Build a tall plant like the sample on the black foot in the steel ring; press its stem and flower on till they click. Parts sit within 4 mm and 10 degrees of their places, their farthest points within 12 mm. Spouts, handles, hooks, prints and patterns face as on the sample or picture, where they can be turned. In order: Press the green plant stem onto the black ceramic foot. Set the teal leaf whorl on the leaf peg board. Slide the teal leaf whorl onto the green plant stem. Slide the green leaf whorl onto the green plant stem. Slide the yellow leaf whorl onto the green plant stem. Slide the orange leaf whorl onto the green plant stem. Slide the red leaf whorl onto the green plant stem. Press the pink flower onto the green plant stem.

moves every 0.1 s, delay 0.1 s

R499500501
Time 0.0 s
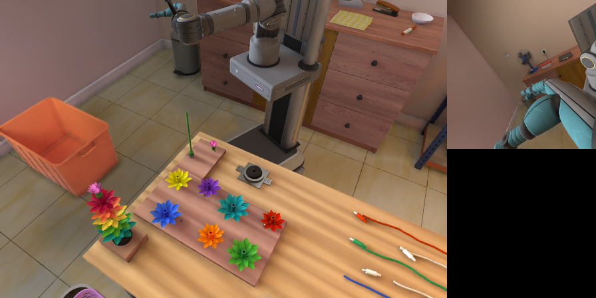C547 R450597489417519553555504584081t513490603i518589604m503590605e534595492

Rm500499500
Ri498500500m500484499
Ri496500500m500463488
Ri496500500m501452468
Ri497500500m502463463
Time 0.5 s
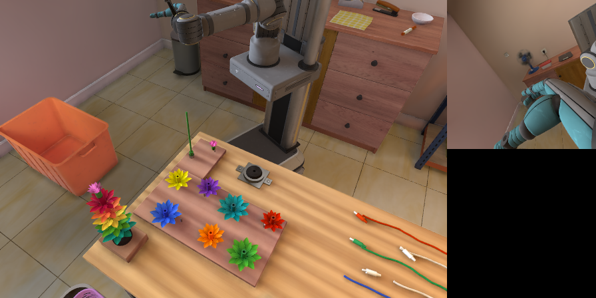C547 R449597489417519553555504584074t513490603i515589604m503564600e534595492

Rm502482471
Rm501495487
Rm500498494
Rm500500496
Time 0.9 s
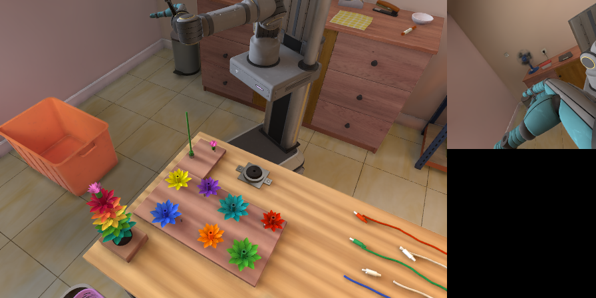C547 R449597489417519553555504584061t513490603i513589604m505537566e534595492

B500503500
B499509500
B498519500
B497528500
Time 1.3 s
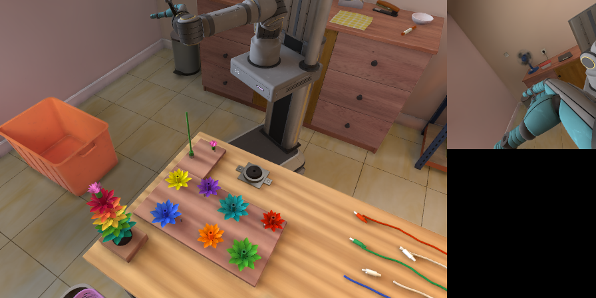C547 R451597488417519553555504584061t513489603i513589604m505537563e535595490

B496537500
B495545499
B494552499
B493558500
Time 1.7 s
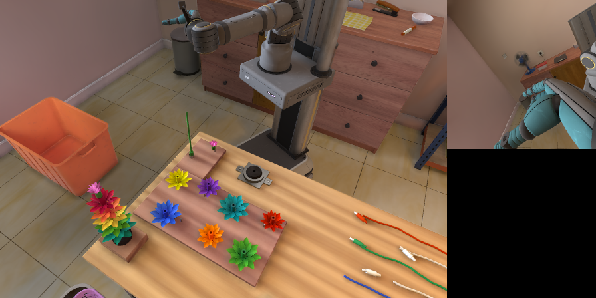C547 R462597475417519553555504584061t513489603i513589604m505537563e546595479

B493563500
B492566499
B492568499
B492569500
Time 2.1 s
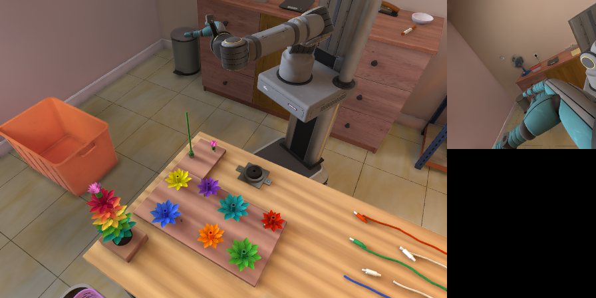C547 R481597455417519553555504584061t513489603i513589604m505537563e564595460

B493569500
B493567499
B493564499
B493559500
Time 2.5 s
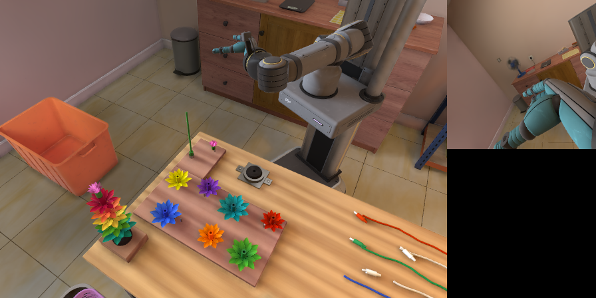C547 R502597433418519553555504583061t513489603i513589604m505537563e584595438

B494553500
B495547500
B496540500
B496531500
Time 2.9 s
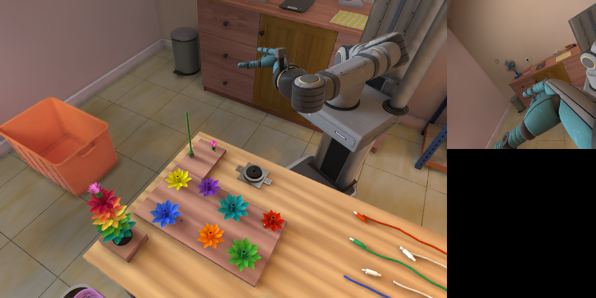C547 R517597417418519553555504583061t513489603i513589604m505537563e600595421

B497522499
B498513499
hold
hold
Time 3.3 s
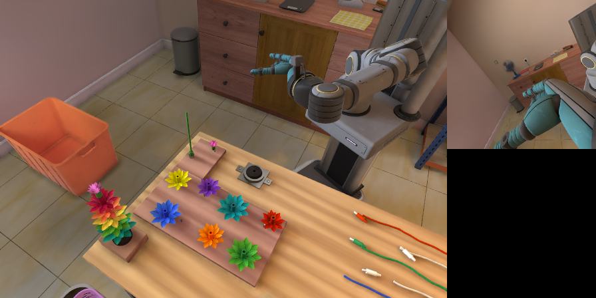C547 R522597411418519553555504583061t513489603i513589604m505537563e607595413

hold
hold
hold
hold
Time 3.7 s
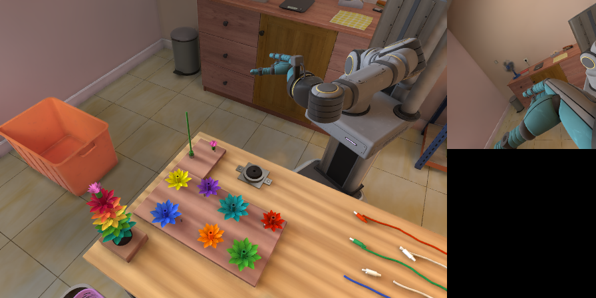C547 R522597411418519553555504583061t513489603i513589604m505537563e607595413

hold
R492507503500497498500t500504501i499496501
R485516506500493496500t500510501i499491501
R477529510499488493500t500511501i500488501
R472539513499484491500t500513500i500487500e505485510
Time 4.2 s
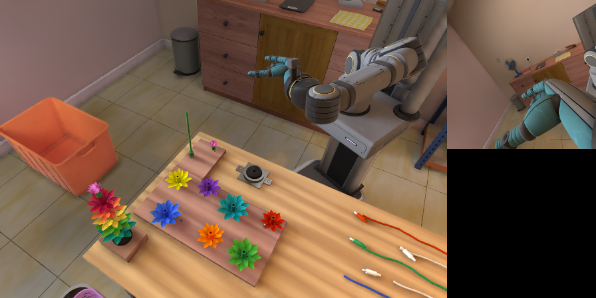C547 R520600412416521550552503586051t513496604i512582605m505537563e607595413

R471548514499481489500t500512500i500488500
R472553514499480488500t500512500i500487500
R474556514499479487500t500514500i500487500
R475557513499479487500t500505500i500495500
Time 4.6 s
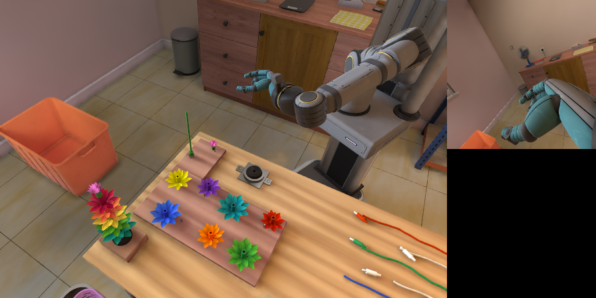C547 R510615416411531533534498594030t513510605i513567605m505537563e609591416

R475558513499479488500t500507499i501493499m500500499
R475558512499480488500t500498500i500498500e495499502
R475558511499480488500t500503500i500497500e492503499
R475558509499479487500t500503500e489505498
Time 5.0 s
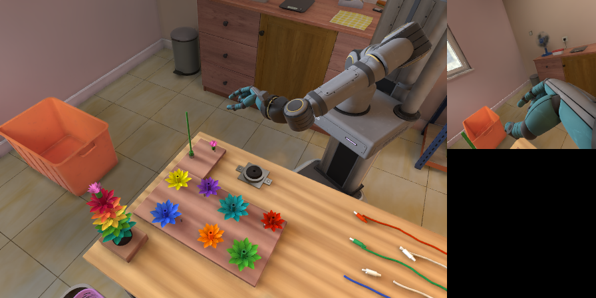C547 R502634419411543512511496599020t513516604i513560605m505537562e608589418

R474558508499479487500t501508499i501493499e484508497
R472557507499479487500t501518496i502482495m500500498e480511495
R471555504499480488500t500501500i500499500m500500501
R470551501499481489500i499506501m500500501
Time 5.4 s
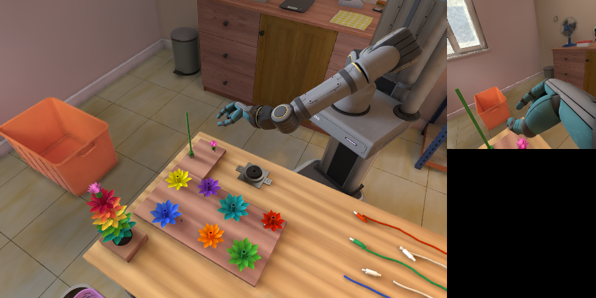C547 R494654420417555492488496599004t514526603i514549603m505537561e603591417

R473543499499484490500t499492502
R478532498499487492500
R485519499
R492509500
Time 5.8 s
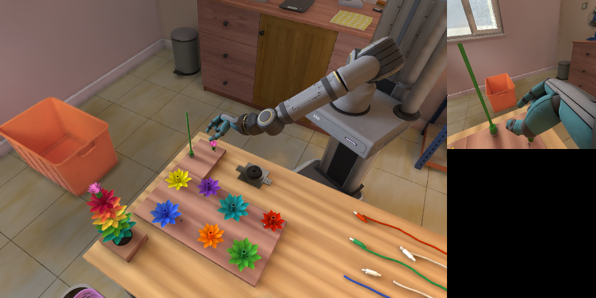C547 R486667420426563478471499596015t513520604i513559605m505537562e595596415

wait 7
R499499501
hold
hold
R491508497
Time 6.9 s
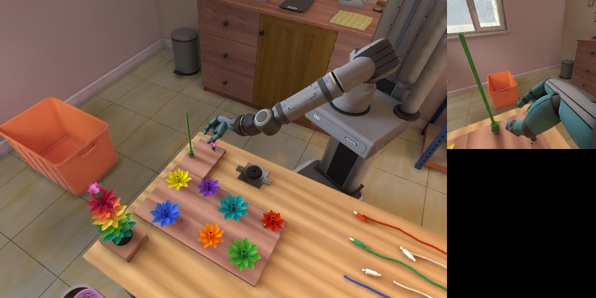C547 R484669419427564476469500595016t513519605i513559605m505537562e593597416

R483517494
R474526491
R469531489
R471529490
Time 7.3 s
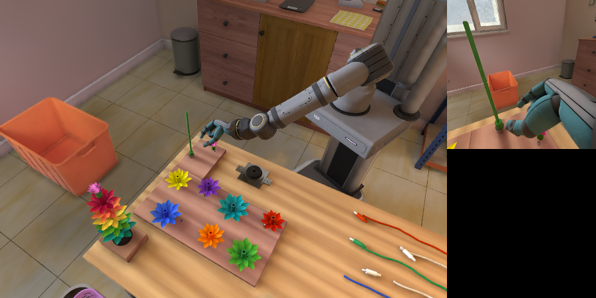C547 R480673418427564476469500595016t513519605i513559605m505537562e589602415

R476524493t500503500i500499500
R485515496t500506500i500496500
R491508498
R496503499t500505500i500496500
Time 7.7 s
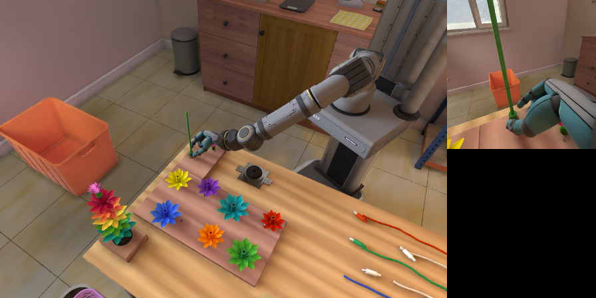C547 R472681415427564476469500595013t513522605i513558605m505537562e580610415

Rt500504500i500496500
Rt500504500i500496500
R500498501t500504500i500496500
R500490501t500505500i500496500
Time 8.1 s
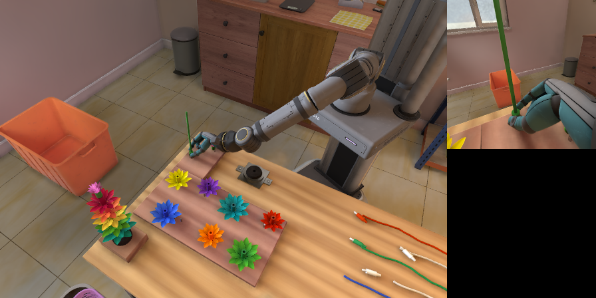C547 R471682415427564476469500595006t513527605i513553605m505537562e579611416

R501482500t500501500i500499500e505489502
R505476499500499500500t500504499i500496499m500500499e510483501
R512475497500498500500t500508497i501492497m500500497
R529478494500497500500
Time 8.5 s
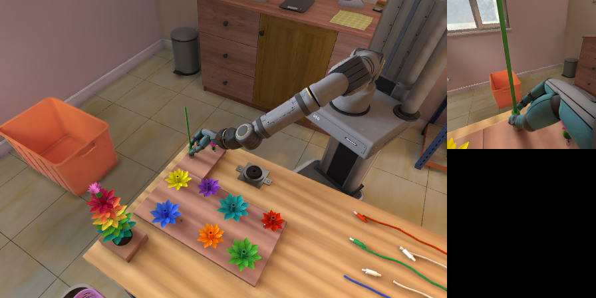C547 R472678415427564476469500595004t513528605i513552605m505537562e581608416

R545483490500496500500t501509497i502491497m500500497
R559489486500495500500i501492498m500500497
R565495485500495500500e557480491
R568502484500495499500m500500497e558486492
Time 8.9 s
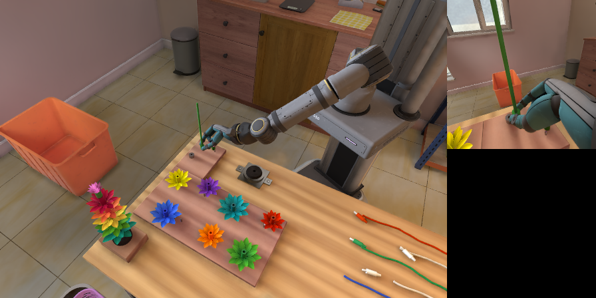C547 R484671412428564473464500593002t513529604i513551605m505537559e592600414

R569507484500495499500
R568510484500495499500
R565512484500495500500m500500498
R554512487500495500500
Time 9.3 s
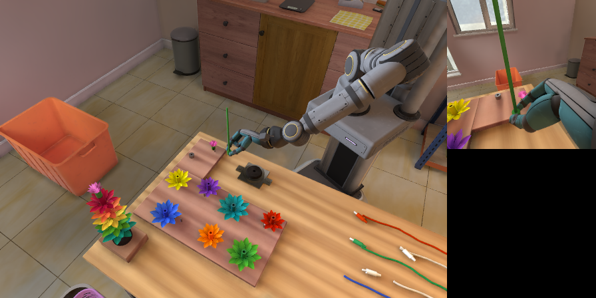C547 R506673406430564468459500591002t513529604i513551605m505537556e610596412

R542511490500496500500
R526508494m500500498
hold
hold
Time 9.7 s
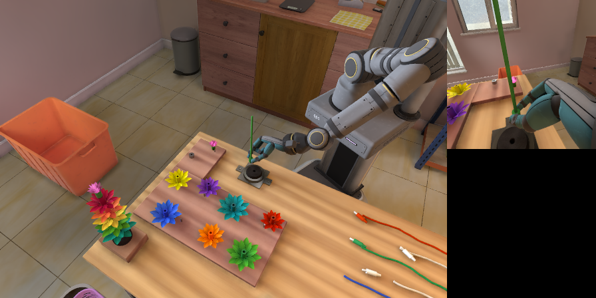C547 R521676402432564465455500589002t513529604i513551605m506537554e622596412

hold
hold
hold
R500501494500500502500
R501503487501500503500
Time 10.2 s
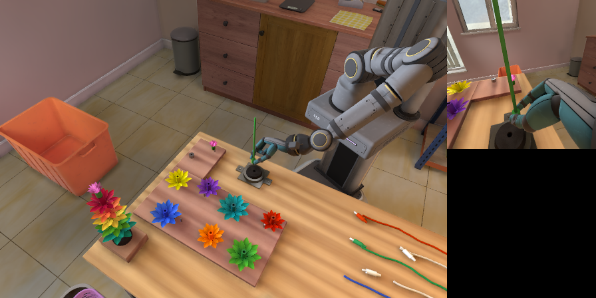C547 R522677402432564465454500589002t513529604i513551605m506537553e623596413

R502504484501500503500
R502504487
R501503492
R500503496
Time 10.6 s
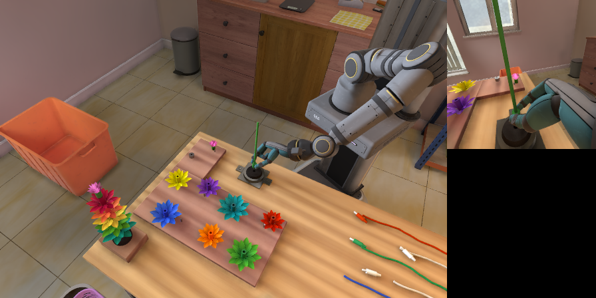C547 R523678398430563466454498589002t513529604i513551605m506537553e623598411

R499503498
R499504500
R499504501
R500504501
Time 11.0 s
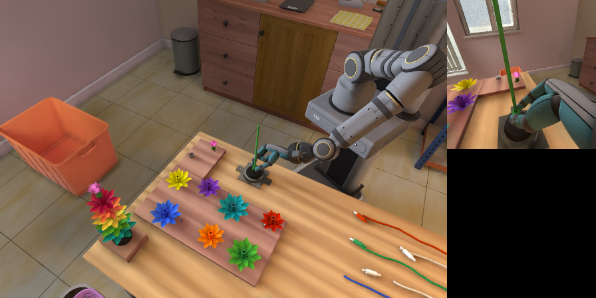C547 R523679396430562466455498589002t513529604i513551605m506537553e623599411

R500503500
R500502500
hold
hold
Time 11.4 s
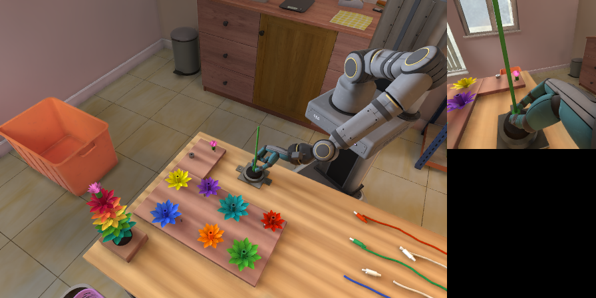C547 R523680396430562466455498589002t513529604i513551605m506537553e623600410

hold
R499503501t502515495i502485494m500500501
R499506501t504524490i505476489
R499507500t504528487i506472486
R499507500m500501500
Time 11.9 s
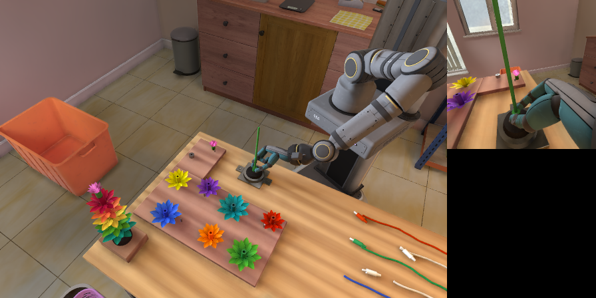C547 R523681397430562466455498589001t513530604i513551605m506537554e623601410

R500506500t504528486m500501499e503508496
R500507500e503509496
Rt503528486e502507497
hold
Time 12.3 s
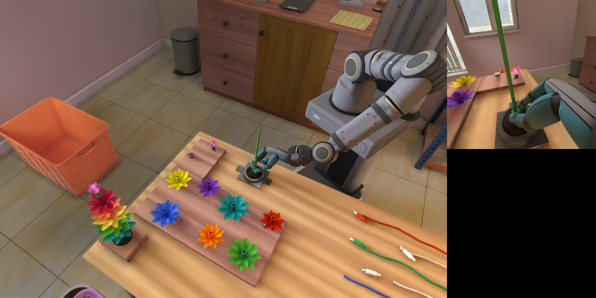C547 R523682397429562466455498589001t514530604i513550605m506538553e623602409

R499505499
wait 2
R499501500t500525488i505475487
R498497500t500521491i504478490
R498495500t499519492i503480491
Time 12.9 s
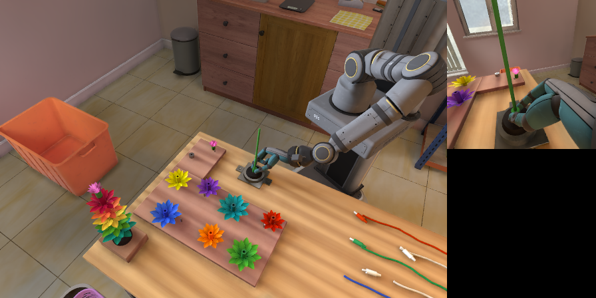C547 R523682397429562466455498589001t515531604i513550605m506538553e624603409

R498494501t500517493i503482492
R499495501t500516494i501483493
Rt501515494i498484493
Rt502514495i501485494
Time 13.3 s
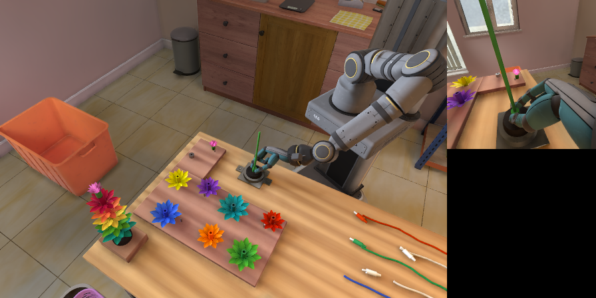C547 R523681396430563465454498589001t513530604i515551605m506538553e623601409

Ri502486494
hold
Rt502514495
R499501501
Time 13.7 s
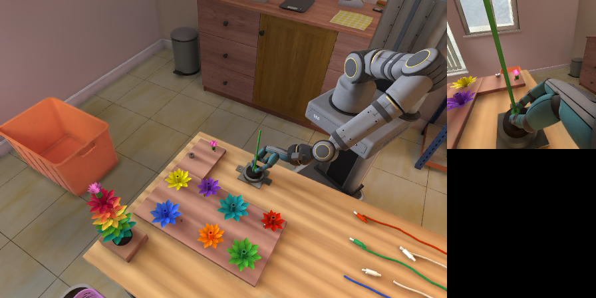C547 R523681396430562466454498589002t513530604i514551605m506538553e623601410

R499503501i501486495
R499504501i501487495
hold
hold
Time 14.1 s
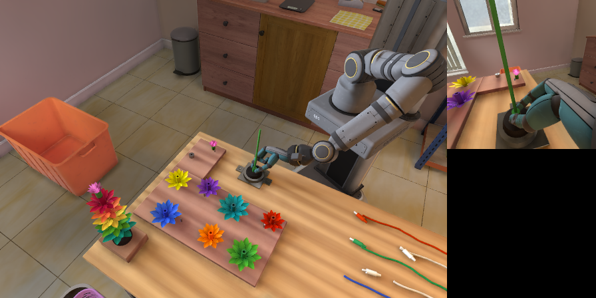C547 R523681397430562466455498589002t513530604i513551605m506538553e623602409

hold
R500500500500499500500t502510497i502490497
R500500500500498500500t500503499i500496499
Rt500499500i500501500
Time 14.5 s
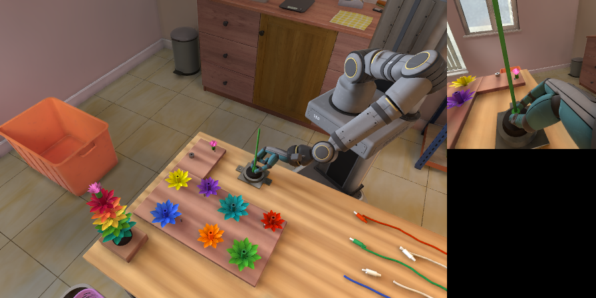C547 R523682397430562465454498589002t513530604i513551605m506538553e623602409

R501499502500498500500t500499500i500501500
R507492505t500498500i500502500
R516485507500498500500t500498500i500502500
R526477495t500493500i500505500m500500501
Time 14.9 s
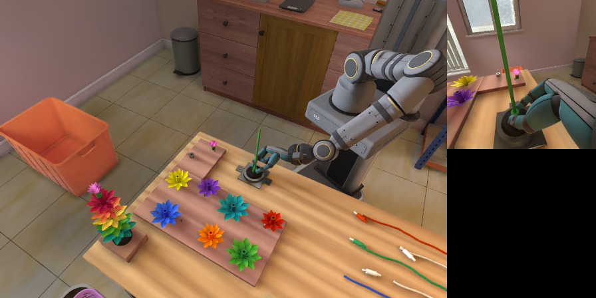C547 R524681397431562464452498588005t513528604i513553605m506538553e625602409

R530474480500498499500m500501503
R518475461500497499500m500498506
R500480450500495498500m500498506e489492504
R478489447500493499500m500499506
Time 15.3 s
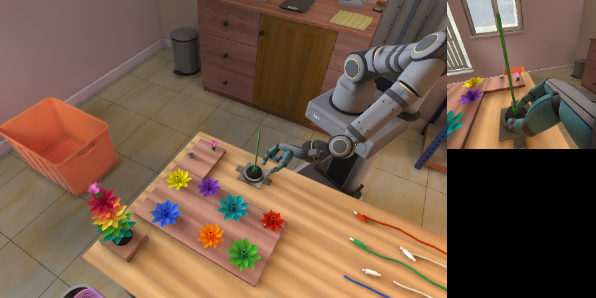C547 R532673390432563462450498586013t513521604i513558605m506537557e628593415

R462497449499492499500
R452506455499492499500m500500502
R449512461499492498500m500500502
R454514470500493498500
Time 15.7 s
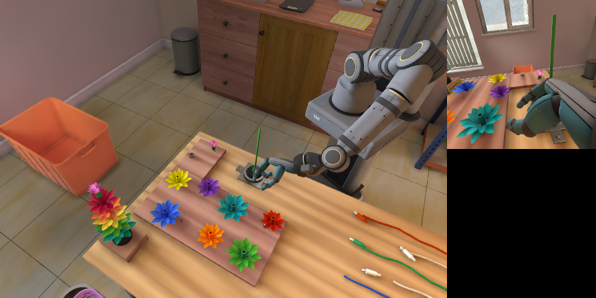C547 R521672374436564457443499582014t513521604i513558605m506537561e619597412

R463513479500494499500
R476509488
hold
R495502499499499500500
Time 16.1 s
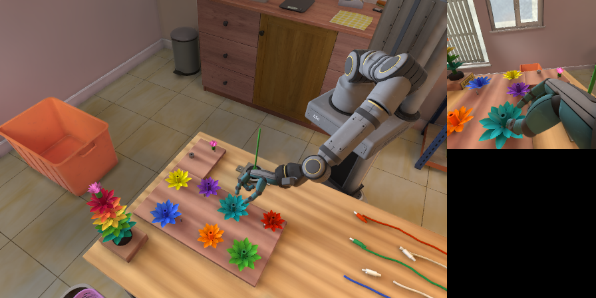C547 R510676366439564453439499579014t513521604i513558605m506537563e608604408

hold
hold
hold
R495505497
R490510493
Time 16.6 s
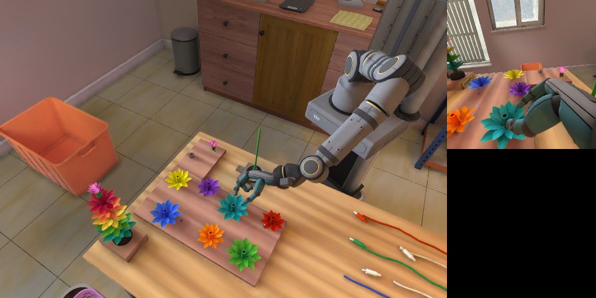C547 R510676366440564453438500579014t513521604i513558605m506537563e607604408

R487513491
R487512491t500503500i500497500e489517495
R491509494t500505500i500495500
R494505496i500495500
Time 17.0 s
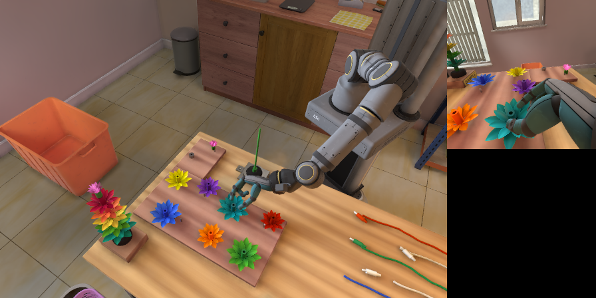C547 R506680364440564453438500579013t513521604i513558605m506537563e604609407

R497503499t499504500i500495500
Rt499504500i500495500
Rt499504500i500495500
R499497500t500504500i501494500
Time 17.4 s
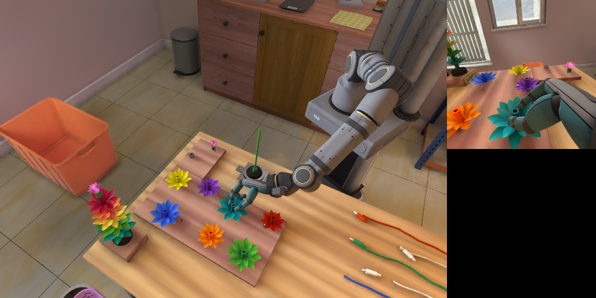C547 R505681363440564453438500579005t513527604i513552606m506537563e603611406

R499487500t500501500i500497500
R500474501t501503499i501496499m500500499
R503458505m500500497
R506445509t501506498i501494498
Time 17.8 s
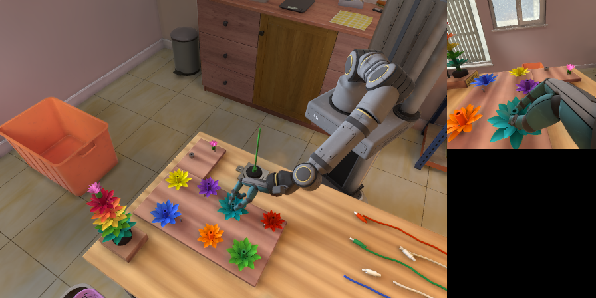C547 R505678362440564452438500579003t512527605i513549606m506537562e603609407

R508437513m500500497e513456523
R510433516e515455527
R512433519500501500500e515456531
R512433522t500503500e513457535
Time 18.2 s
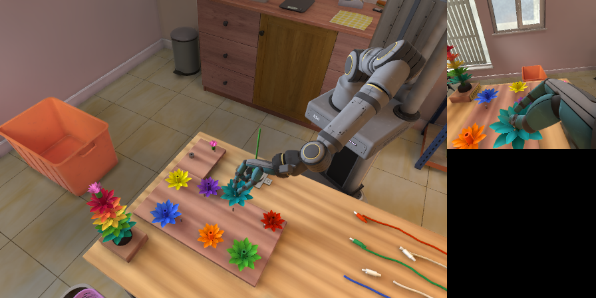C547 R507659366440564452438500579000t513531604i514546605m506537559e606595413

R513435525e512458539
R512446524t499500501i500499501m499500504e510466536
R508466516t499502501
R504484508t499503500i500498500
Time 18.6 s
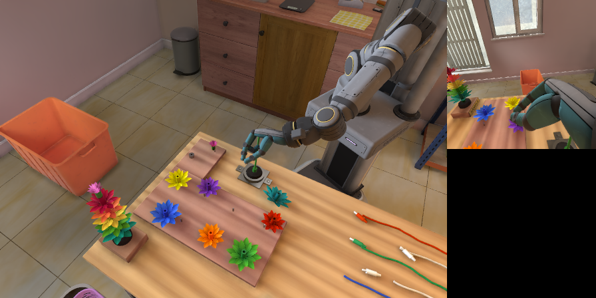C547 R512639373439564453439500579000t513533604i514544605m506537559e611582425

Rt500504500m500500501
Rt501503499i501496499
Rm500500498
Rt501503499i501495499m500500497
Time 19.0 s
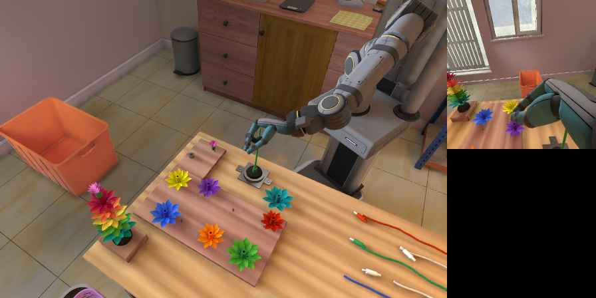C547 R513635375439564453439500579000t512534605i514544606m505537562e611579428

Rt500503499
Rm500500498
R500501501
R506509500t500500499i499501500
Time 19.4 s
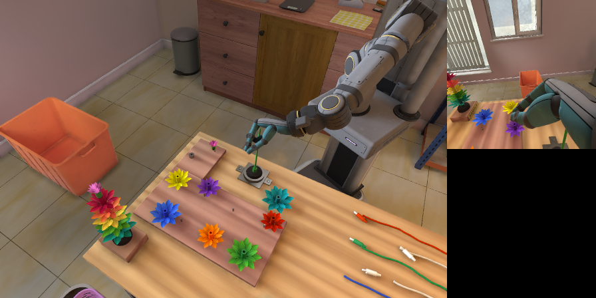C547 R513635375439564453439500579000t513533605i514542605m505537560e611579428

R514519500500499499500t500493500i499510501m500500502
R525532499t500488500i498515501m500500503
R534541500501498499500t500489500i499515500
R540548500501498499500i499511499
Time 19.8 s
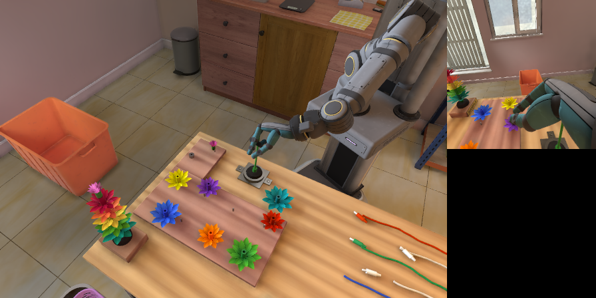C547 R517640374440564453438500579001t513528604i513548607m505537561e613580428

R543551501501498499500i500505499e524511488
R543552502501498499500e525514486
R542553504e525517485
R538554504501498498500e523520483
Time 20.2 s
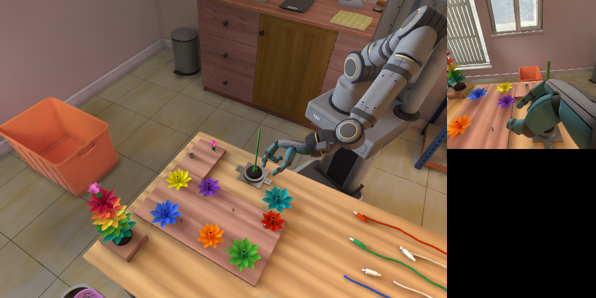C547 R530655374441565452437500577013t512521604i513558606m505537562e620583424

R532555503
R522549502501499498500
R513540501501499499500
R505525501
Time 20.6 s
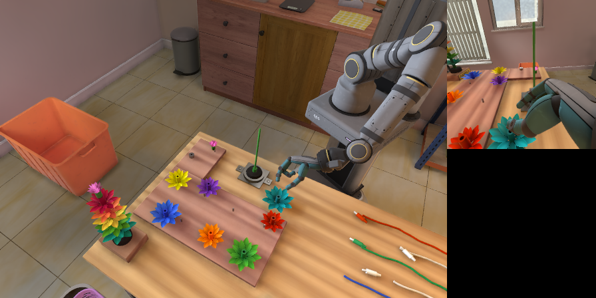C547 R541673375443566451435500576014t513521604i513558606m505537562e627590418

hold
hold
hold
hold
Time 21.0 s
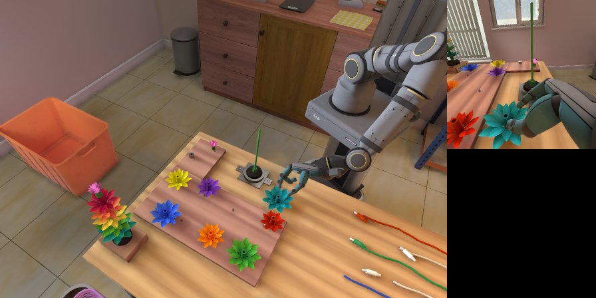C547 R543679375443567451435500576014t513521604i513558606m505537562e628594415

R495505497
R491510494
R489513491
R489512492t500503500i500496500
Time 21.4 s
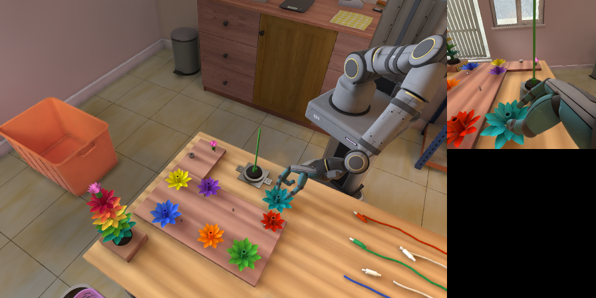C547 R541681374443567452435500576014t513521604i513558606m505537562e627595414

R491509494t500505500i500494500
R494506496t500505500
Rt500504500i500494500
Rt500504500i500494500
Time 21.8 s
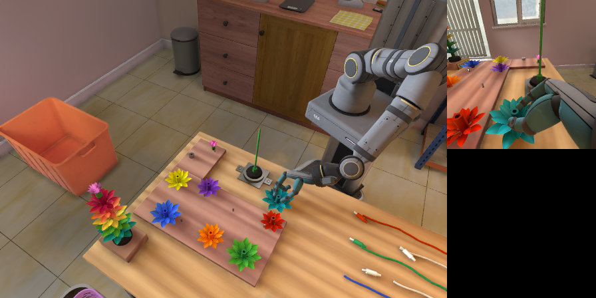C547 R539684372443567452435500576007t513525604i513552606m505537562e625598411

Rt500504500i500494500
Rt500501500
Rt500503499i501495498m500500499
Rm500500498
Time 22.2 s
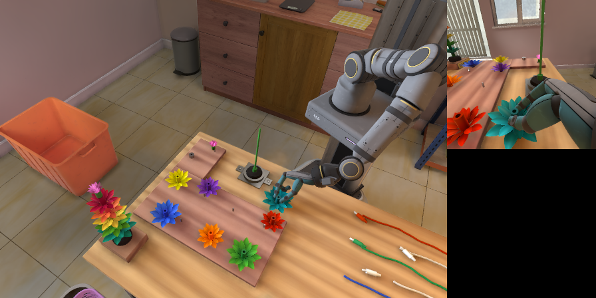C547 R539684371443567452435500576004t513526605i513549606m505537562e625599411

Rt500506498i501494498m500500497
Rt501506499i501495499
hold
hold
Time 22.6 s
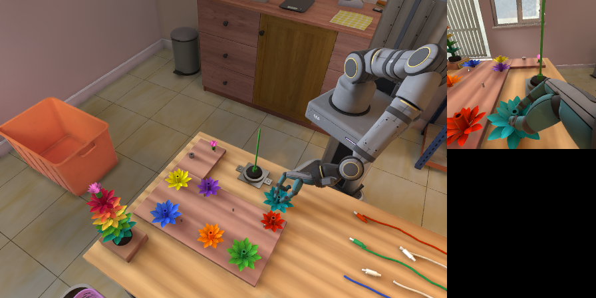C547 R539684371444567451435500576003t512527604i514548606m505537559e625599411

R499488501
R499474502
R499456503e499470521
R499444504e497463529
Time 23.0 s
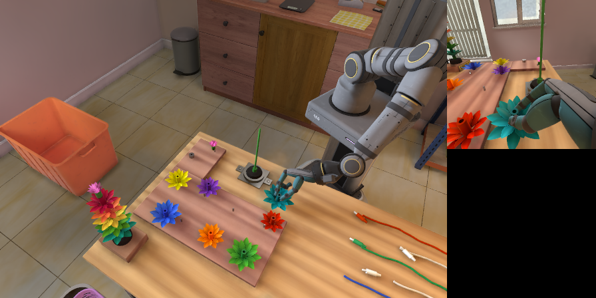C547 R539680372443567451435500576003t513527605i514548606m505537559e625597412

R498436505e495460536
R496432508500501500500e492460540
R495431510
R494430511
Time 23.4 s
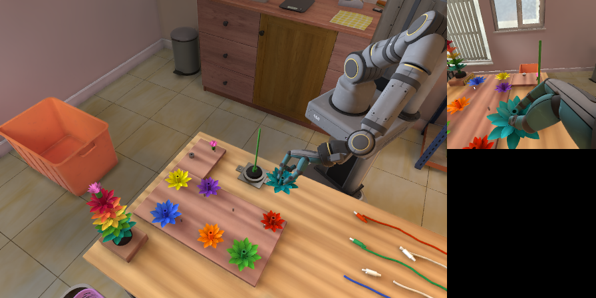C547 R538659373443567452435500576003t513527605i514548606m505537559e624584423

R491431514500501500500
R488433517
R483439525500502500500
R477447533
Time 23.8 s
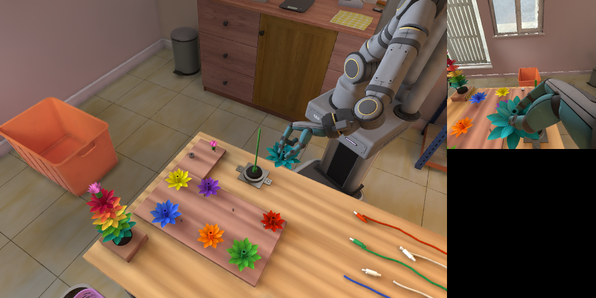C547 R536637377443567452435500576003t513527605i514548606m505537559e619573438

R471466541
R468485546500501500500
R471502543
R478510534
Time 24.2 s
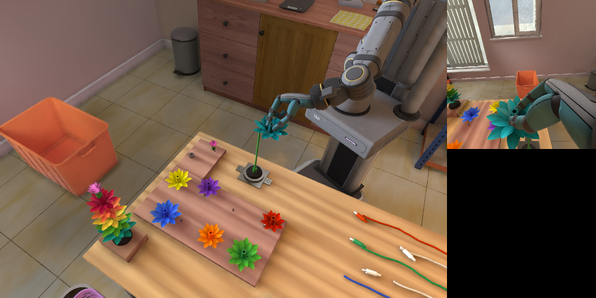C547 R527627390443567453437500577003t513527605i514548606m505537559e613568452

R487509521
R493506511
hold
hold
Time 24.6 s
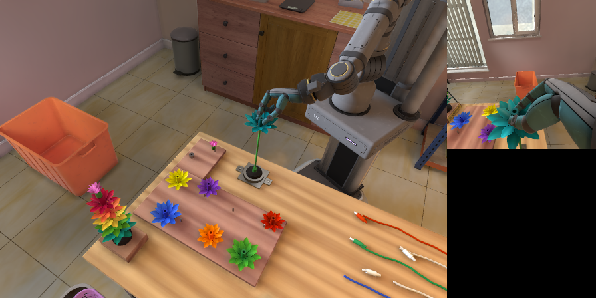C547 R523629397443567453437500577003t513527605i514548606m505537559e611567457

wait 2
R500501500
R500503501
R500504501
R499504501
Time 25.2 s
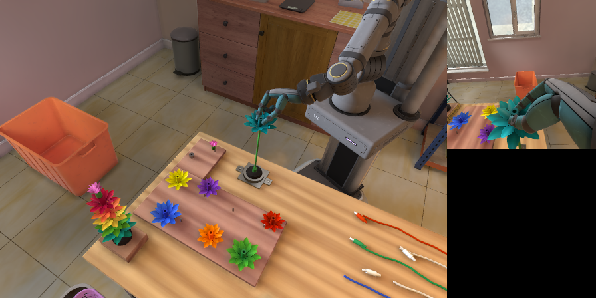C547 R523630397443567453437500577003t513527605i514548606m505537559e611567457

R499504500
R499504500
R499504500
R499504501
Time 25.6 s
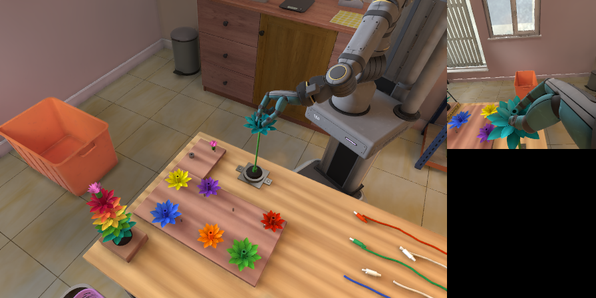C547 R523631397443567453437500577003t513527605i514548606m505537559e611568456

R499503501
hold
hold
hold
R500510500
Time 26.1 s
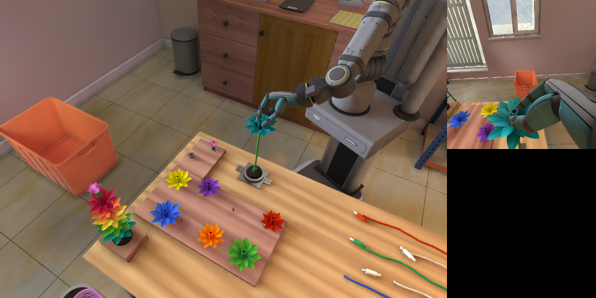C547 R523632398442567453437500577003t513527605i514548606m505537559e611568455

R500521500e507504481
R499533500
R499541500
R499549500
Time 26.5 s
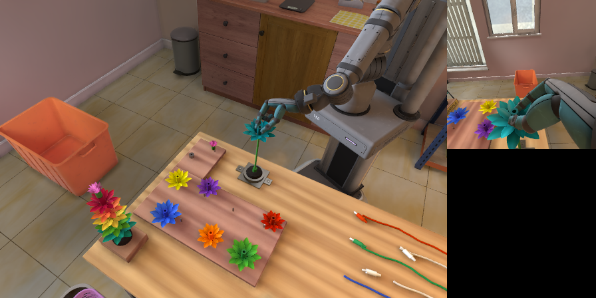C547 R523639397442567453437500577003t513527605i514548606m505537559e613569451

R499554501
R500557501
R500558501
R500555501e509536450
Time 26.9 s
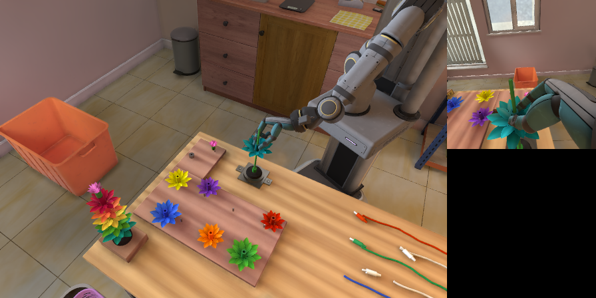C547 R523656397442567453437500577003t513527605i514548606m505537559e616574435

R500550501
R500539502
R499528502
R499516502
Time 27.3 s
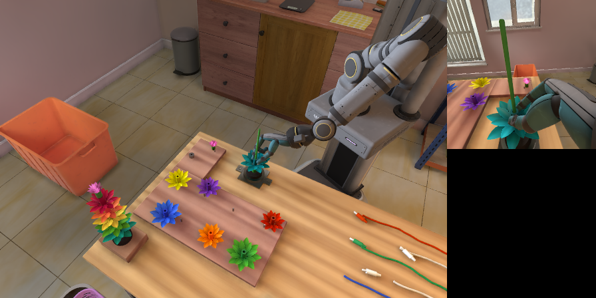C547 R523671397442567453437500577003t513527605i514548606m505537559e619586421

R499508501
hold
hold
hold
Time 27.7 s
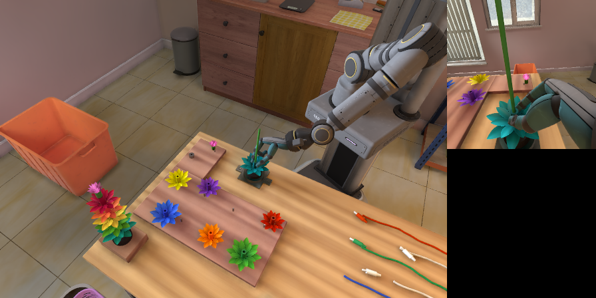C547 R523674398442567453437500577003t513527605i514548606m505537559e619589417

R500500500500499500500t501504499i500496499m500500499
R500500500500498500500t500501500i500499500
Rt500499500i500501500m500500501
R499500501t500498500i500501500m500500501
Rt500498500i500502500
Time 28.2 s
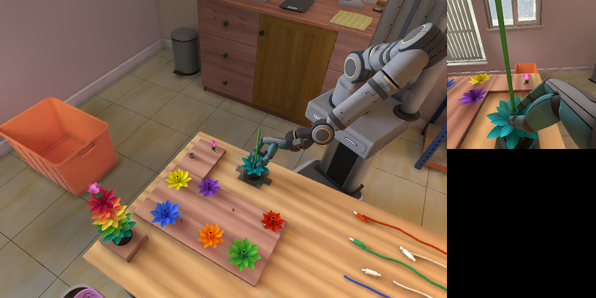C547 R523674397443567452436500577004t513527605i513549607m505537559e620589417

R500498501t500497500i500502500
R505492505500499500500t500495500i500507500
R513485508t500494500i499509499m500500501
R525480502499498500500t500496500i499507499m500500502
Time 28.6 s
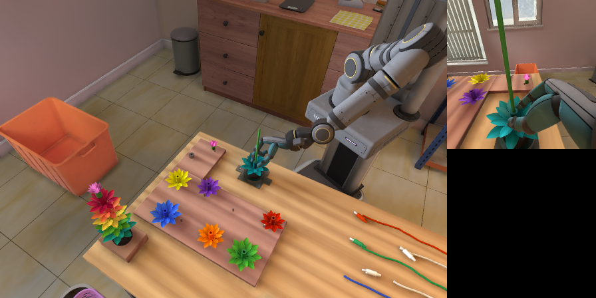C547 R523674398443567452435500576008t513523605i514552606m505537559e620589418

R534479489499496501500t500499499
R532483470498494501500m500500502e512484520
R522488454498491501500e508496507
R507493443498490501500e503508492
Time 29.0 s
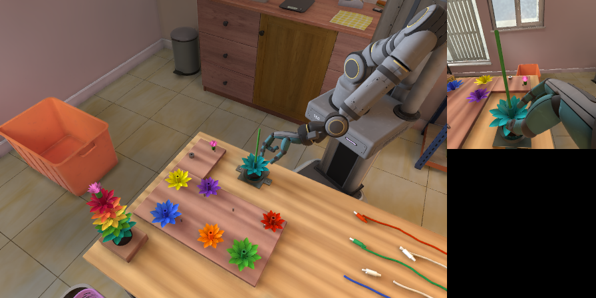C547 R532668395445566449432500574014t513520604i513558605m505537561e624581426

R495497438498489501500
R485501437498488502500t500500501
R479504438498488502500
R475507440498488502500
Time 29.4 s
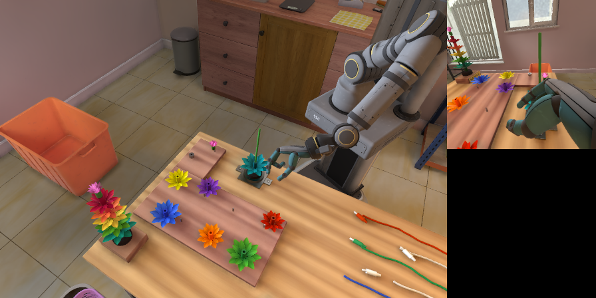C547 R533666376450564442424501566014t513521604i513559605m505537562e624585422

R472510441498488501500
R470513442497488501500
R468515443497488501500
R468518446497488502500
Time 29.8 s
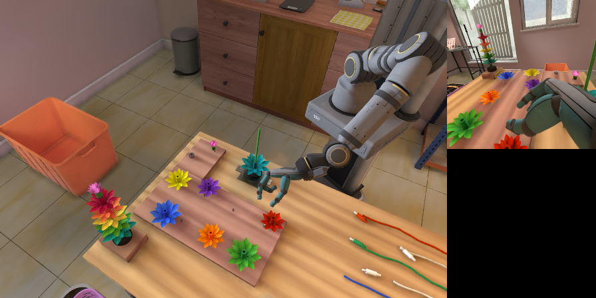C547 R525669356457562435417500555014t513521605i513559605m505537562e617594413

R469519450498488502500e469542480
R474518458498490501500e472538485
R480515468498492501500e476530491
R487510480e484521495
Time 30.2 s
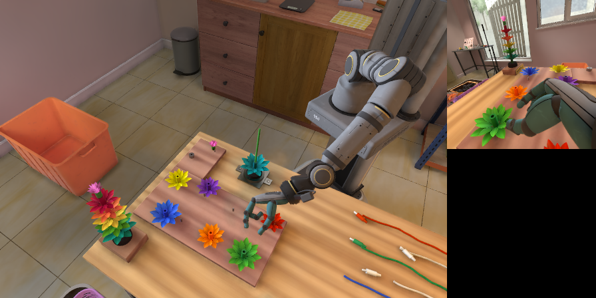C547 R516674340464560428410500545014t513521605i513559605m505537562e607607407

hold
hold
hold
hold
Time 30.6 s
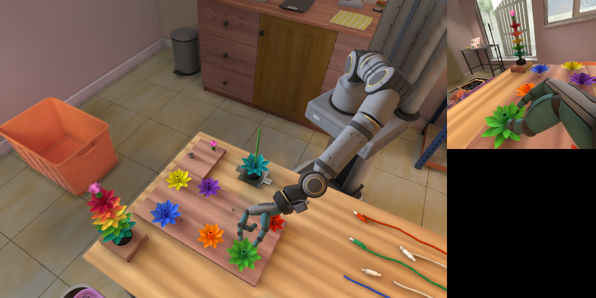C547 R513677334467559426409500541014t513521605i513559605m505537562e603612406

R497504495
R494508490
R493511486
R492510487t500504500i500497500
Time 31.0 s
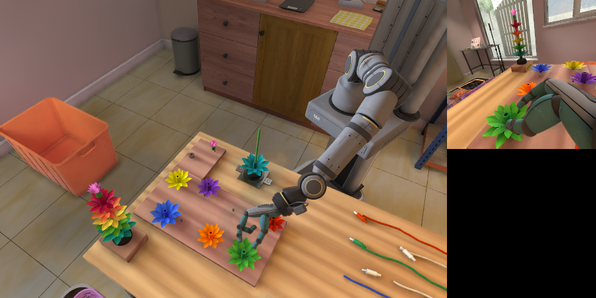C547 R513678333467559426409500541014t513521605i513559605m505537562e601613405

R494508490t500506500i500495500
R496504494t500506500i500495500
Rt500506500i500494500
Rt500506500i501494500
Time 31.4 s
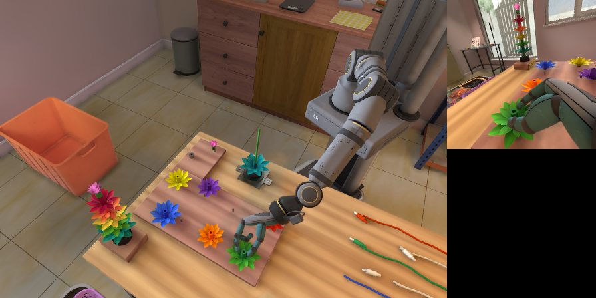C547 R511681329467559426409500541008t513525605i513555606m505537562e596617406

Rt500506500i501494500
R499498501
R499489501t500504498i500496498m500500499
R500477502t500504498i500496498m500500498
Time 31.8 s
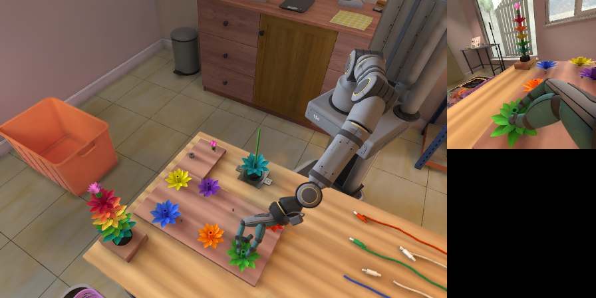C547 R510681329467559426409500541002t513529606i513551606m505537562e596618406

R502462510500503500500m500500497
R504452520500506500500
R507447529500509500500
R508446536500510500500
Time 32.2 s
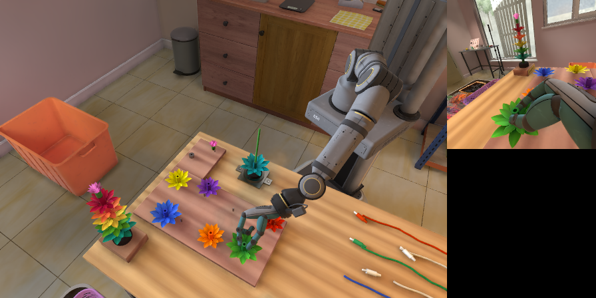C547 R511671331465559427410500543002t513529605i513550605m505537560e597609408

R509447540500511499500e519451524
R509448543500512499500e518454528
R510450545500512499500
R509452547501512500500
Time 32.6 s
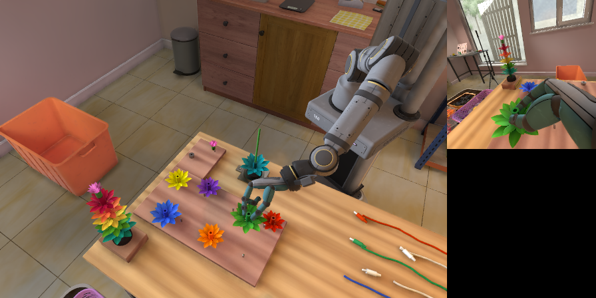C547 R513654343457558431415500553002t513529605i513550605m505537559e603593415

R509454550501512500500
R509456551501512500500
R509459554500513500500
R510462556500513500500
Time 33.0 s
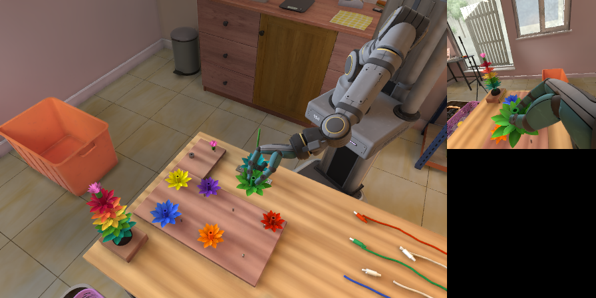C547 R516639358448559438423500564002t513529605i513550605m505537559e607581427

R510468559500513500500
R510475561500512500500
R510486562500512500500
R510496560500512499500
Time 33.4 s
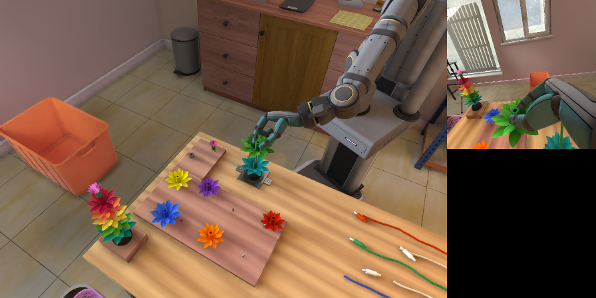C547 R519628377440558445432500573002t513529605i513550605m505537559e610572441

R508505551500510499500
R506509539500508500500
R503508524
hold
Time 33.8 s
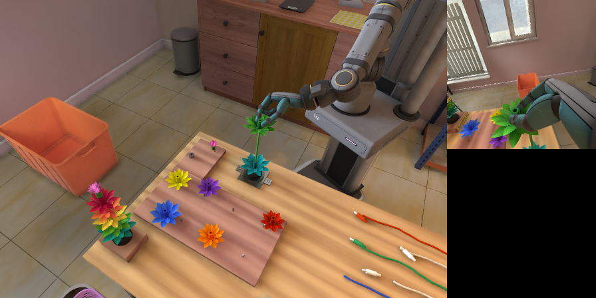C547 R522628394435559452441501580002t513529605i513550605m505537559e610568454

hold
hold
hold
R499501500
R499503500
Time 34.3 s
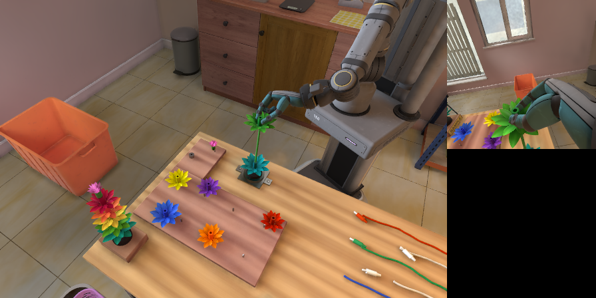C547 R523629397434558453442500582002t513529605i513550605m505537559e610568455

R500505499500500501500
R500506500
R500505500
R499504500
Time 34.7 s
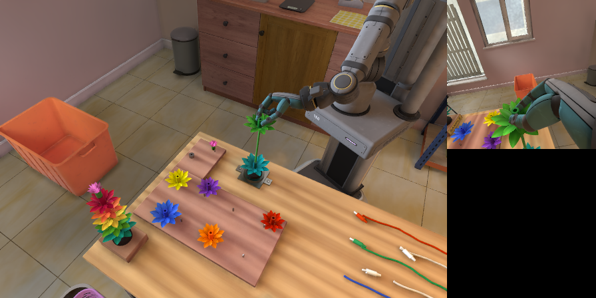C547 R523631397433558453442500582002t513529605i513550605m505537559e610568454

R499504500
R499504500
R499504500
hold
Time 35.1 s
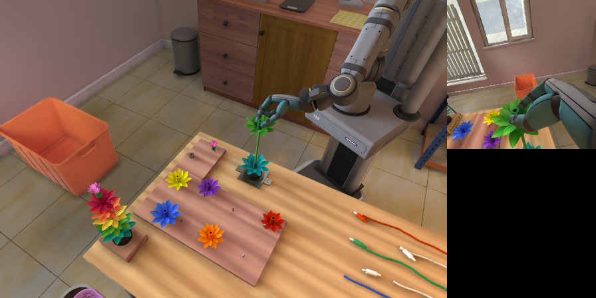C547 R523632397433558453442500582002t513529605i513550605m505537559e610568453

hold
hold
Rt501504499m500500499
hold
hold
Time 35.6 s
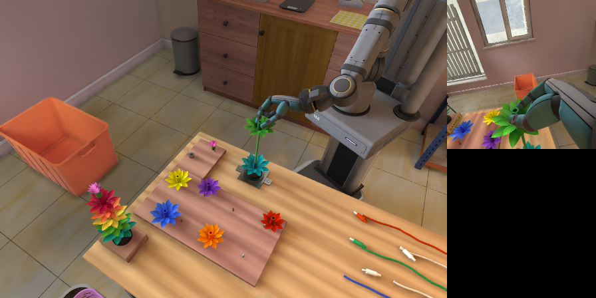C547 R523633397433558453442500582002t513529605i513550605m505537559e610568452

R499510501
R499521501
R499534501
R500543500e502510467
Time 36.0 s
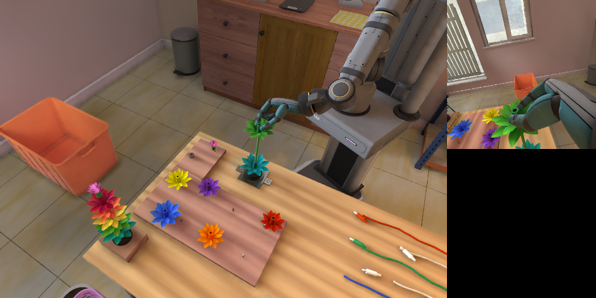C547 R523636397433558453442500582002t513529605i513550605m505537559e610569451

R500551501
R500555500
R500555501
R500552501
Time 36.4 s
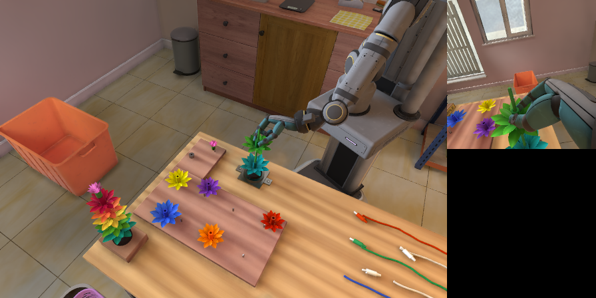C547 R523652397433558453442499582002t513529605i513550605m505537559e611573439

R499542501
R499530501
R499517501
R500508501
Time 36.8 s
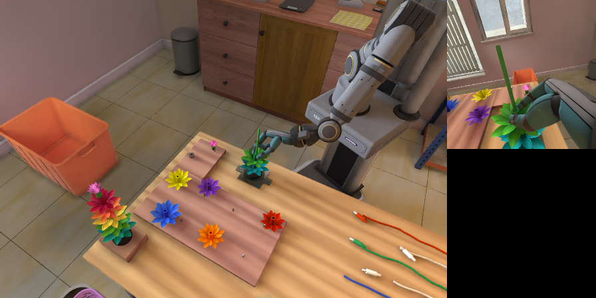C547 R523665397433558453442499582002t513529605i513550605m505537559e610580428

hold
hold
hold
R499500500500499500500t500503499i500498499
R499500500500498500500t500501500i500499500
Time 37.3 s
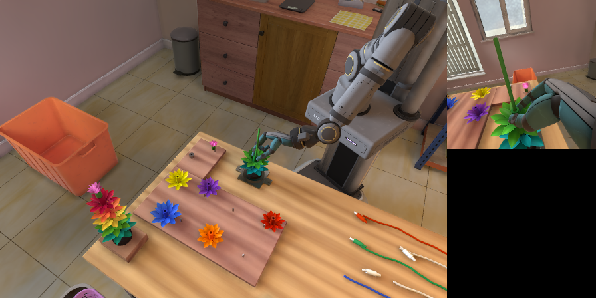C547 R523667397433558453442500582002t513529605i513550605m505537559e610581426

Rt500499500i500501500
R500499501t500498500i500501500
R506493506500499500500t500498500i500502500
R511487512500498500500t500497500i500503500
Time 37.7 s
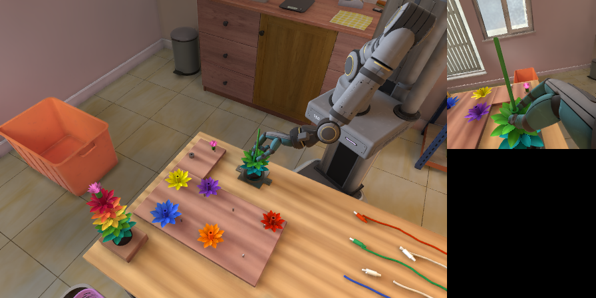C547 R523667397434558452441499581004t513528605i513551605m505537559e610580426

R506481524500496500500t500494500i500506500m500500501
R494480534500494499500t500494500m500500502
R477483536500492499500
R464489532500490499500m500500502
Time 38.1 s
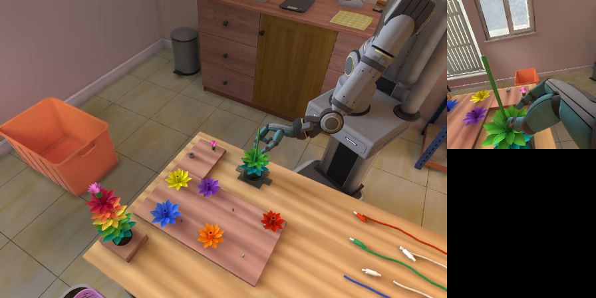C547 R525662403436558450438499579011t513523605i513556605m505537559e610575435

R455494524501488500500
R451498517501487499500m500500502
R449502511501487499500
R447505506501487499500
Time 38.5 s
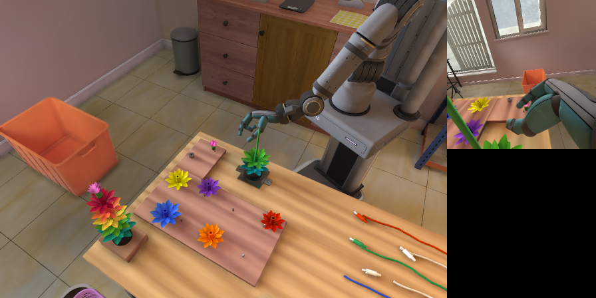C547 R512659411443558442429500570014t513521605i513558605m505537561e605573439

R444508501501486499500
R441511496501486499500
R439514492501485499500
R439517487501484499500
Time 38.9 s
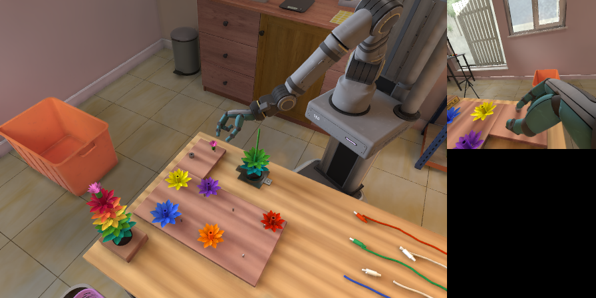C547 R495661411452560435419499559014t513521605i513558605m505537562e592578438

R441520481501484499500
R444523476500484500500
R450525471500484500500
R456526469500485500500e455546515
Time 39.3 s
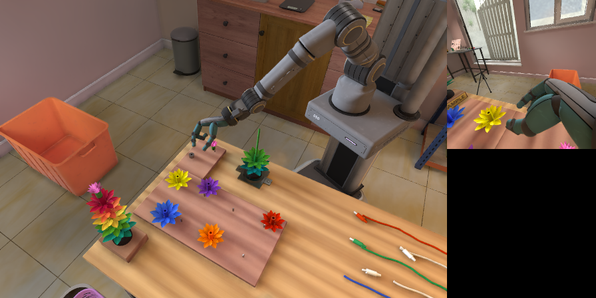C547 R477667406465562429410500544014t513521605i513558605m505537562e574588441

R467523471500487500500e464542512
R477519475500490500500
R487512483
R494506490
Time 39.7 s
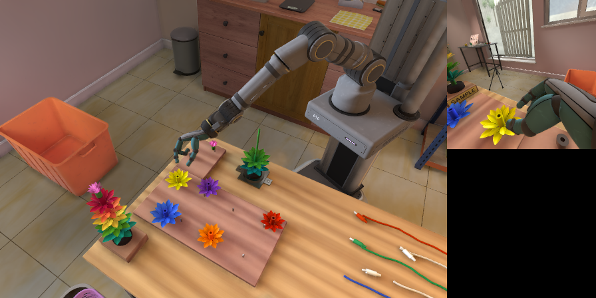C547 R465675397476562425405500530014t513521605i513558605m505537562e561601445

hold
hold
hold
hold
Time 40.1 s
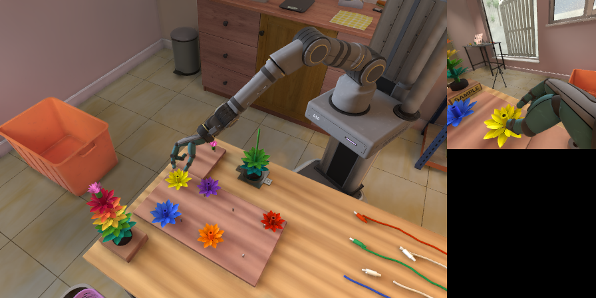C547 R464677394478562425404500528014t513521605i513558605m505537562e559604446

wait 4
R499504494
R497509488
R496512484
R496512484t500504500i500498500
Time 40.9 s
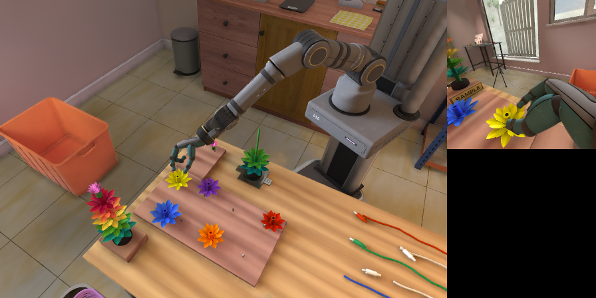C547 R463678392478562425404500528014t513521605i513558605m505537562e559606445

R497508489t500506500i500495500
R498505493
Rt500506500i500495500
Rt499505500i500495500
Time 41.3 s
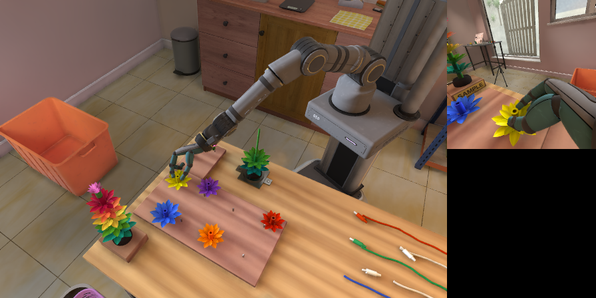C547 R462681388478562425404500528007t513526605i513554605m505537562e558610442

Rt499505500i500495500
R500498501t499506500i500495500
R500488501t500504499i500496499m500500499
R502475501t501504498m500500498
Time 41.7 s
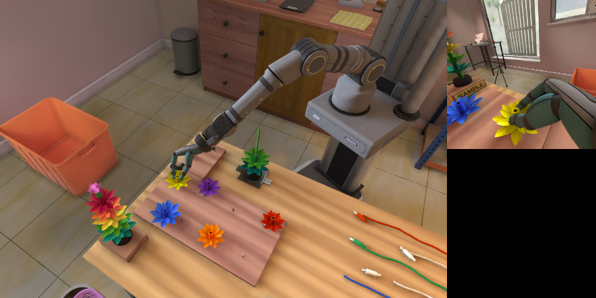C547 R462681388478562425404500528002t512529606i513551606m505537562e558610442

R510459501500504500500i501496498m500500497
R521449502500508500500
R530443504500512500500m500500498
R536441506500515500500
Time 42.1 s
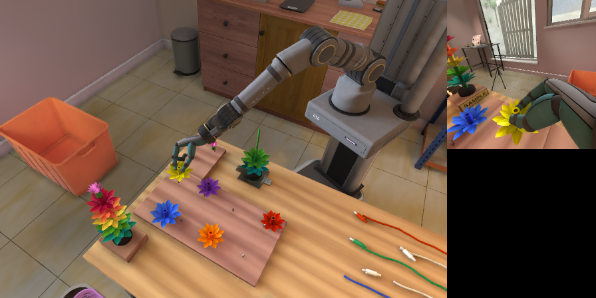C547 R466669388474562426405500532002t513529604i513550605m505537560e563602441

R540440507500516500500
R542441507499516500500
R545443508499516500500
R547445508499517500500
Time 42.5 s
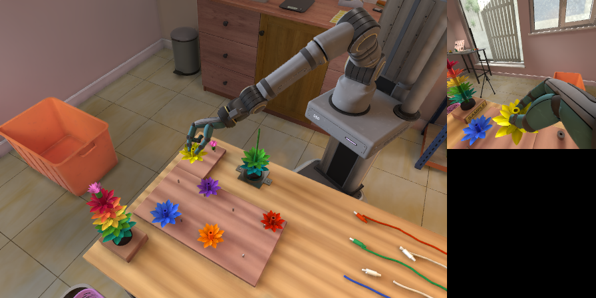C547 R478650390462562431412500548002t513529604i513550605m505537559e582586433

R551448507500517500500
R554451507499517500500
R558456507499516500500e580502489
R562463507499516500500e579508494
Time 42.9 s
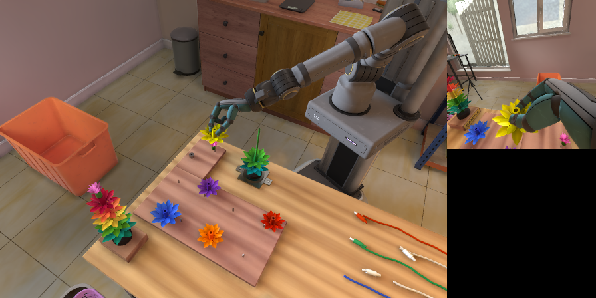C547 R494635393451562439422500563002t513529604i513550605m505537559e607581426

R564476507500516500500e577516496
R564488507500516501500e573524496
R555499506500514501500
R543504505500511501500
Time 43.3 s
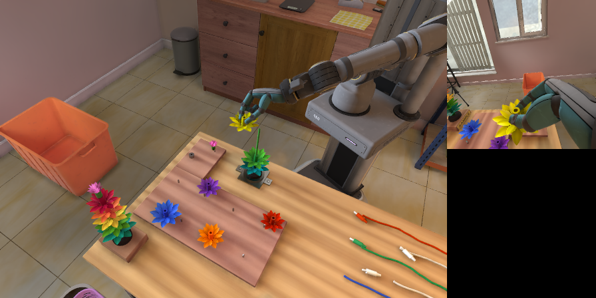C547 R514628396441562448434501575002t513529604i513550605m505537559e631585424

R526505504
hold
hold
hold
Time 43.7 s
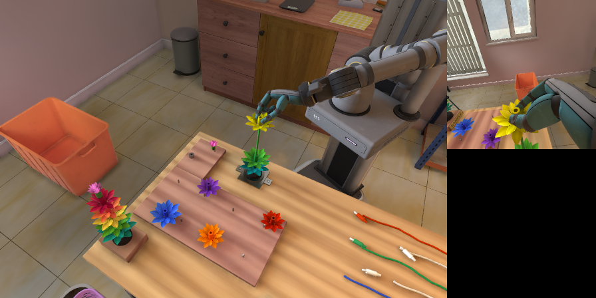C547 R523629397437561452439500580002t513529604i513550605m505537559e642591424

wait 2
R499500500
R499501500
R498501500
R498501500
hold
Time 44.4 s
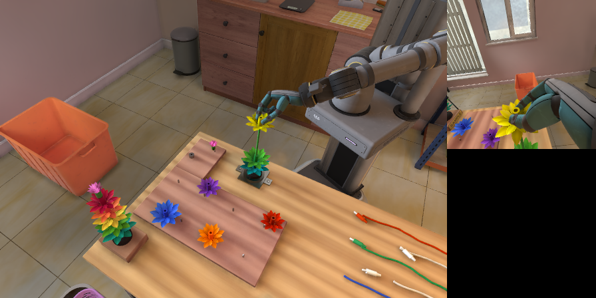C547 R523629397437562452440500580002t513529604i513550605m505537559e643591424

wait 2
R499501501
R499503500
R499504500
R499505500
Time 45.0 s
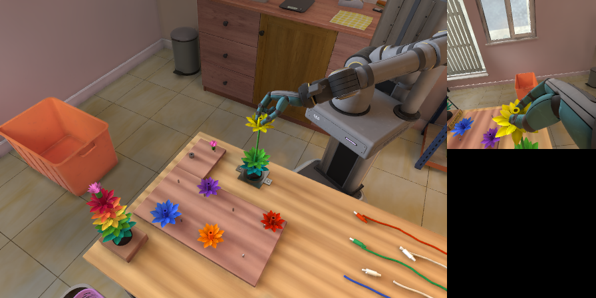C547 R523630397437562452440500580002t513529604i513550605m505537559e643591424

R499504501
R499504501
R499504501
R499504500
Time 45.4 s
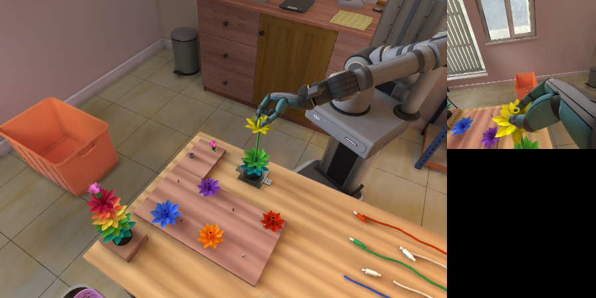C547 R523631397437562452440500580002t513529604i513550605m505537559e643592423

R499504500
hold
hold
hold
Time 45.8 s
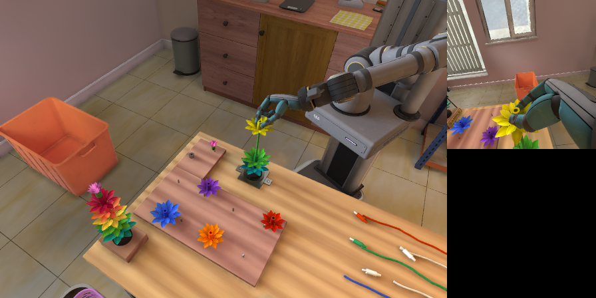C547 R522633397437562452440500580002t513529604i513550605m505537559e642592423

hold
hold
hold
R499499501
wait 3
R499508501
R499517501
R499526501
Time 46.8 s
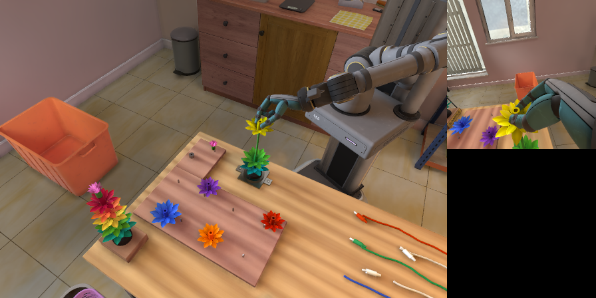C547 R523634397437562452440500580002t513529604i513550605m505537559e642592423

R499532501
R499539501
R499544501
R499543501
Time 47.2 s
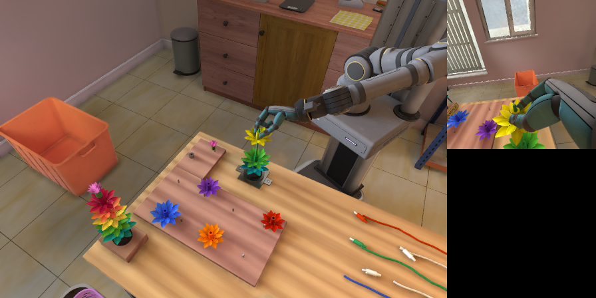C547 R522644397437561452440500580002t513529604i513550605m505537559e642596419

R499539501
R499530501
R499521501
R499512501
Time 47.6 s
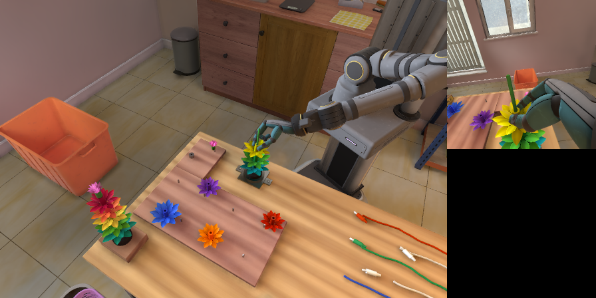C547 R522656397437561452440500580002t513529604i513550605m505537559e641602414

hold
hold
hold
hold
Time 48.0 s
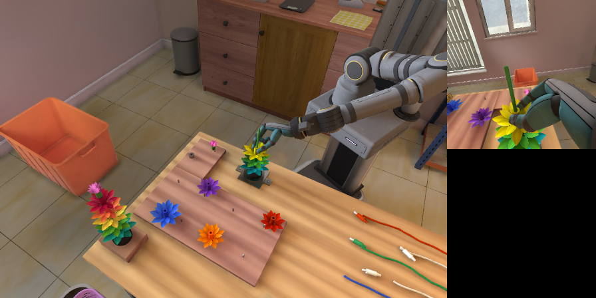C547 R522658397437562452440500580002t513529604i513550605m505537559e641604413

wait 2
R499500501500499500500t501502500i500498500
R499500501500498500500t500501500i500499500
Rt500499500i500501500
R500498501t500499500i500502500
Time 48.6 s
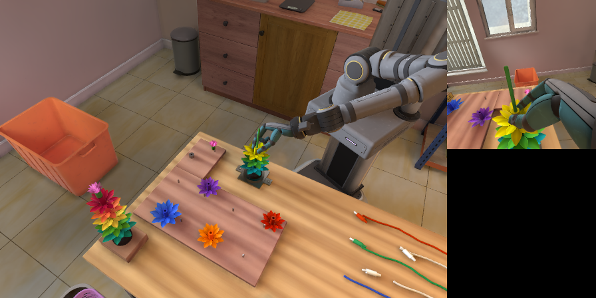C547 R522658397438562452439500579003t513528605i513551606m505537559e641603414

R507492506500499500500t500498500i500503500
R515485509500498500500t500497500i500503500
R528480501t500493500i500506500m500500501
R535479486500497500500m500500502
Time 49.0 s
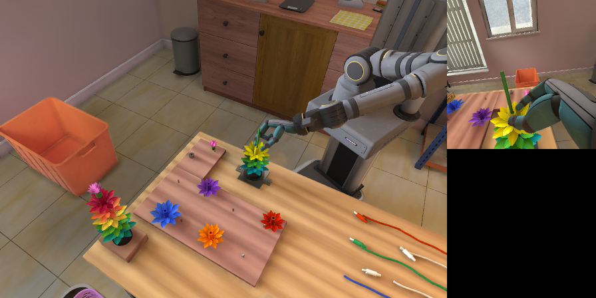C547 R525655399438561451437500578007t513526605i513554606m505537559e643602416

R527485465500495500500m500500503
R511493450500492500500m500500502
R490503442500491500500i499500500
R474511442500490499500m500500501
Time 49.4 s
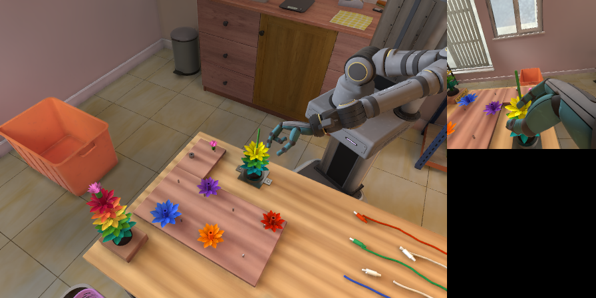C547 R533651387441561447433500574014t513521605i513558606m505537562e650602420

R463518445500490499500
R457522449499489500500
R453525453499489500500
R451527457499489500500
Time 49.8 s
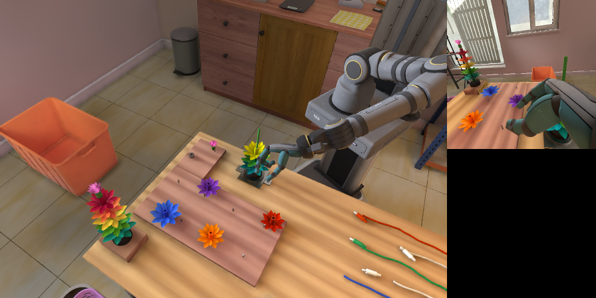C547 R522657369448562441425500566014t513521605i513558606m505537562e638605412

R449530460499489500500
R448532463499489500500
R447533466499490500500
R449533470499490500500
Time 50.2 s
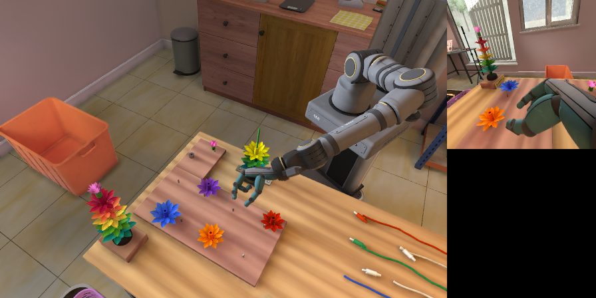C547 R507666356455562436418500557014t513521605i513558606m505537562e619611405

R456529476499491500500
R466523483500493500500
R478515490
hold
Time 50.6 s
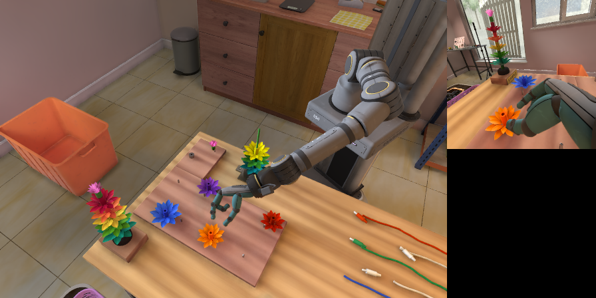C547 R494675347461562432413500550014t513521605i513558606m505537562e601620404

hold
hold
hold
hold
R496503496
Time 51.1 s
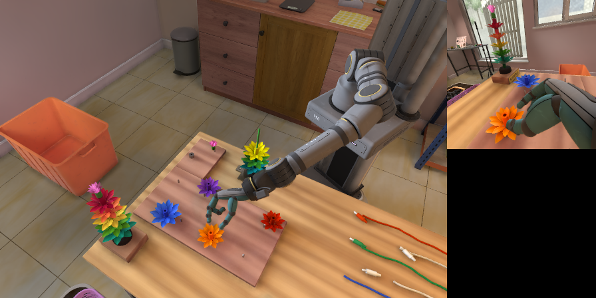C547 R492677347461562431413500549014t513521605i513558606m505537562e598623404

R493508490
R491511487
R492512488t500504500i500496500
R494509491t500506500i501494500
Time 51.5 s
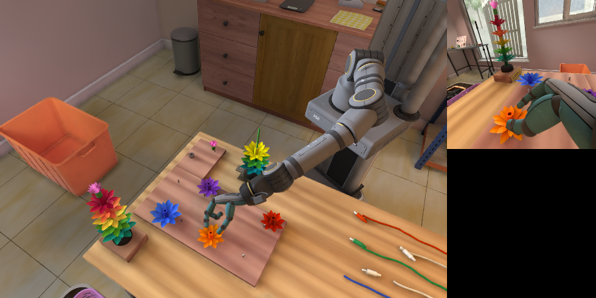C547 R490679344461562432413500549014t513521605i513558606m505537562e595626404

Ri501494500
R498502497t500506500i501494500
Rt500505500i500494500
Rt500505500i500494500
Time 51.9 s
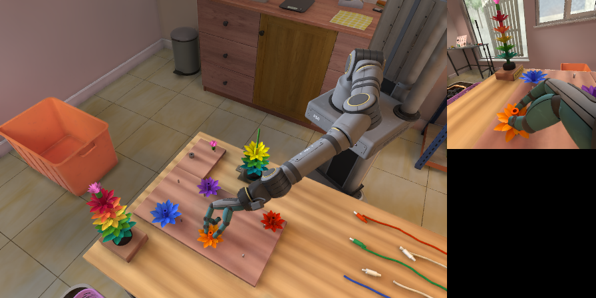C547 R489681342461562431413500549004t513527605i513551606m505537562e592631405

R500498501t500503499i500497499
R500488501t500504498i501496498m500500498
R501474502m500500497
R505459510499502500500
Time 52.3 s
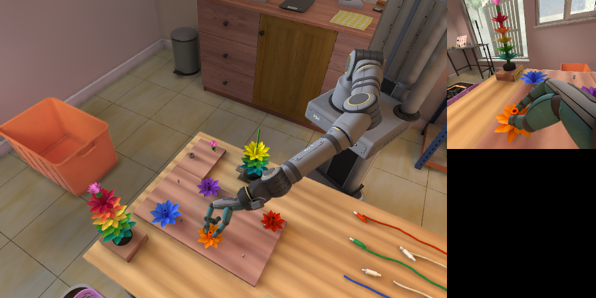C547 R489679342461562431413500549003t513528605i513550606m505537561e592630405

R512450521500505500500m500500498e524452500
R518445530500508499500
R521443535500510499500
R523443538500510500500
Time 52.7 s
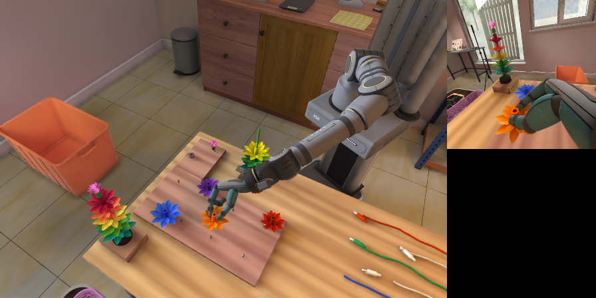C547 R493664348458561433415500553003t513528604i514550605m505537559e599617405

R524444541500511500500
R525445543500511500500
R525447545500511499500
R526450546500511500500
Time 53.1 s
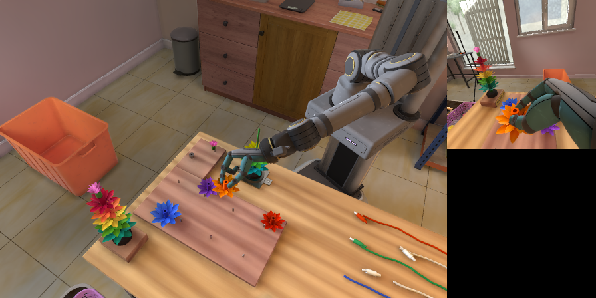C547 R500646361451561438422500563003t513528604i514550605m505537559e611602408

R528454549500511500500
R530459552500511500500
R532466554500511500500
R533477556500511500500
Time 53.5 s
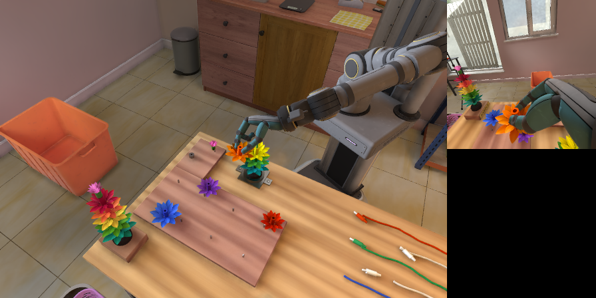C547 R509631376444561444430500571003t513528604i514550605m505537559e624592415

R534489556500510500500
R530499548500509500500
R523506538500507500500
R514506523
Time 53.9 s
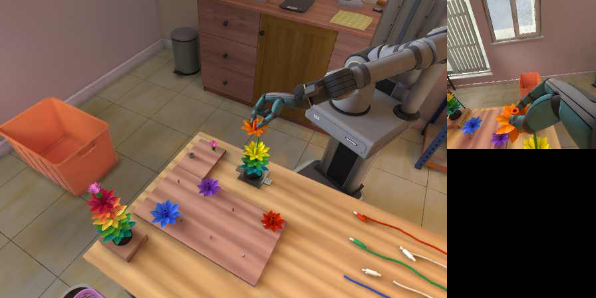C547 R520628393439561450437500578003t513528604i514550605m505537559e638589423

R506504512
hold
hold
R499500501500501500500
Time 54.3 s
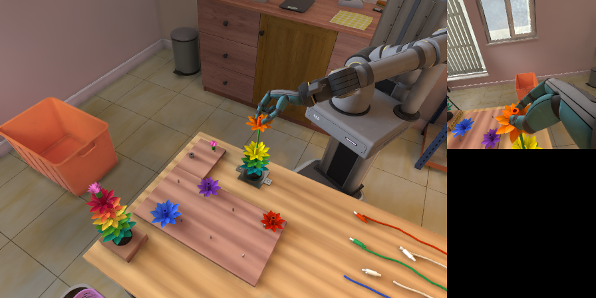C547 R522629397437561452439500580003t513528604i514550605m505537559e642590424

hold
hold
hold
R499501500
R499503500499500500500
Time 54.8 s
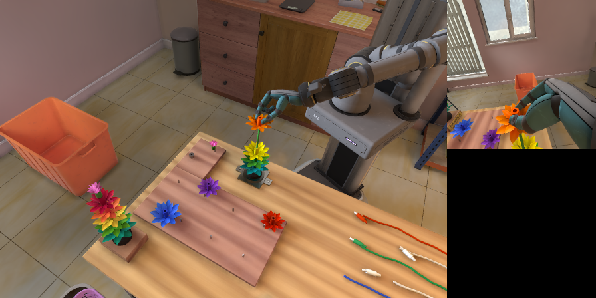C547 R522629397437561452440500580003t513528604i514550605m505537559e642591424

R499504500
R499505501
R499505501
R499504500
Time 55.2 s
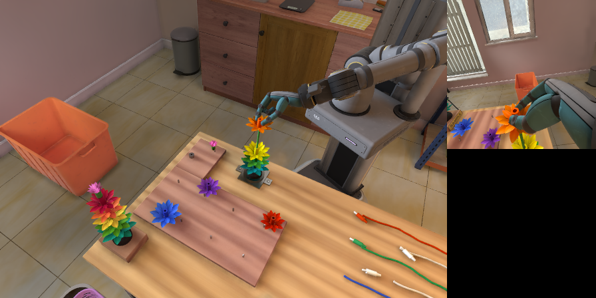C547 R522631397437561452440501580003t513528604i514550605m505537559e642591424

R499504500t502503500m500500499
R499504500
hold
R499502501
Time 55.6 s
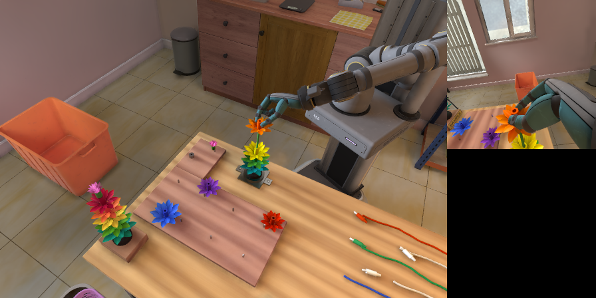C547 R522632397437561452440501580003t514528605i514550605m505537558e642591423

hold
hold
R499500500
Rt500504499
R499501500
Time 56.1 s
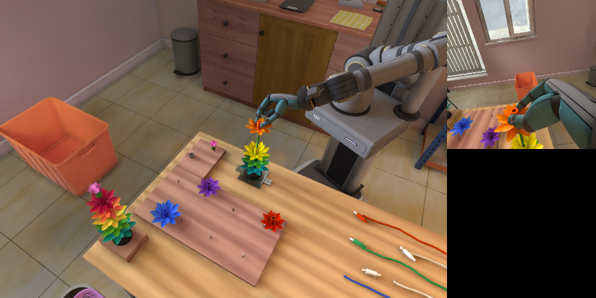C547 R522632397437561452440501580003t514528605i514550605m505537558e642592423

R499508500
R499517501
R499526501
R499532501
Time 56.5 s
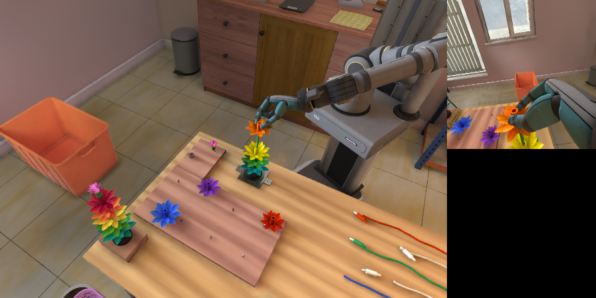C547 R522634397437561452440501580003t514528605i514550605m505537558e642592422

R499535501
R499534501
R499528501
R499521501500500500500
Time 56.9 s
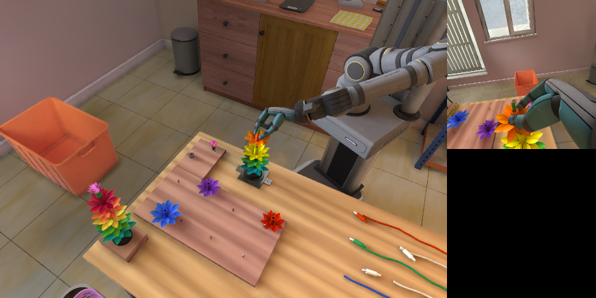C547 R522645397437561452440501580003t514528605i514550605m505537558e642597418

hold
R499506500
hold
hold
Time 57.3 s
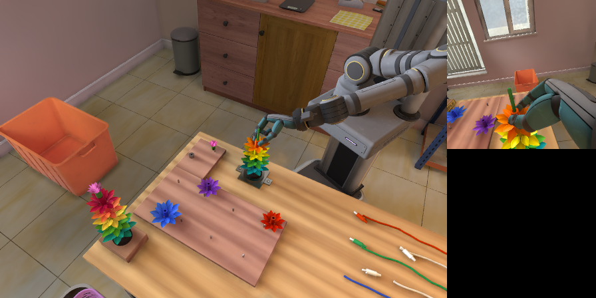C547 R522650397436560452440501580003t514528605i514550605m505537558e642600416

hold
R499500501500499500500t500502499i500498499
R499500501500498500500t499500500i500500501
Rt500499500i500501500
R500499501500498500500t500498500i500502500
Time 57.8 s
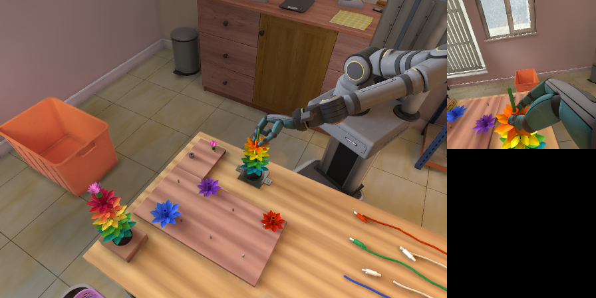C547 R522650397437560451439500579004t513527605i513551606m505537558e641599416

R505493505t500497500i500502499
R513487509i500503500
R526481504500499500500t500494500i500507500m500500502
R536480494501499499500i499506500
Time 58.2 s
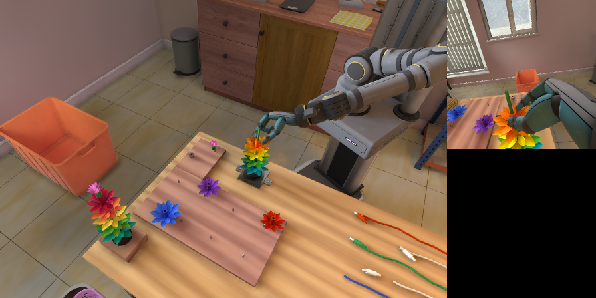C547 R525648399438560450438500578008t513524605i514553605m505537558e643598419

R539488477501498498500e530503521
R536499464502497498500m500500502e522508512
R526513454502495498500
R516524450502494498500t499500500
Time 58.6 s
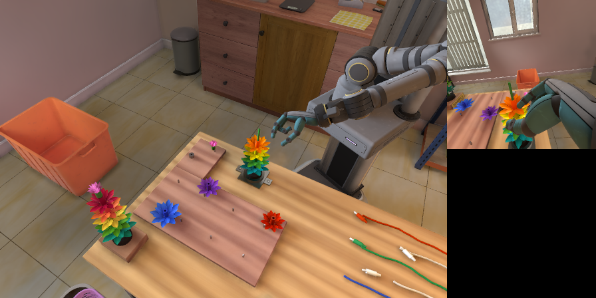C547 R537645391440562450436500577015t513520605i513558605m505537561e653598425

R506534450501494498500m500500501
R500539451501494498500
R496543454501494498500
R493545456502493498500
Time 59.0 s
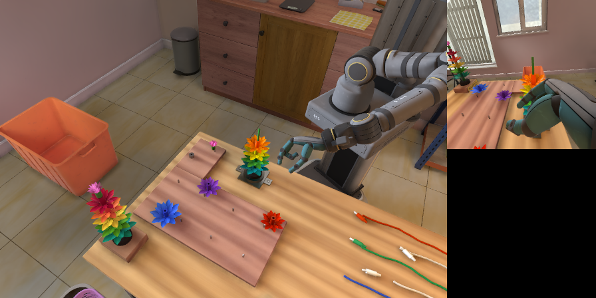C547 R540655375444564447431500573015t512520605i513558605m506537562e651604420

R491546459502493498500
R490545462501494498500
R490538470501495498500
R492530477501496498500
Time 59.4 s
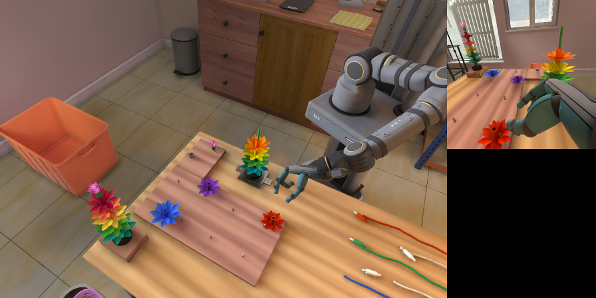C547 R537670361449566445426499568015t512520605i513558605m506537562e645613411

R495518487
R497509494
hold
hold
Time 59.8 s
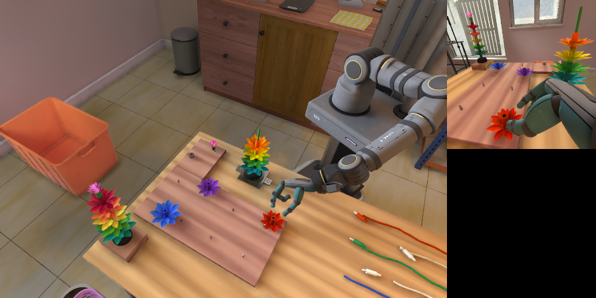C547 R536676357451567444425500566015t512520605i513558605m506537562e641618408

hold
R496504496
R492509491
R489513489
R489513489t500504500i500497500
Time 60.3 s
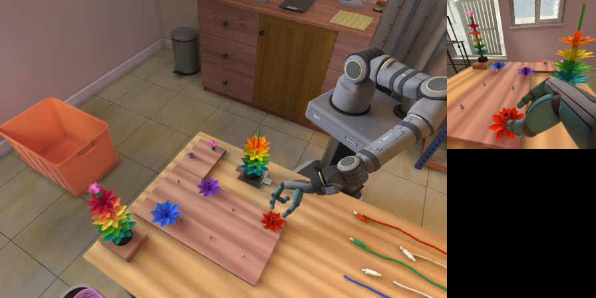C547 R535677356451567444425500566015t512520605i513558605m506537562e639620407

R492510492t500507500i500495500
R495506495i500495500
Rt500506500i500495500
Rt500506500i500495500
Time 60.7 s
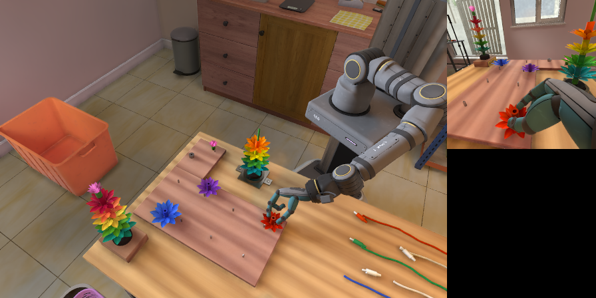C547 R532681352451567444425500566008t512525605i513554605m506537562e636623405

Rt500506500i500495500
R499498501
R499487501t501504498i501496498
R499474502i501496498m500500498
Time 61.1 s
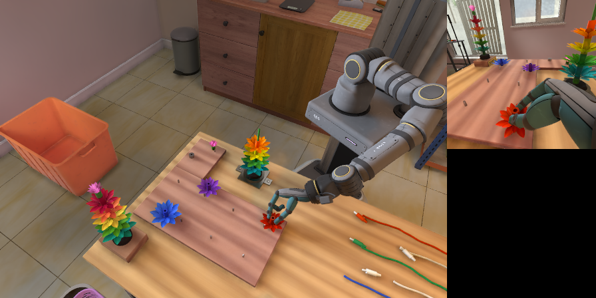C547 R532681352451567444425500566003t512529605i513551606m506537562e635623405

R498459509500501500500m500500497
R496449518500502500500t500504499
R494441526500503500500
R493439530500504500500
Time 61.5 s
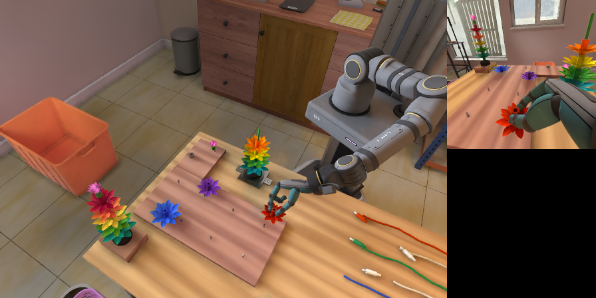C547 R532670354451567444425500566002t513529604i513551605m506537559e637616407

R492438533500504500500
R492439535500504500500
R491440537500504500500
R491441540500504500500
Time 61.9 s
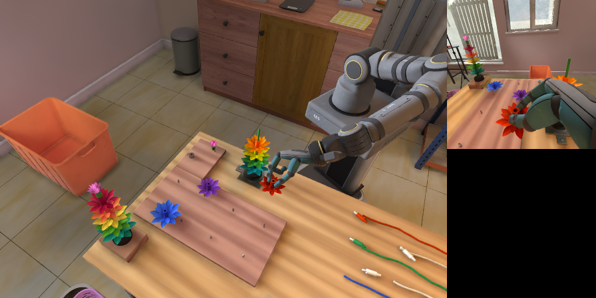C547 R530650364449567446428500569002t513529605i513551605m506537559e638603413

R490445543500505500500
R489451548500505500500e501468527
R487465554500505500500e500473526
R486480557500504500500
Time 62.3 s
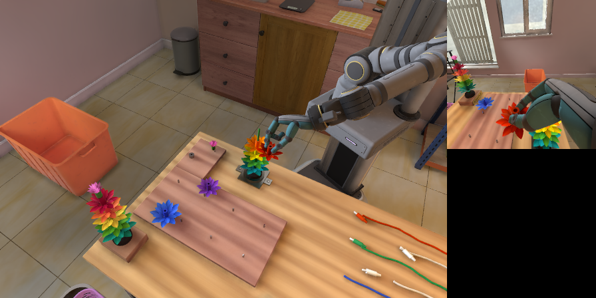C547 R527632378446567449431500572002t513529605i513551605m506537559e639592421

R487496551500503500500
R490505540500503500500
R494507525
hold
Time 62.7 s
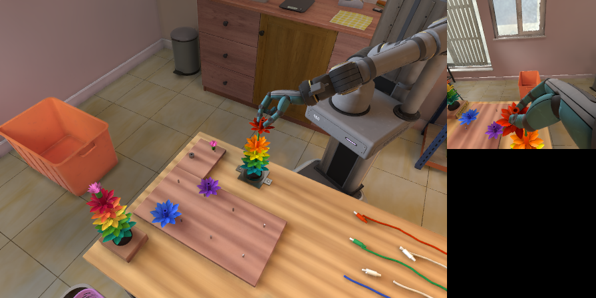C547 R523628394444567451434500575002t513529605i513551605m506537559e639586428

hold
hold
hold
R499501500
R499503500499500499500
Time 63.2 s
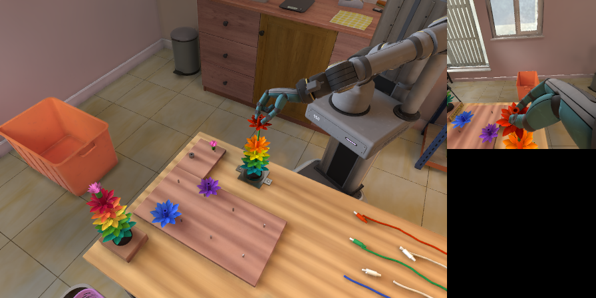C547 R522629397444567451435500576002t513529605i513551605m506537559e639585428

R500505500499500498500
R500505500
R499505500
R499504500
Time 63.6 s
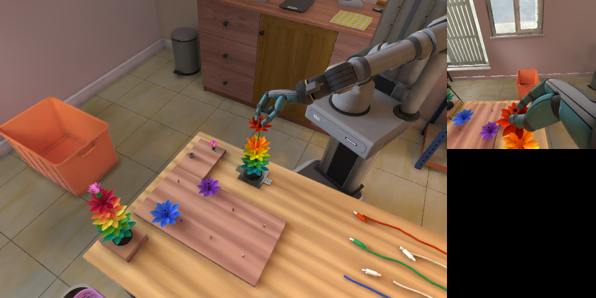C547 R523631397445567451435502576002t513529605i513551605m506537559e639585428

R499504501
R499504501
R499504501
hold
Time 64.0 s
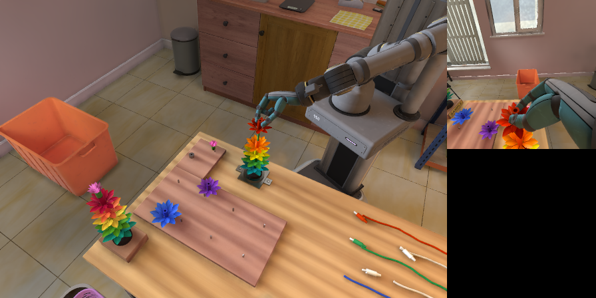C547 R523632397445567451435502576002t513529605i513551605m506537559e639585428

hold
hold
hold
R499507500
R499515500
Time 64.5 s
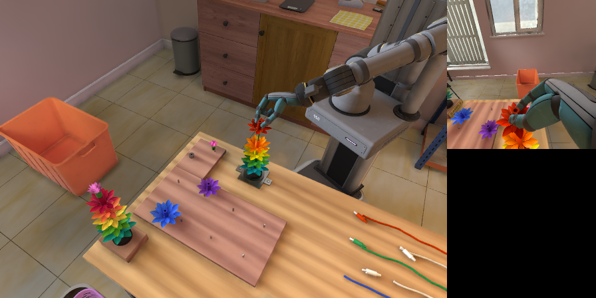C547 R523633397445567451435502576002t513529605i513551605m506537559e639586427

R499522501
R499524501
R499521501
R499517501
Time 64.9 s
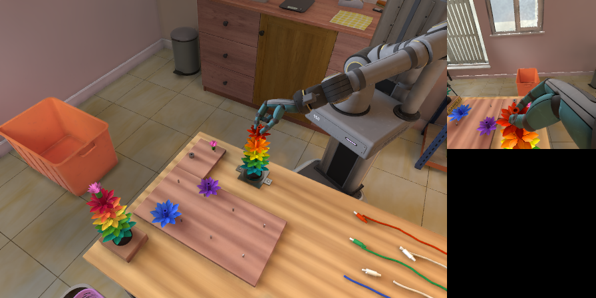C547 R523639397445567451435502576002t513529605i513551605m506537559e639588425

R499510501
hold
hold
hold
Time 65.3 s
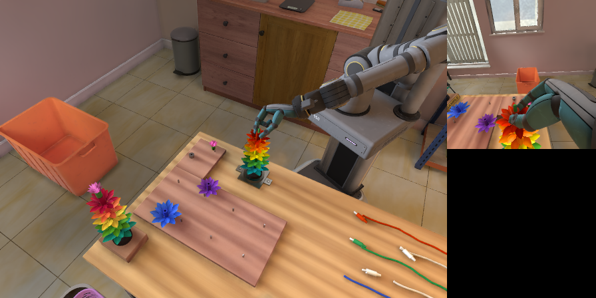C547 R523642397445567451435502576002t513529605i513551605m506537559e638589423

R499500500500499500500t500503499i500498500m500500499
R499500500500498500500t500501500i500499500m500500499
Rt500499500i500501500m500500501
R500499502500498500500t500498500m500500501
R505492506t500498500i500502500
R509485514500498500500t500497500i500503500
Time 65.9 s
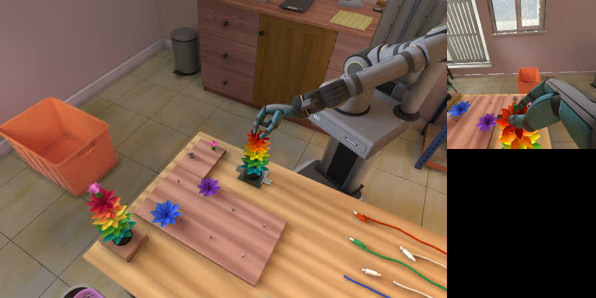C547 R523642397446567450433502574004t513528605i513552605m506537559e638588424

R505481528t500493500i500506500
R494483541499498500500m500500501
R479492549498497501500m500500502
R467504550498495501500
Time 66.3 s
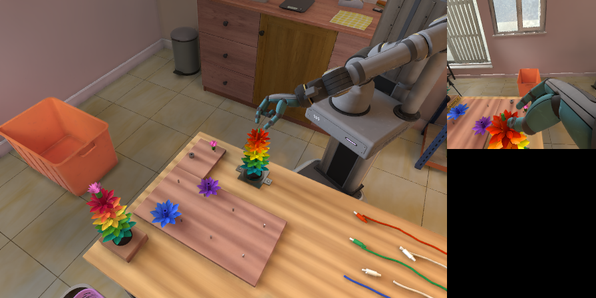C547 R524637404447567449432502573012t513522605i513556605m506537560e640584430

R461519546498493502500
R460529539498492502500i499500500m500500501
R464535531498492503500
R468536524497491503500e438493505
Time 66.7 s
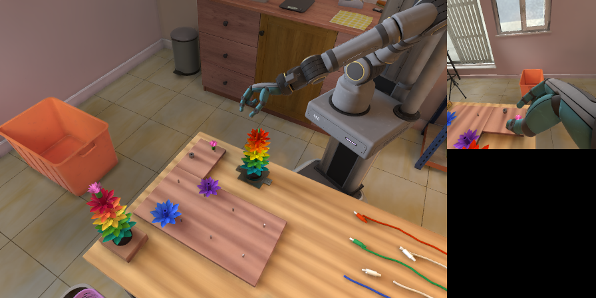C547 R513641419449565444427502568014t513521605i513558605m506537561e626575436

R472537519497491503500
R474539516497491502500
R474545516497490502500
R473552516497488502500e434534479
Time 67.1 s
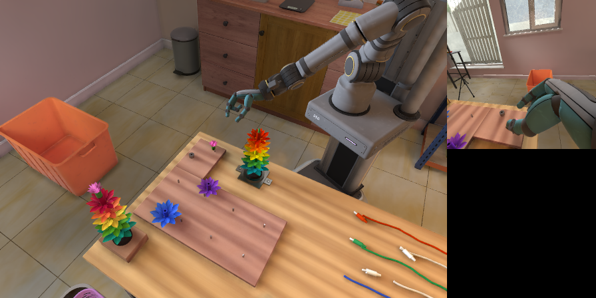C547 R504653425453562437420501561014t513520605i512558605m506537562e607575436

R474558516496487502500
R477560514496486502500
R481553512496488502500
R486542510497490502500
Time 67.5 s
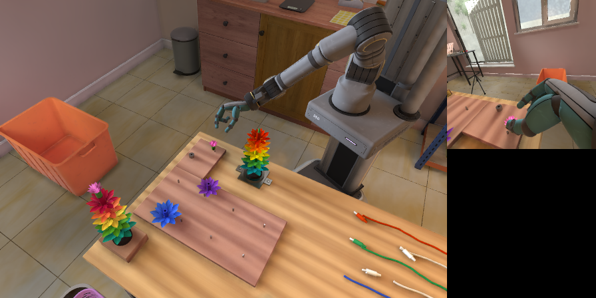C547 R495670429460559429413500549014t513520605i512558605m506537562e586587429

R491526507498494501500
R496513504
hold
hold
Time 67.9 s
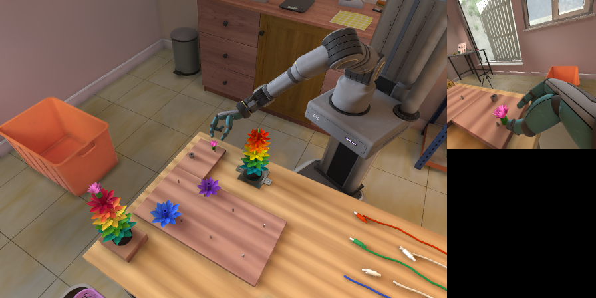C547 R492680431466556424409500541014t513520605i512558605m506537562e574597429

hold
R496505493e500507494
R493510486
R491514481
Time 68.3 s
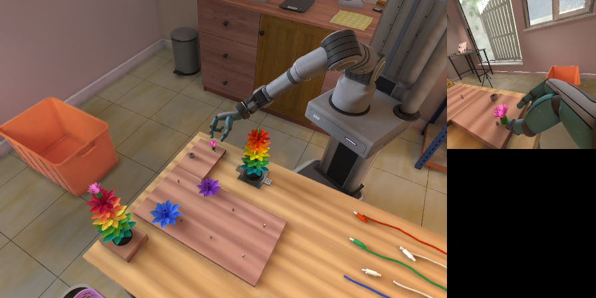C547 R492681431466556424409500541014t513520605i512558605m506537562e574598428

R492513482t500504500i500497500
R494510486t500506500i500495500
Rt500506500
Rt500506500i501495500
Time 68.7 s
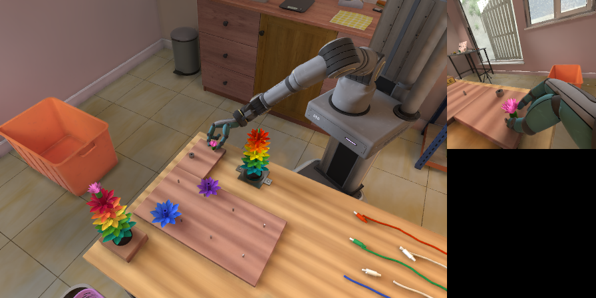C547 R489685425466556424409500541009t513524605i512555605m506537562e573602426

R499501499t500506500i501495500
Rt500506500i501495500
R500498500t499506499i500495500
R500489500t499504498i500497499
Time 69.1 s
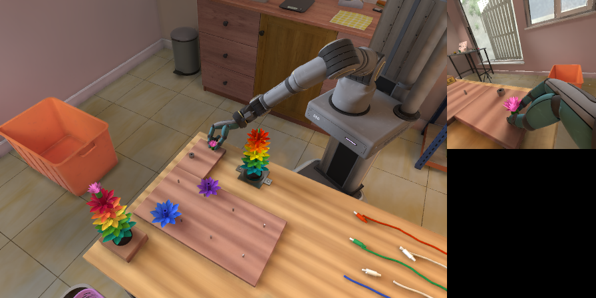C547 R489686425466556424409500541003t513529605i513551606m506537562e573602426

R501476499500501500500i500496498m500500498
R506461497500504500500t501503498e524468504
R512449495500508500500m500500497e538458506
R518442492500512500500t501504499i500497499e551452509
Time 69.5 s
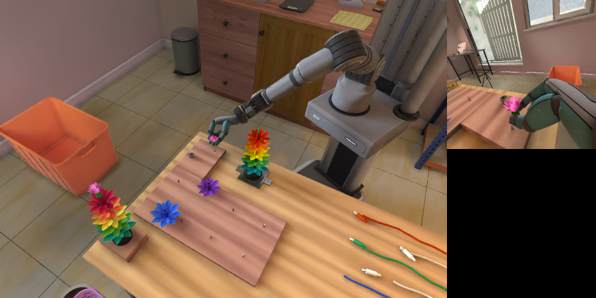C547 R490678424464556425410500543002t513529604i513550605m506537560e576597427

R523439491500514500500e559451514
R527440489500515500500e564456517
R529443488499516500500e567465516
R530449487499515499500e567478510
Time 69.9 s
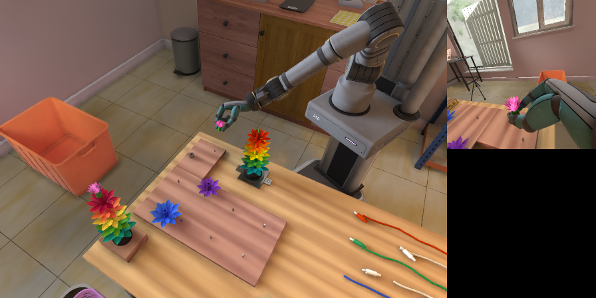C547 R496658421453556432417499556002t513529604i513551605m506537559e594582430

R530454485499514499500
R532457480500514499500
R536457473500515500500
R539461464499515501500
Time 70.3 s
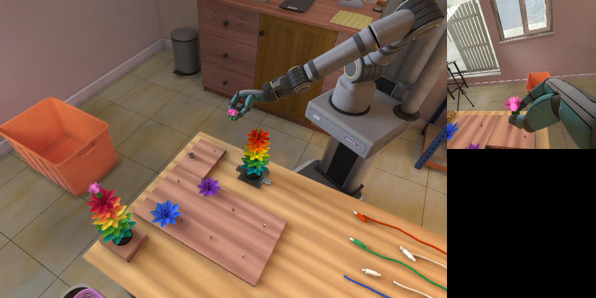C547 R506644417443557441428500569002t513529604i513551605m506537559e616577431

R540467459499515501500
R535478461499513501500
R527487467500510501500
R517495478500506501500
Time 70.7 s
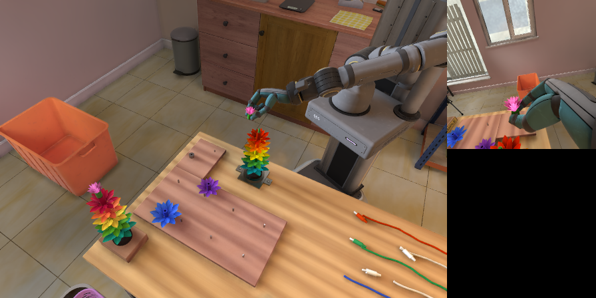C547 R518634405434556450440500580002t513529604i513551605m506537559e640591422

hold
hold
hold
hold
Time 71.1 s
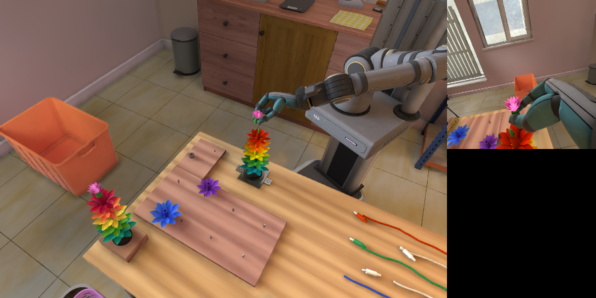C547 R521634401432556453443500582002t513529604i513551605m506537559e645599419

R500500495
R502501490
R503502487
R503503489
R502504493
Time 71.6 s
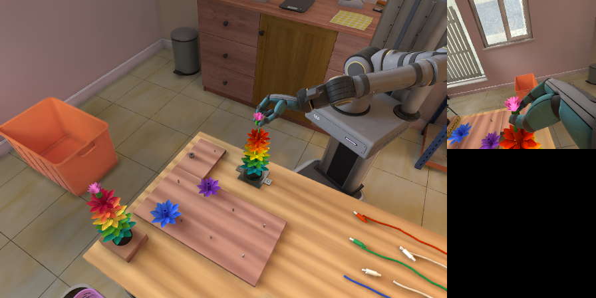C547 R522634399432556452443500582002t513529604i513551605m506537559e646601418

R500504496
R500504499
R499504500
R499504501
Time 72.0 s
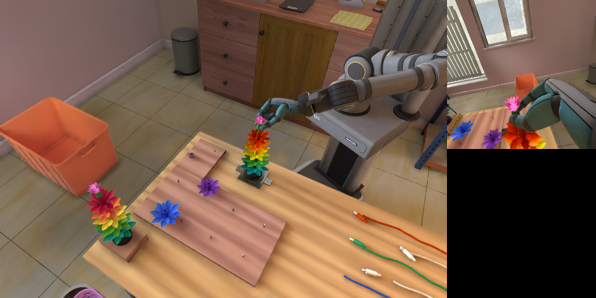C547 R523635397432556452443500582002t513529604i513551605m506537559e646602417

R499504501
hold
R499502500
hold
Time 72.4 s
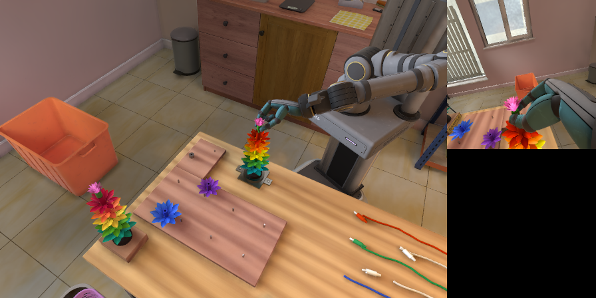C547 R523636397432556452443500582002t513529604i513551605m506537559e646603417

hold
hold
R499503501t500505499i501495499
R499506501t501509497i502491497m500500498
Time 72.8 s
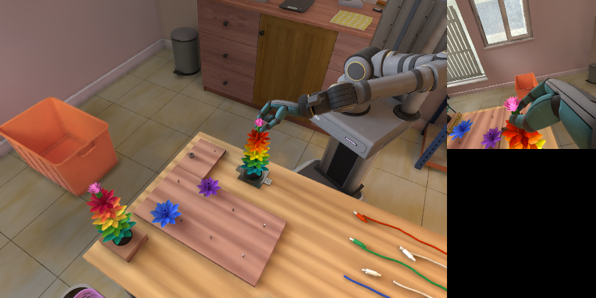C547 R523637397432556452443500582002t513529604i513551605m506537559e646603417

R499508501t501513496i502487496
R499508500i502487495m500500497
R499507500t501513496
R499507500t501514495i502487495m500500498
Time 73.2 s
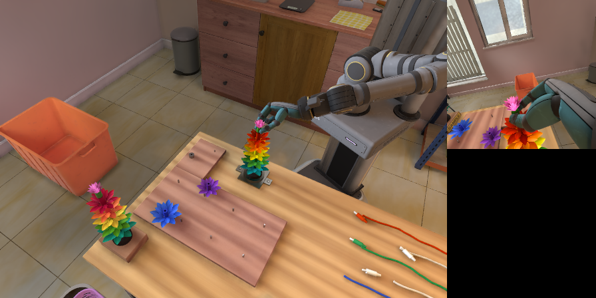C547 R523638397432556452443500582001t513530604i513549605m506537557e646604416

Rt501517493i503484493m500500498
Rt501520492i504482492m500500498
Rt501523490i504479490m500500498
Rt501525488i505477488
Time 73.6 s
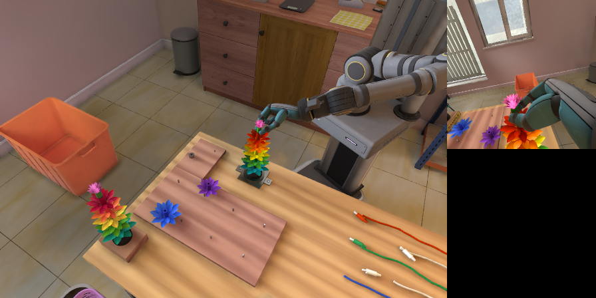C547 R523639397432556452443500582000t515530604i513549605m506537554e646604416

Rt501527486i505474486
hold
R499503500t501527487
R499505500
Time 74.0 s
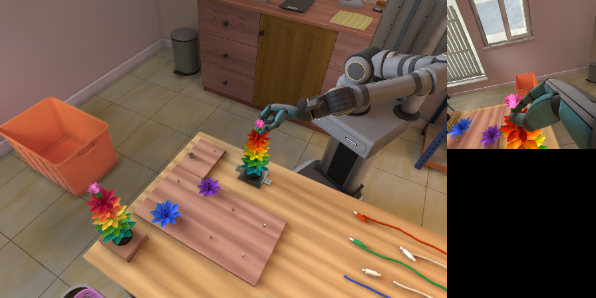C547 R523640397432556452443500582000t515531604i514549605m506537553e646604416

R499506500
hold
hold
hold
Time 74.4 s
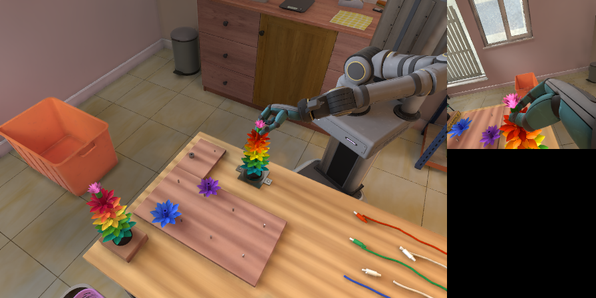C547 R523640397432555452443500582000t515531604i514549605m506537553e646605416

R498499500t499523490i503478489m500501499
R497493501t499520492i503480491
R497491501t498518493i502482492
R498491501t499512496i502488496
Rt500509497i500492497
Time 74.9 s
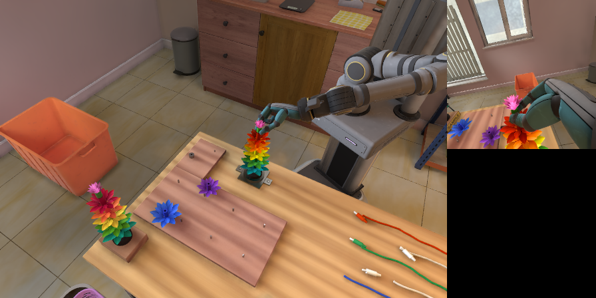C547 R523639397432556452443500582001t513530604i514549605m506538552e646604416

Rt501510497i497490496
Rt502508498i499491497
R499499500t502505498i501494498m500500501
Rm500499501
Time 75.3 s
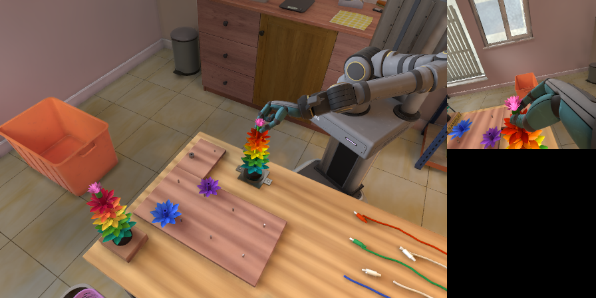C547 R523637397432556452443500582001t511530604i513550605m506538552e646603417

Rt502506498m500499502
hold
hold
R499502501
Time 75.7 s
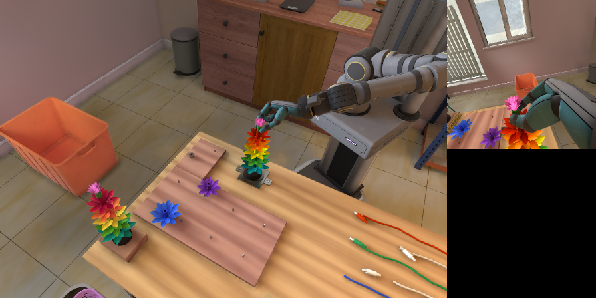C547 R523637397432556452443500582002t512529604i513550605m506537554e646603417

R499505501
R499505501
hold
hold
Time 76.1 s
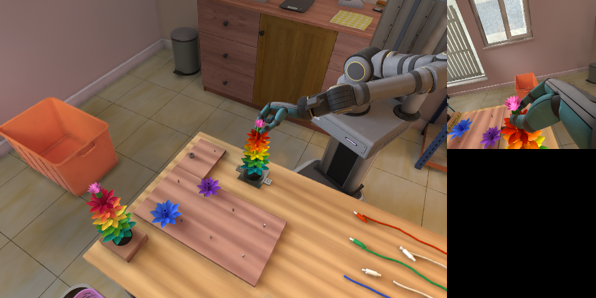C547 R523638397432556452443500582002t512529604i513550605m506537554e646604416

hold
R499500501500499500500t502505499i501496499
R499500501500498500500t500502500i500499500
Rt500499500i500501500
Rt500499500i500501500
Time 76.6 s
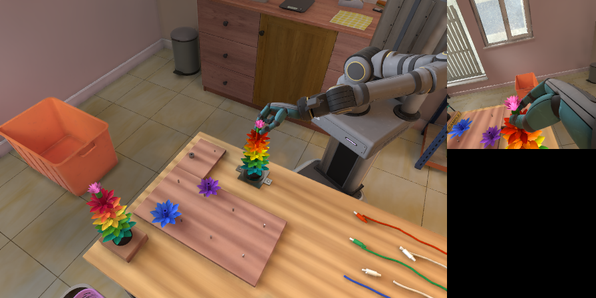C547 R523639397432556452442500581002t512529605i513550605m506537554e646603417

Rt500498500i500502500
Rt500497500i500503500
Rt500494500i499506500m500500501
Rt500494500m500501503e502507497
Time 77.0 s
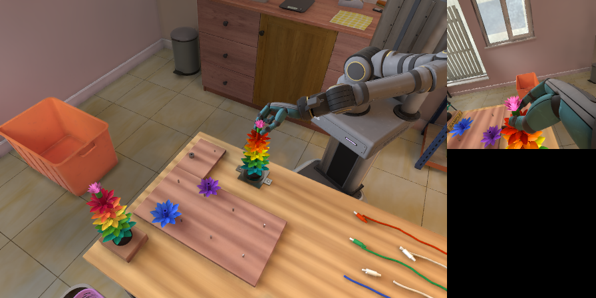C547 R523639397433556451441500581006t512526605i513553605m506537554e646603417

Rm500500504e503513495
R502499502m499500504e506517495
R509497507t501493500i500506500m499500502e512511502
R517492513t501492500i500508500m500499503e520504511
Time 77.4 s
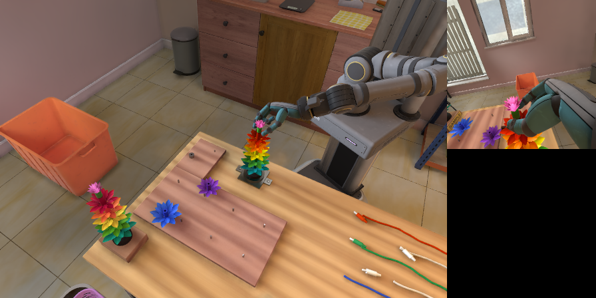C547 R523639397433556451441500581014t512521605i512558605m505537558e647606416

R525481519m500499503e527499521
R529471522m500499503e530497527
R529462521m500500502e529497528
R525459519e524496526
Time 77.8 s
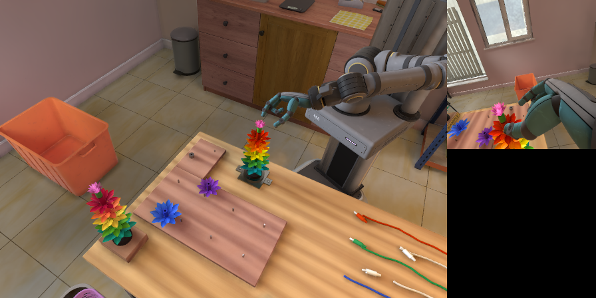C547 R531632403433556451441500581024t513514605i512565605m505536561e654606421

R520463515e518500519
R514471511e512503512
R508482507e507505505
Re503504501
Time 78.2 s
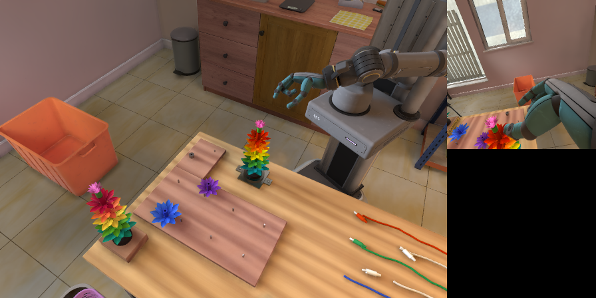C547 R538621408433556451441500581025t513513605i512565605m505536562e661606428

hold
hold
hold
hold
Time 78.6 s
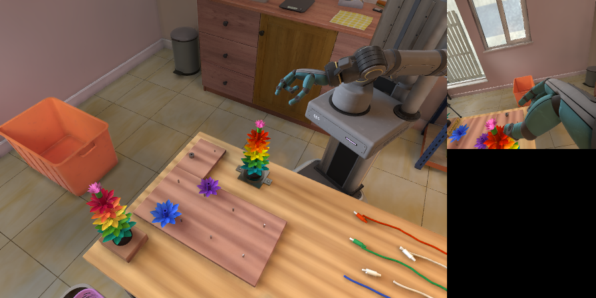C547 R538620408433556451441500581025t513513605i512565605m505536562e662607428

hold
hold
hold
hold
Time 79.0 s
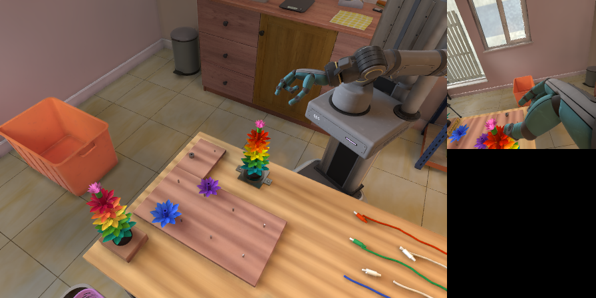C547 R538620408433556451441500581025t513513605i512565605m505536562e662607428

hold
hold
hold
hold
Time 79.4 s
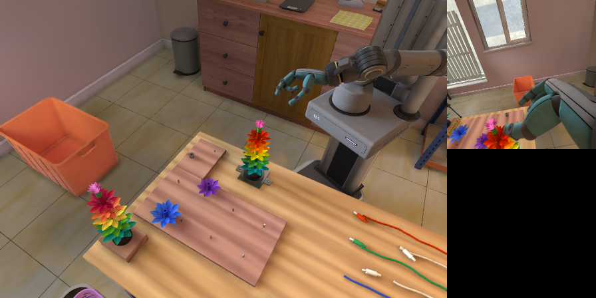C547 R538620408433556451441500581025t513513605i512565605m505536562e662607428

done
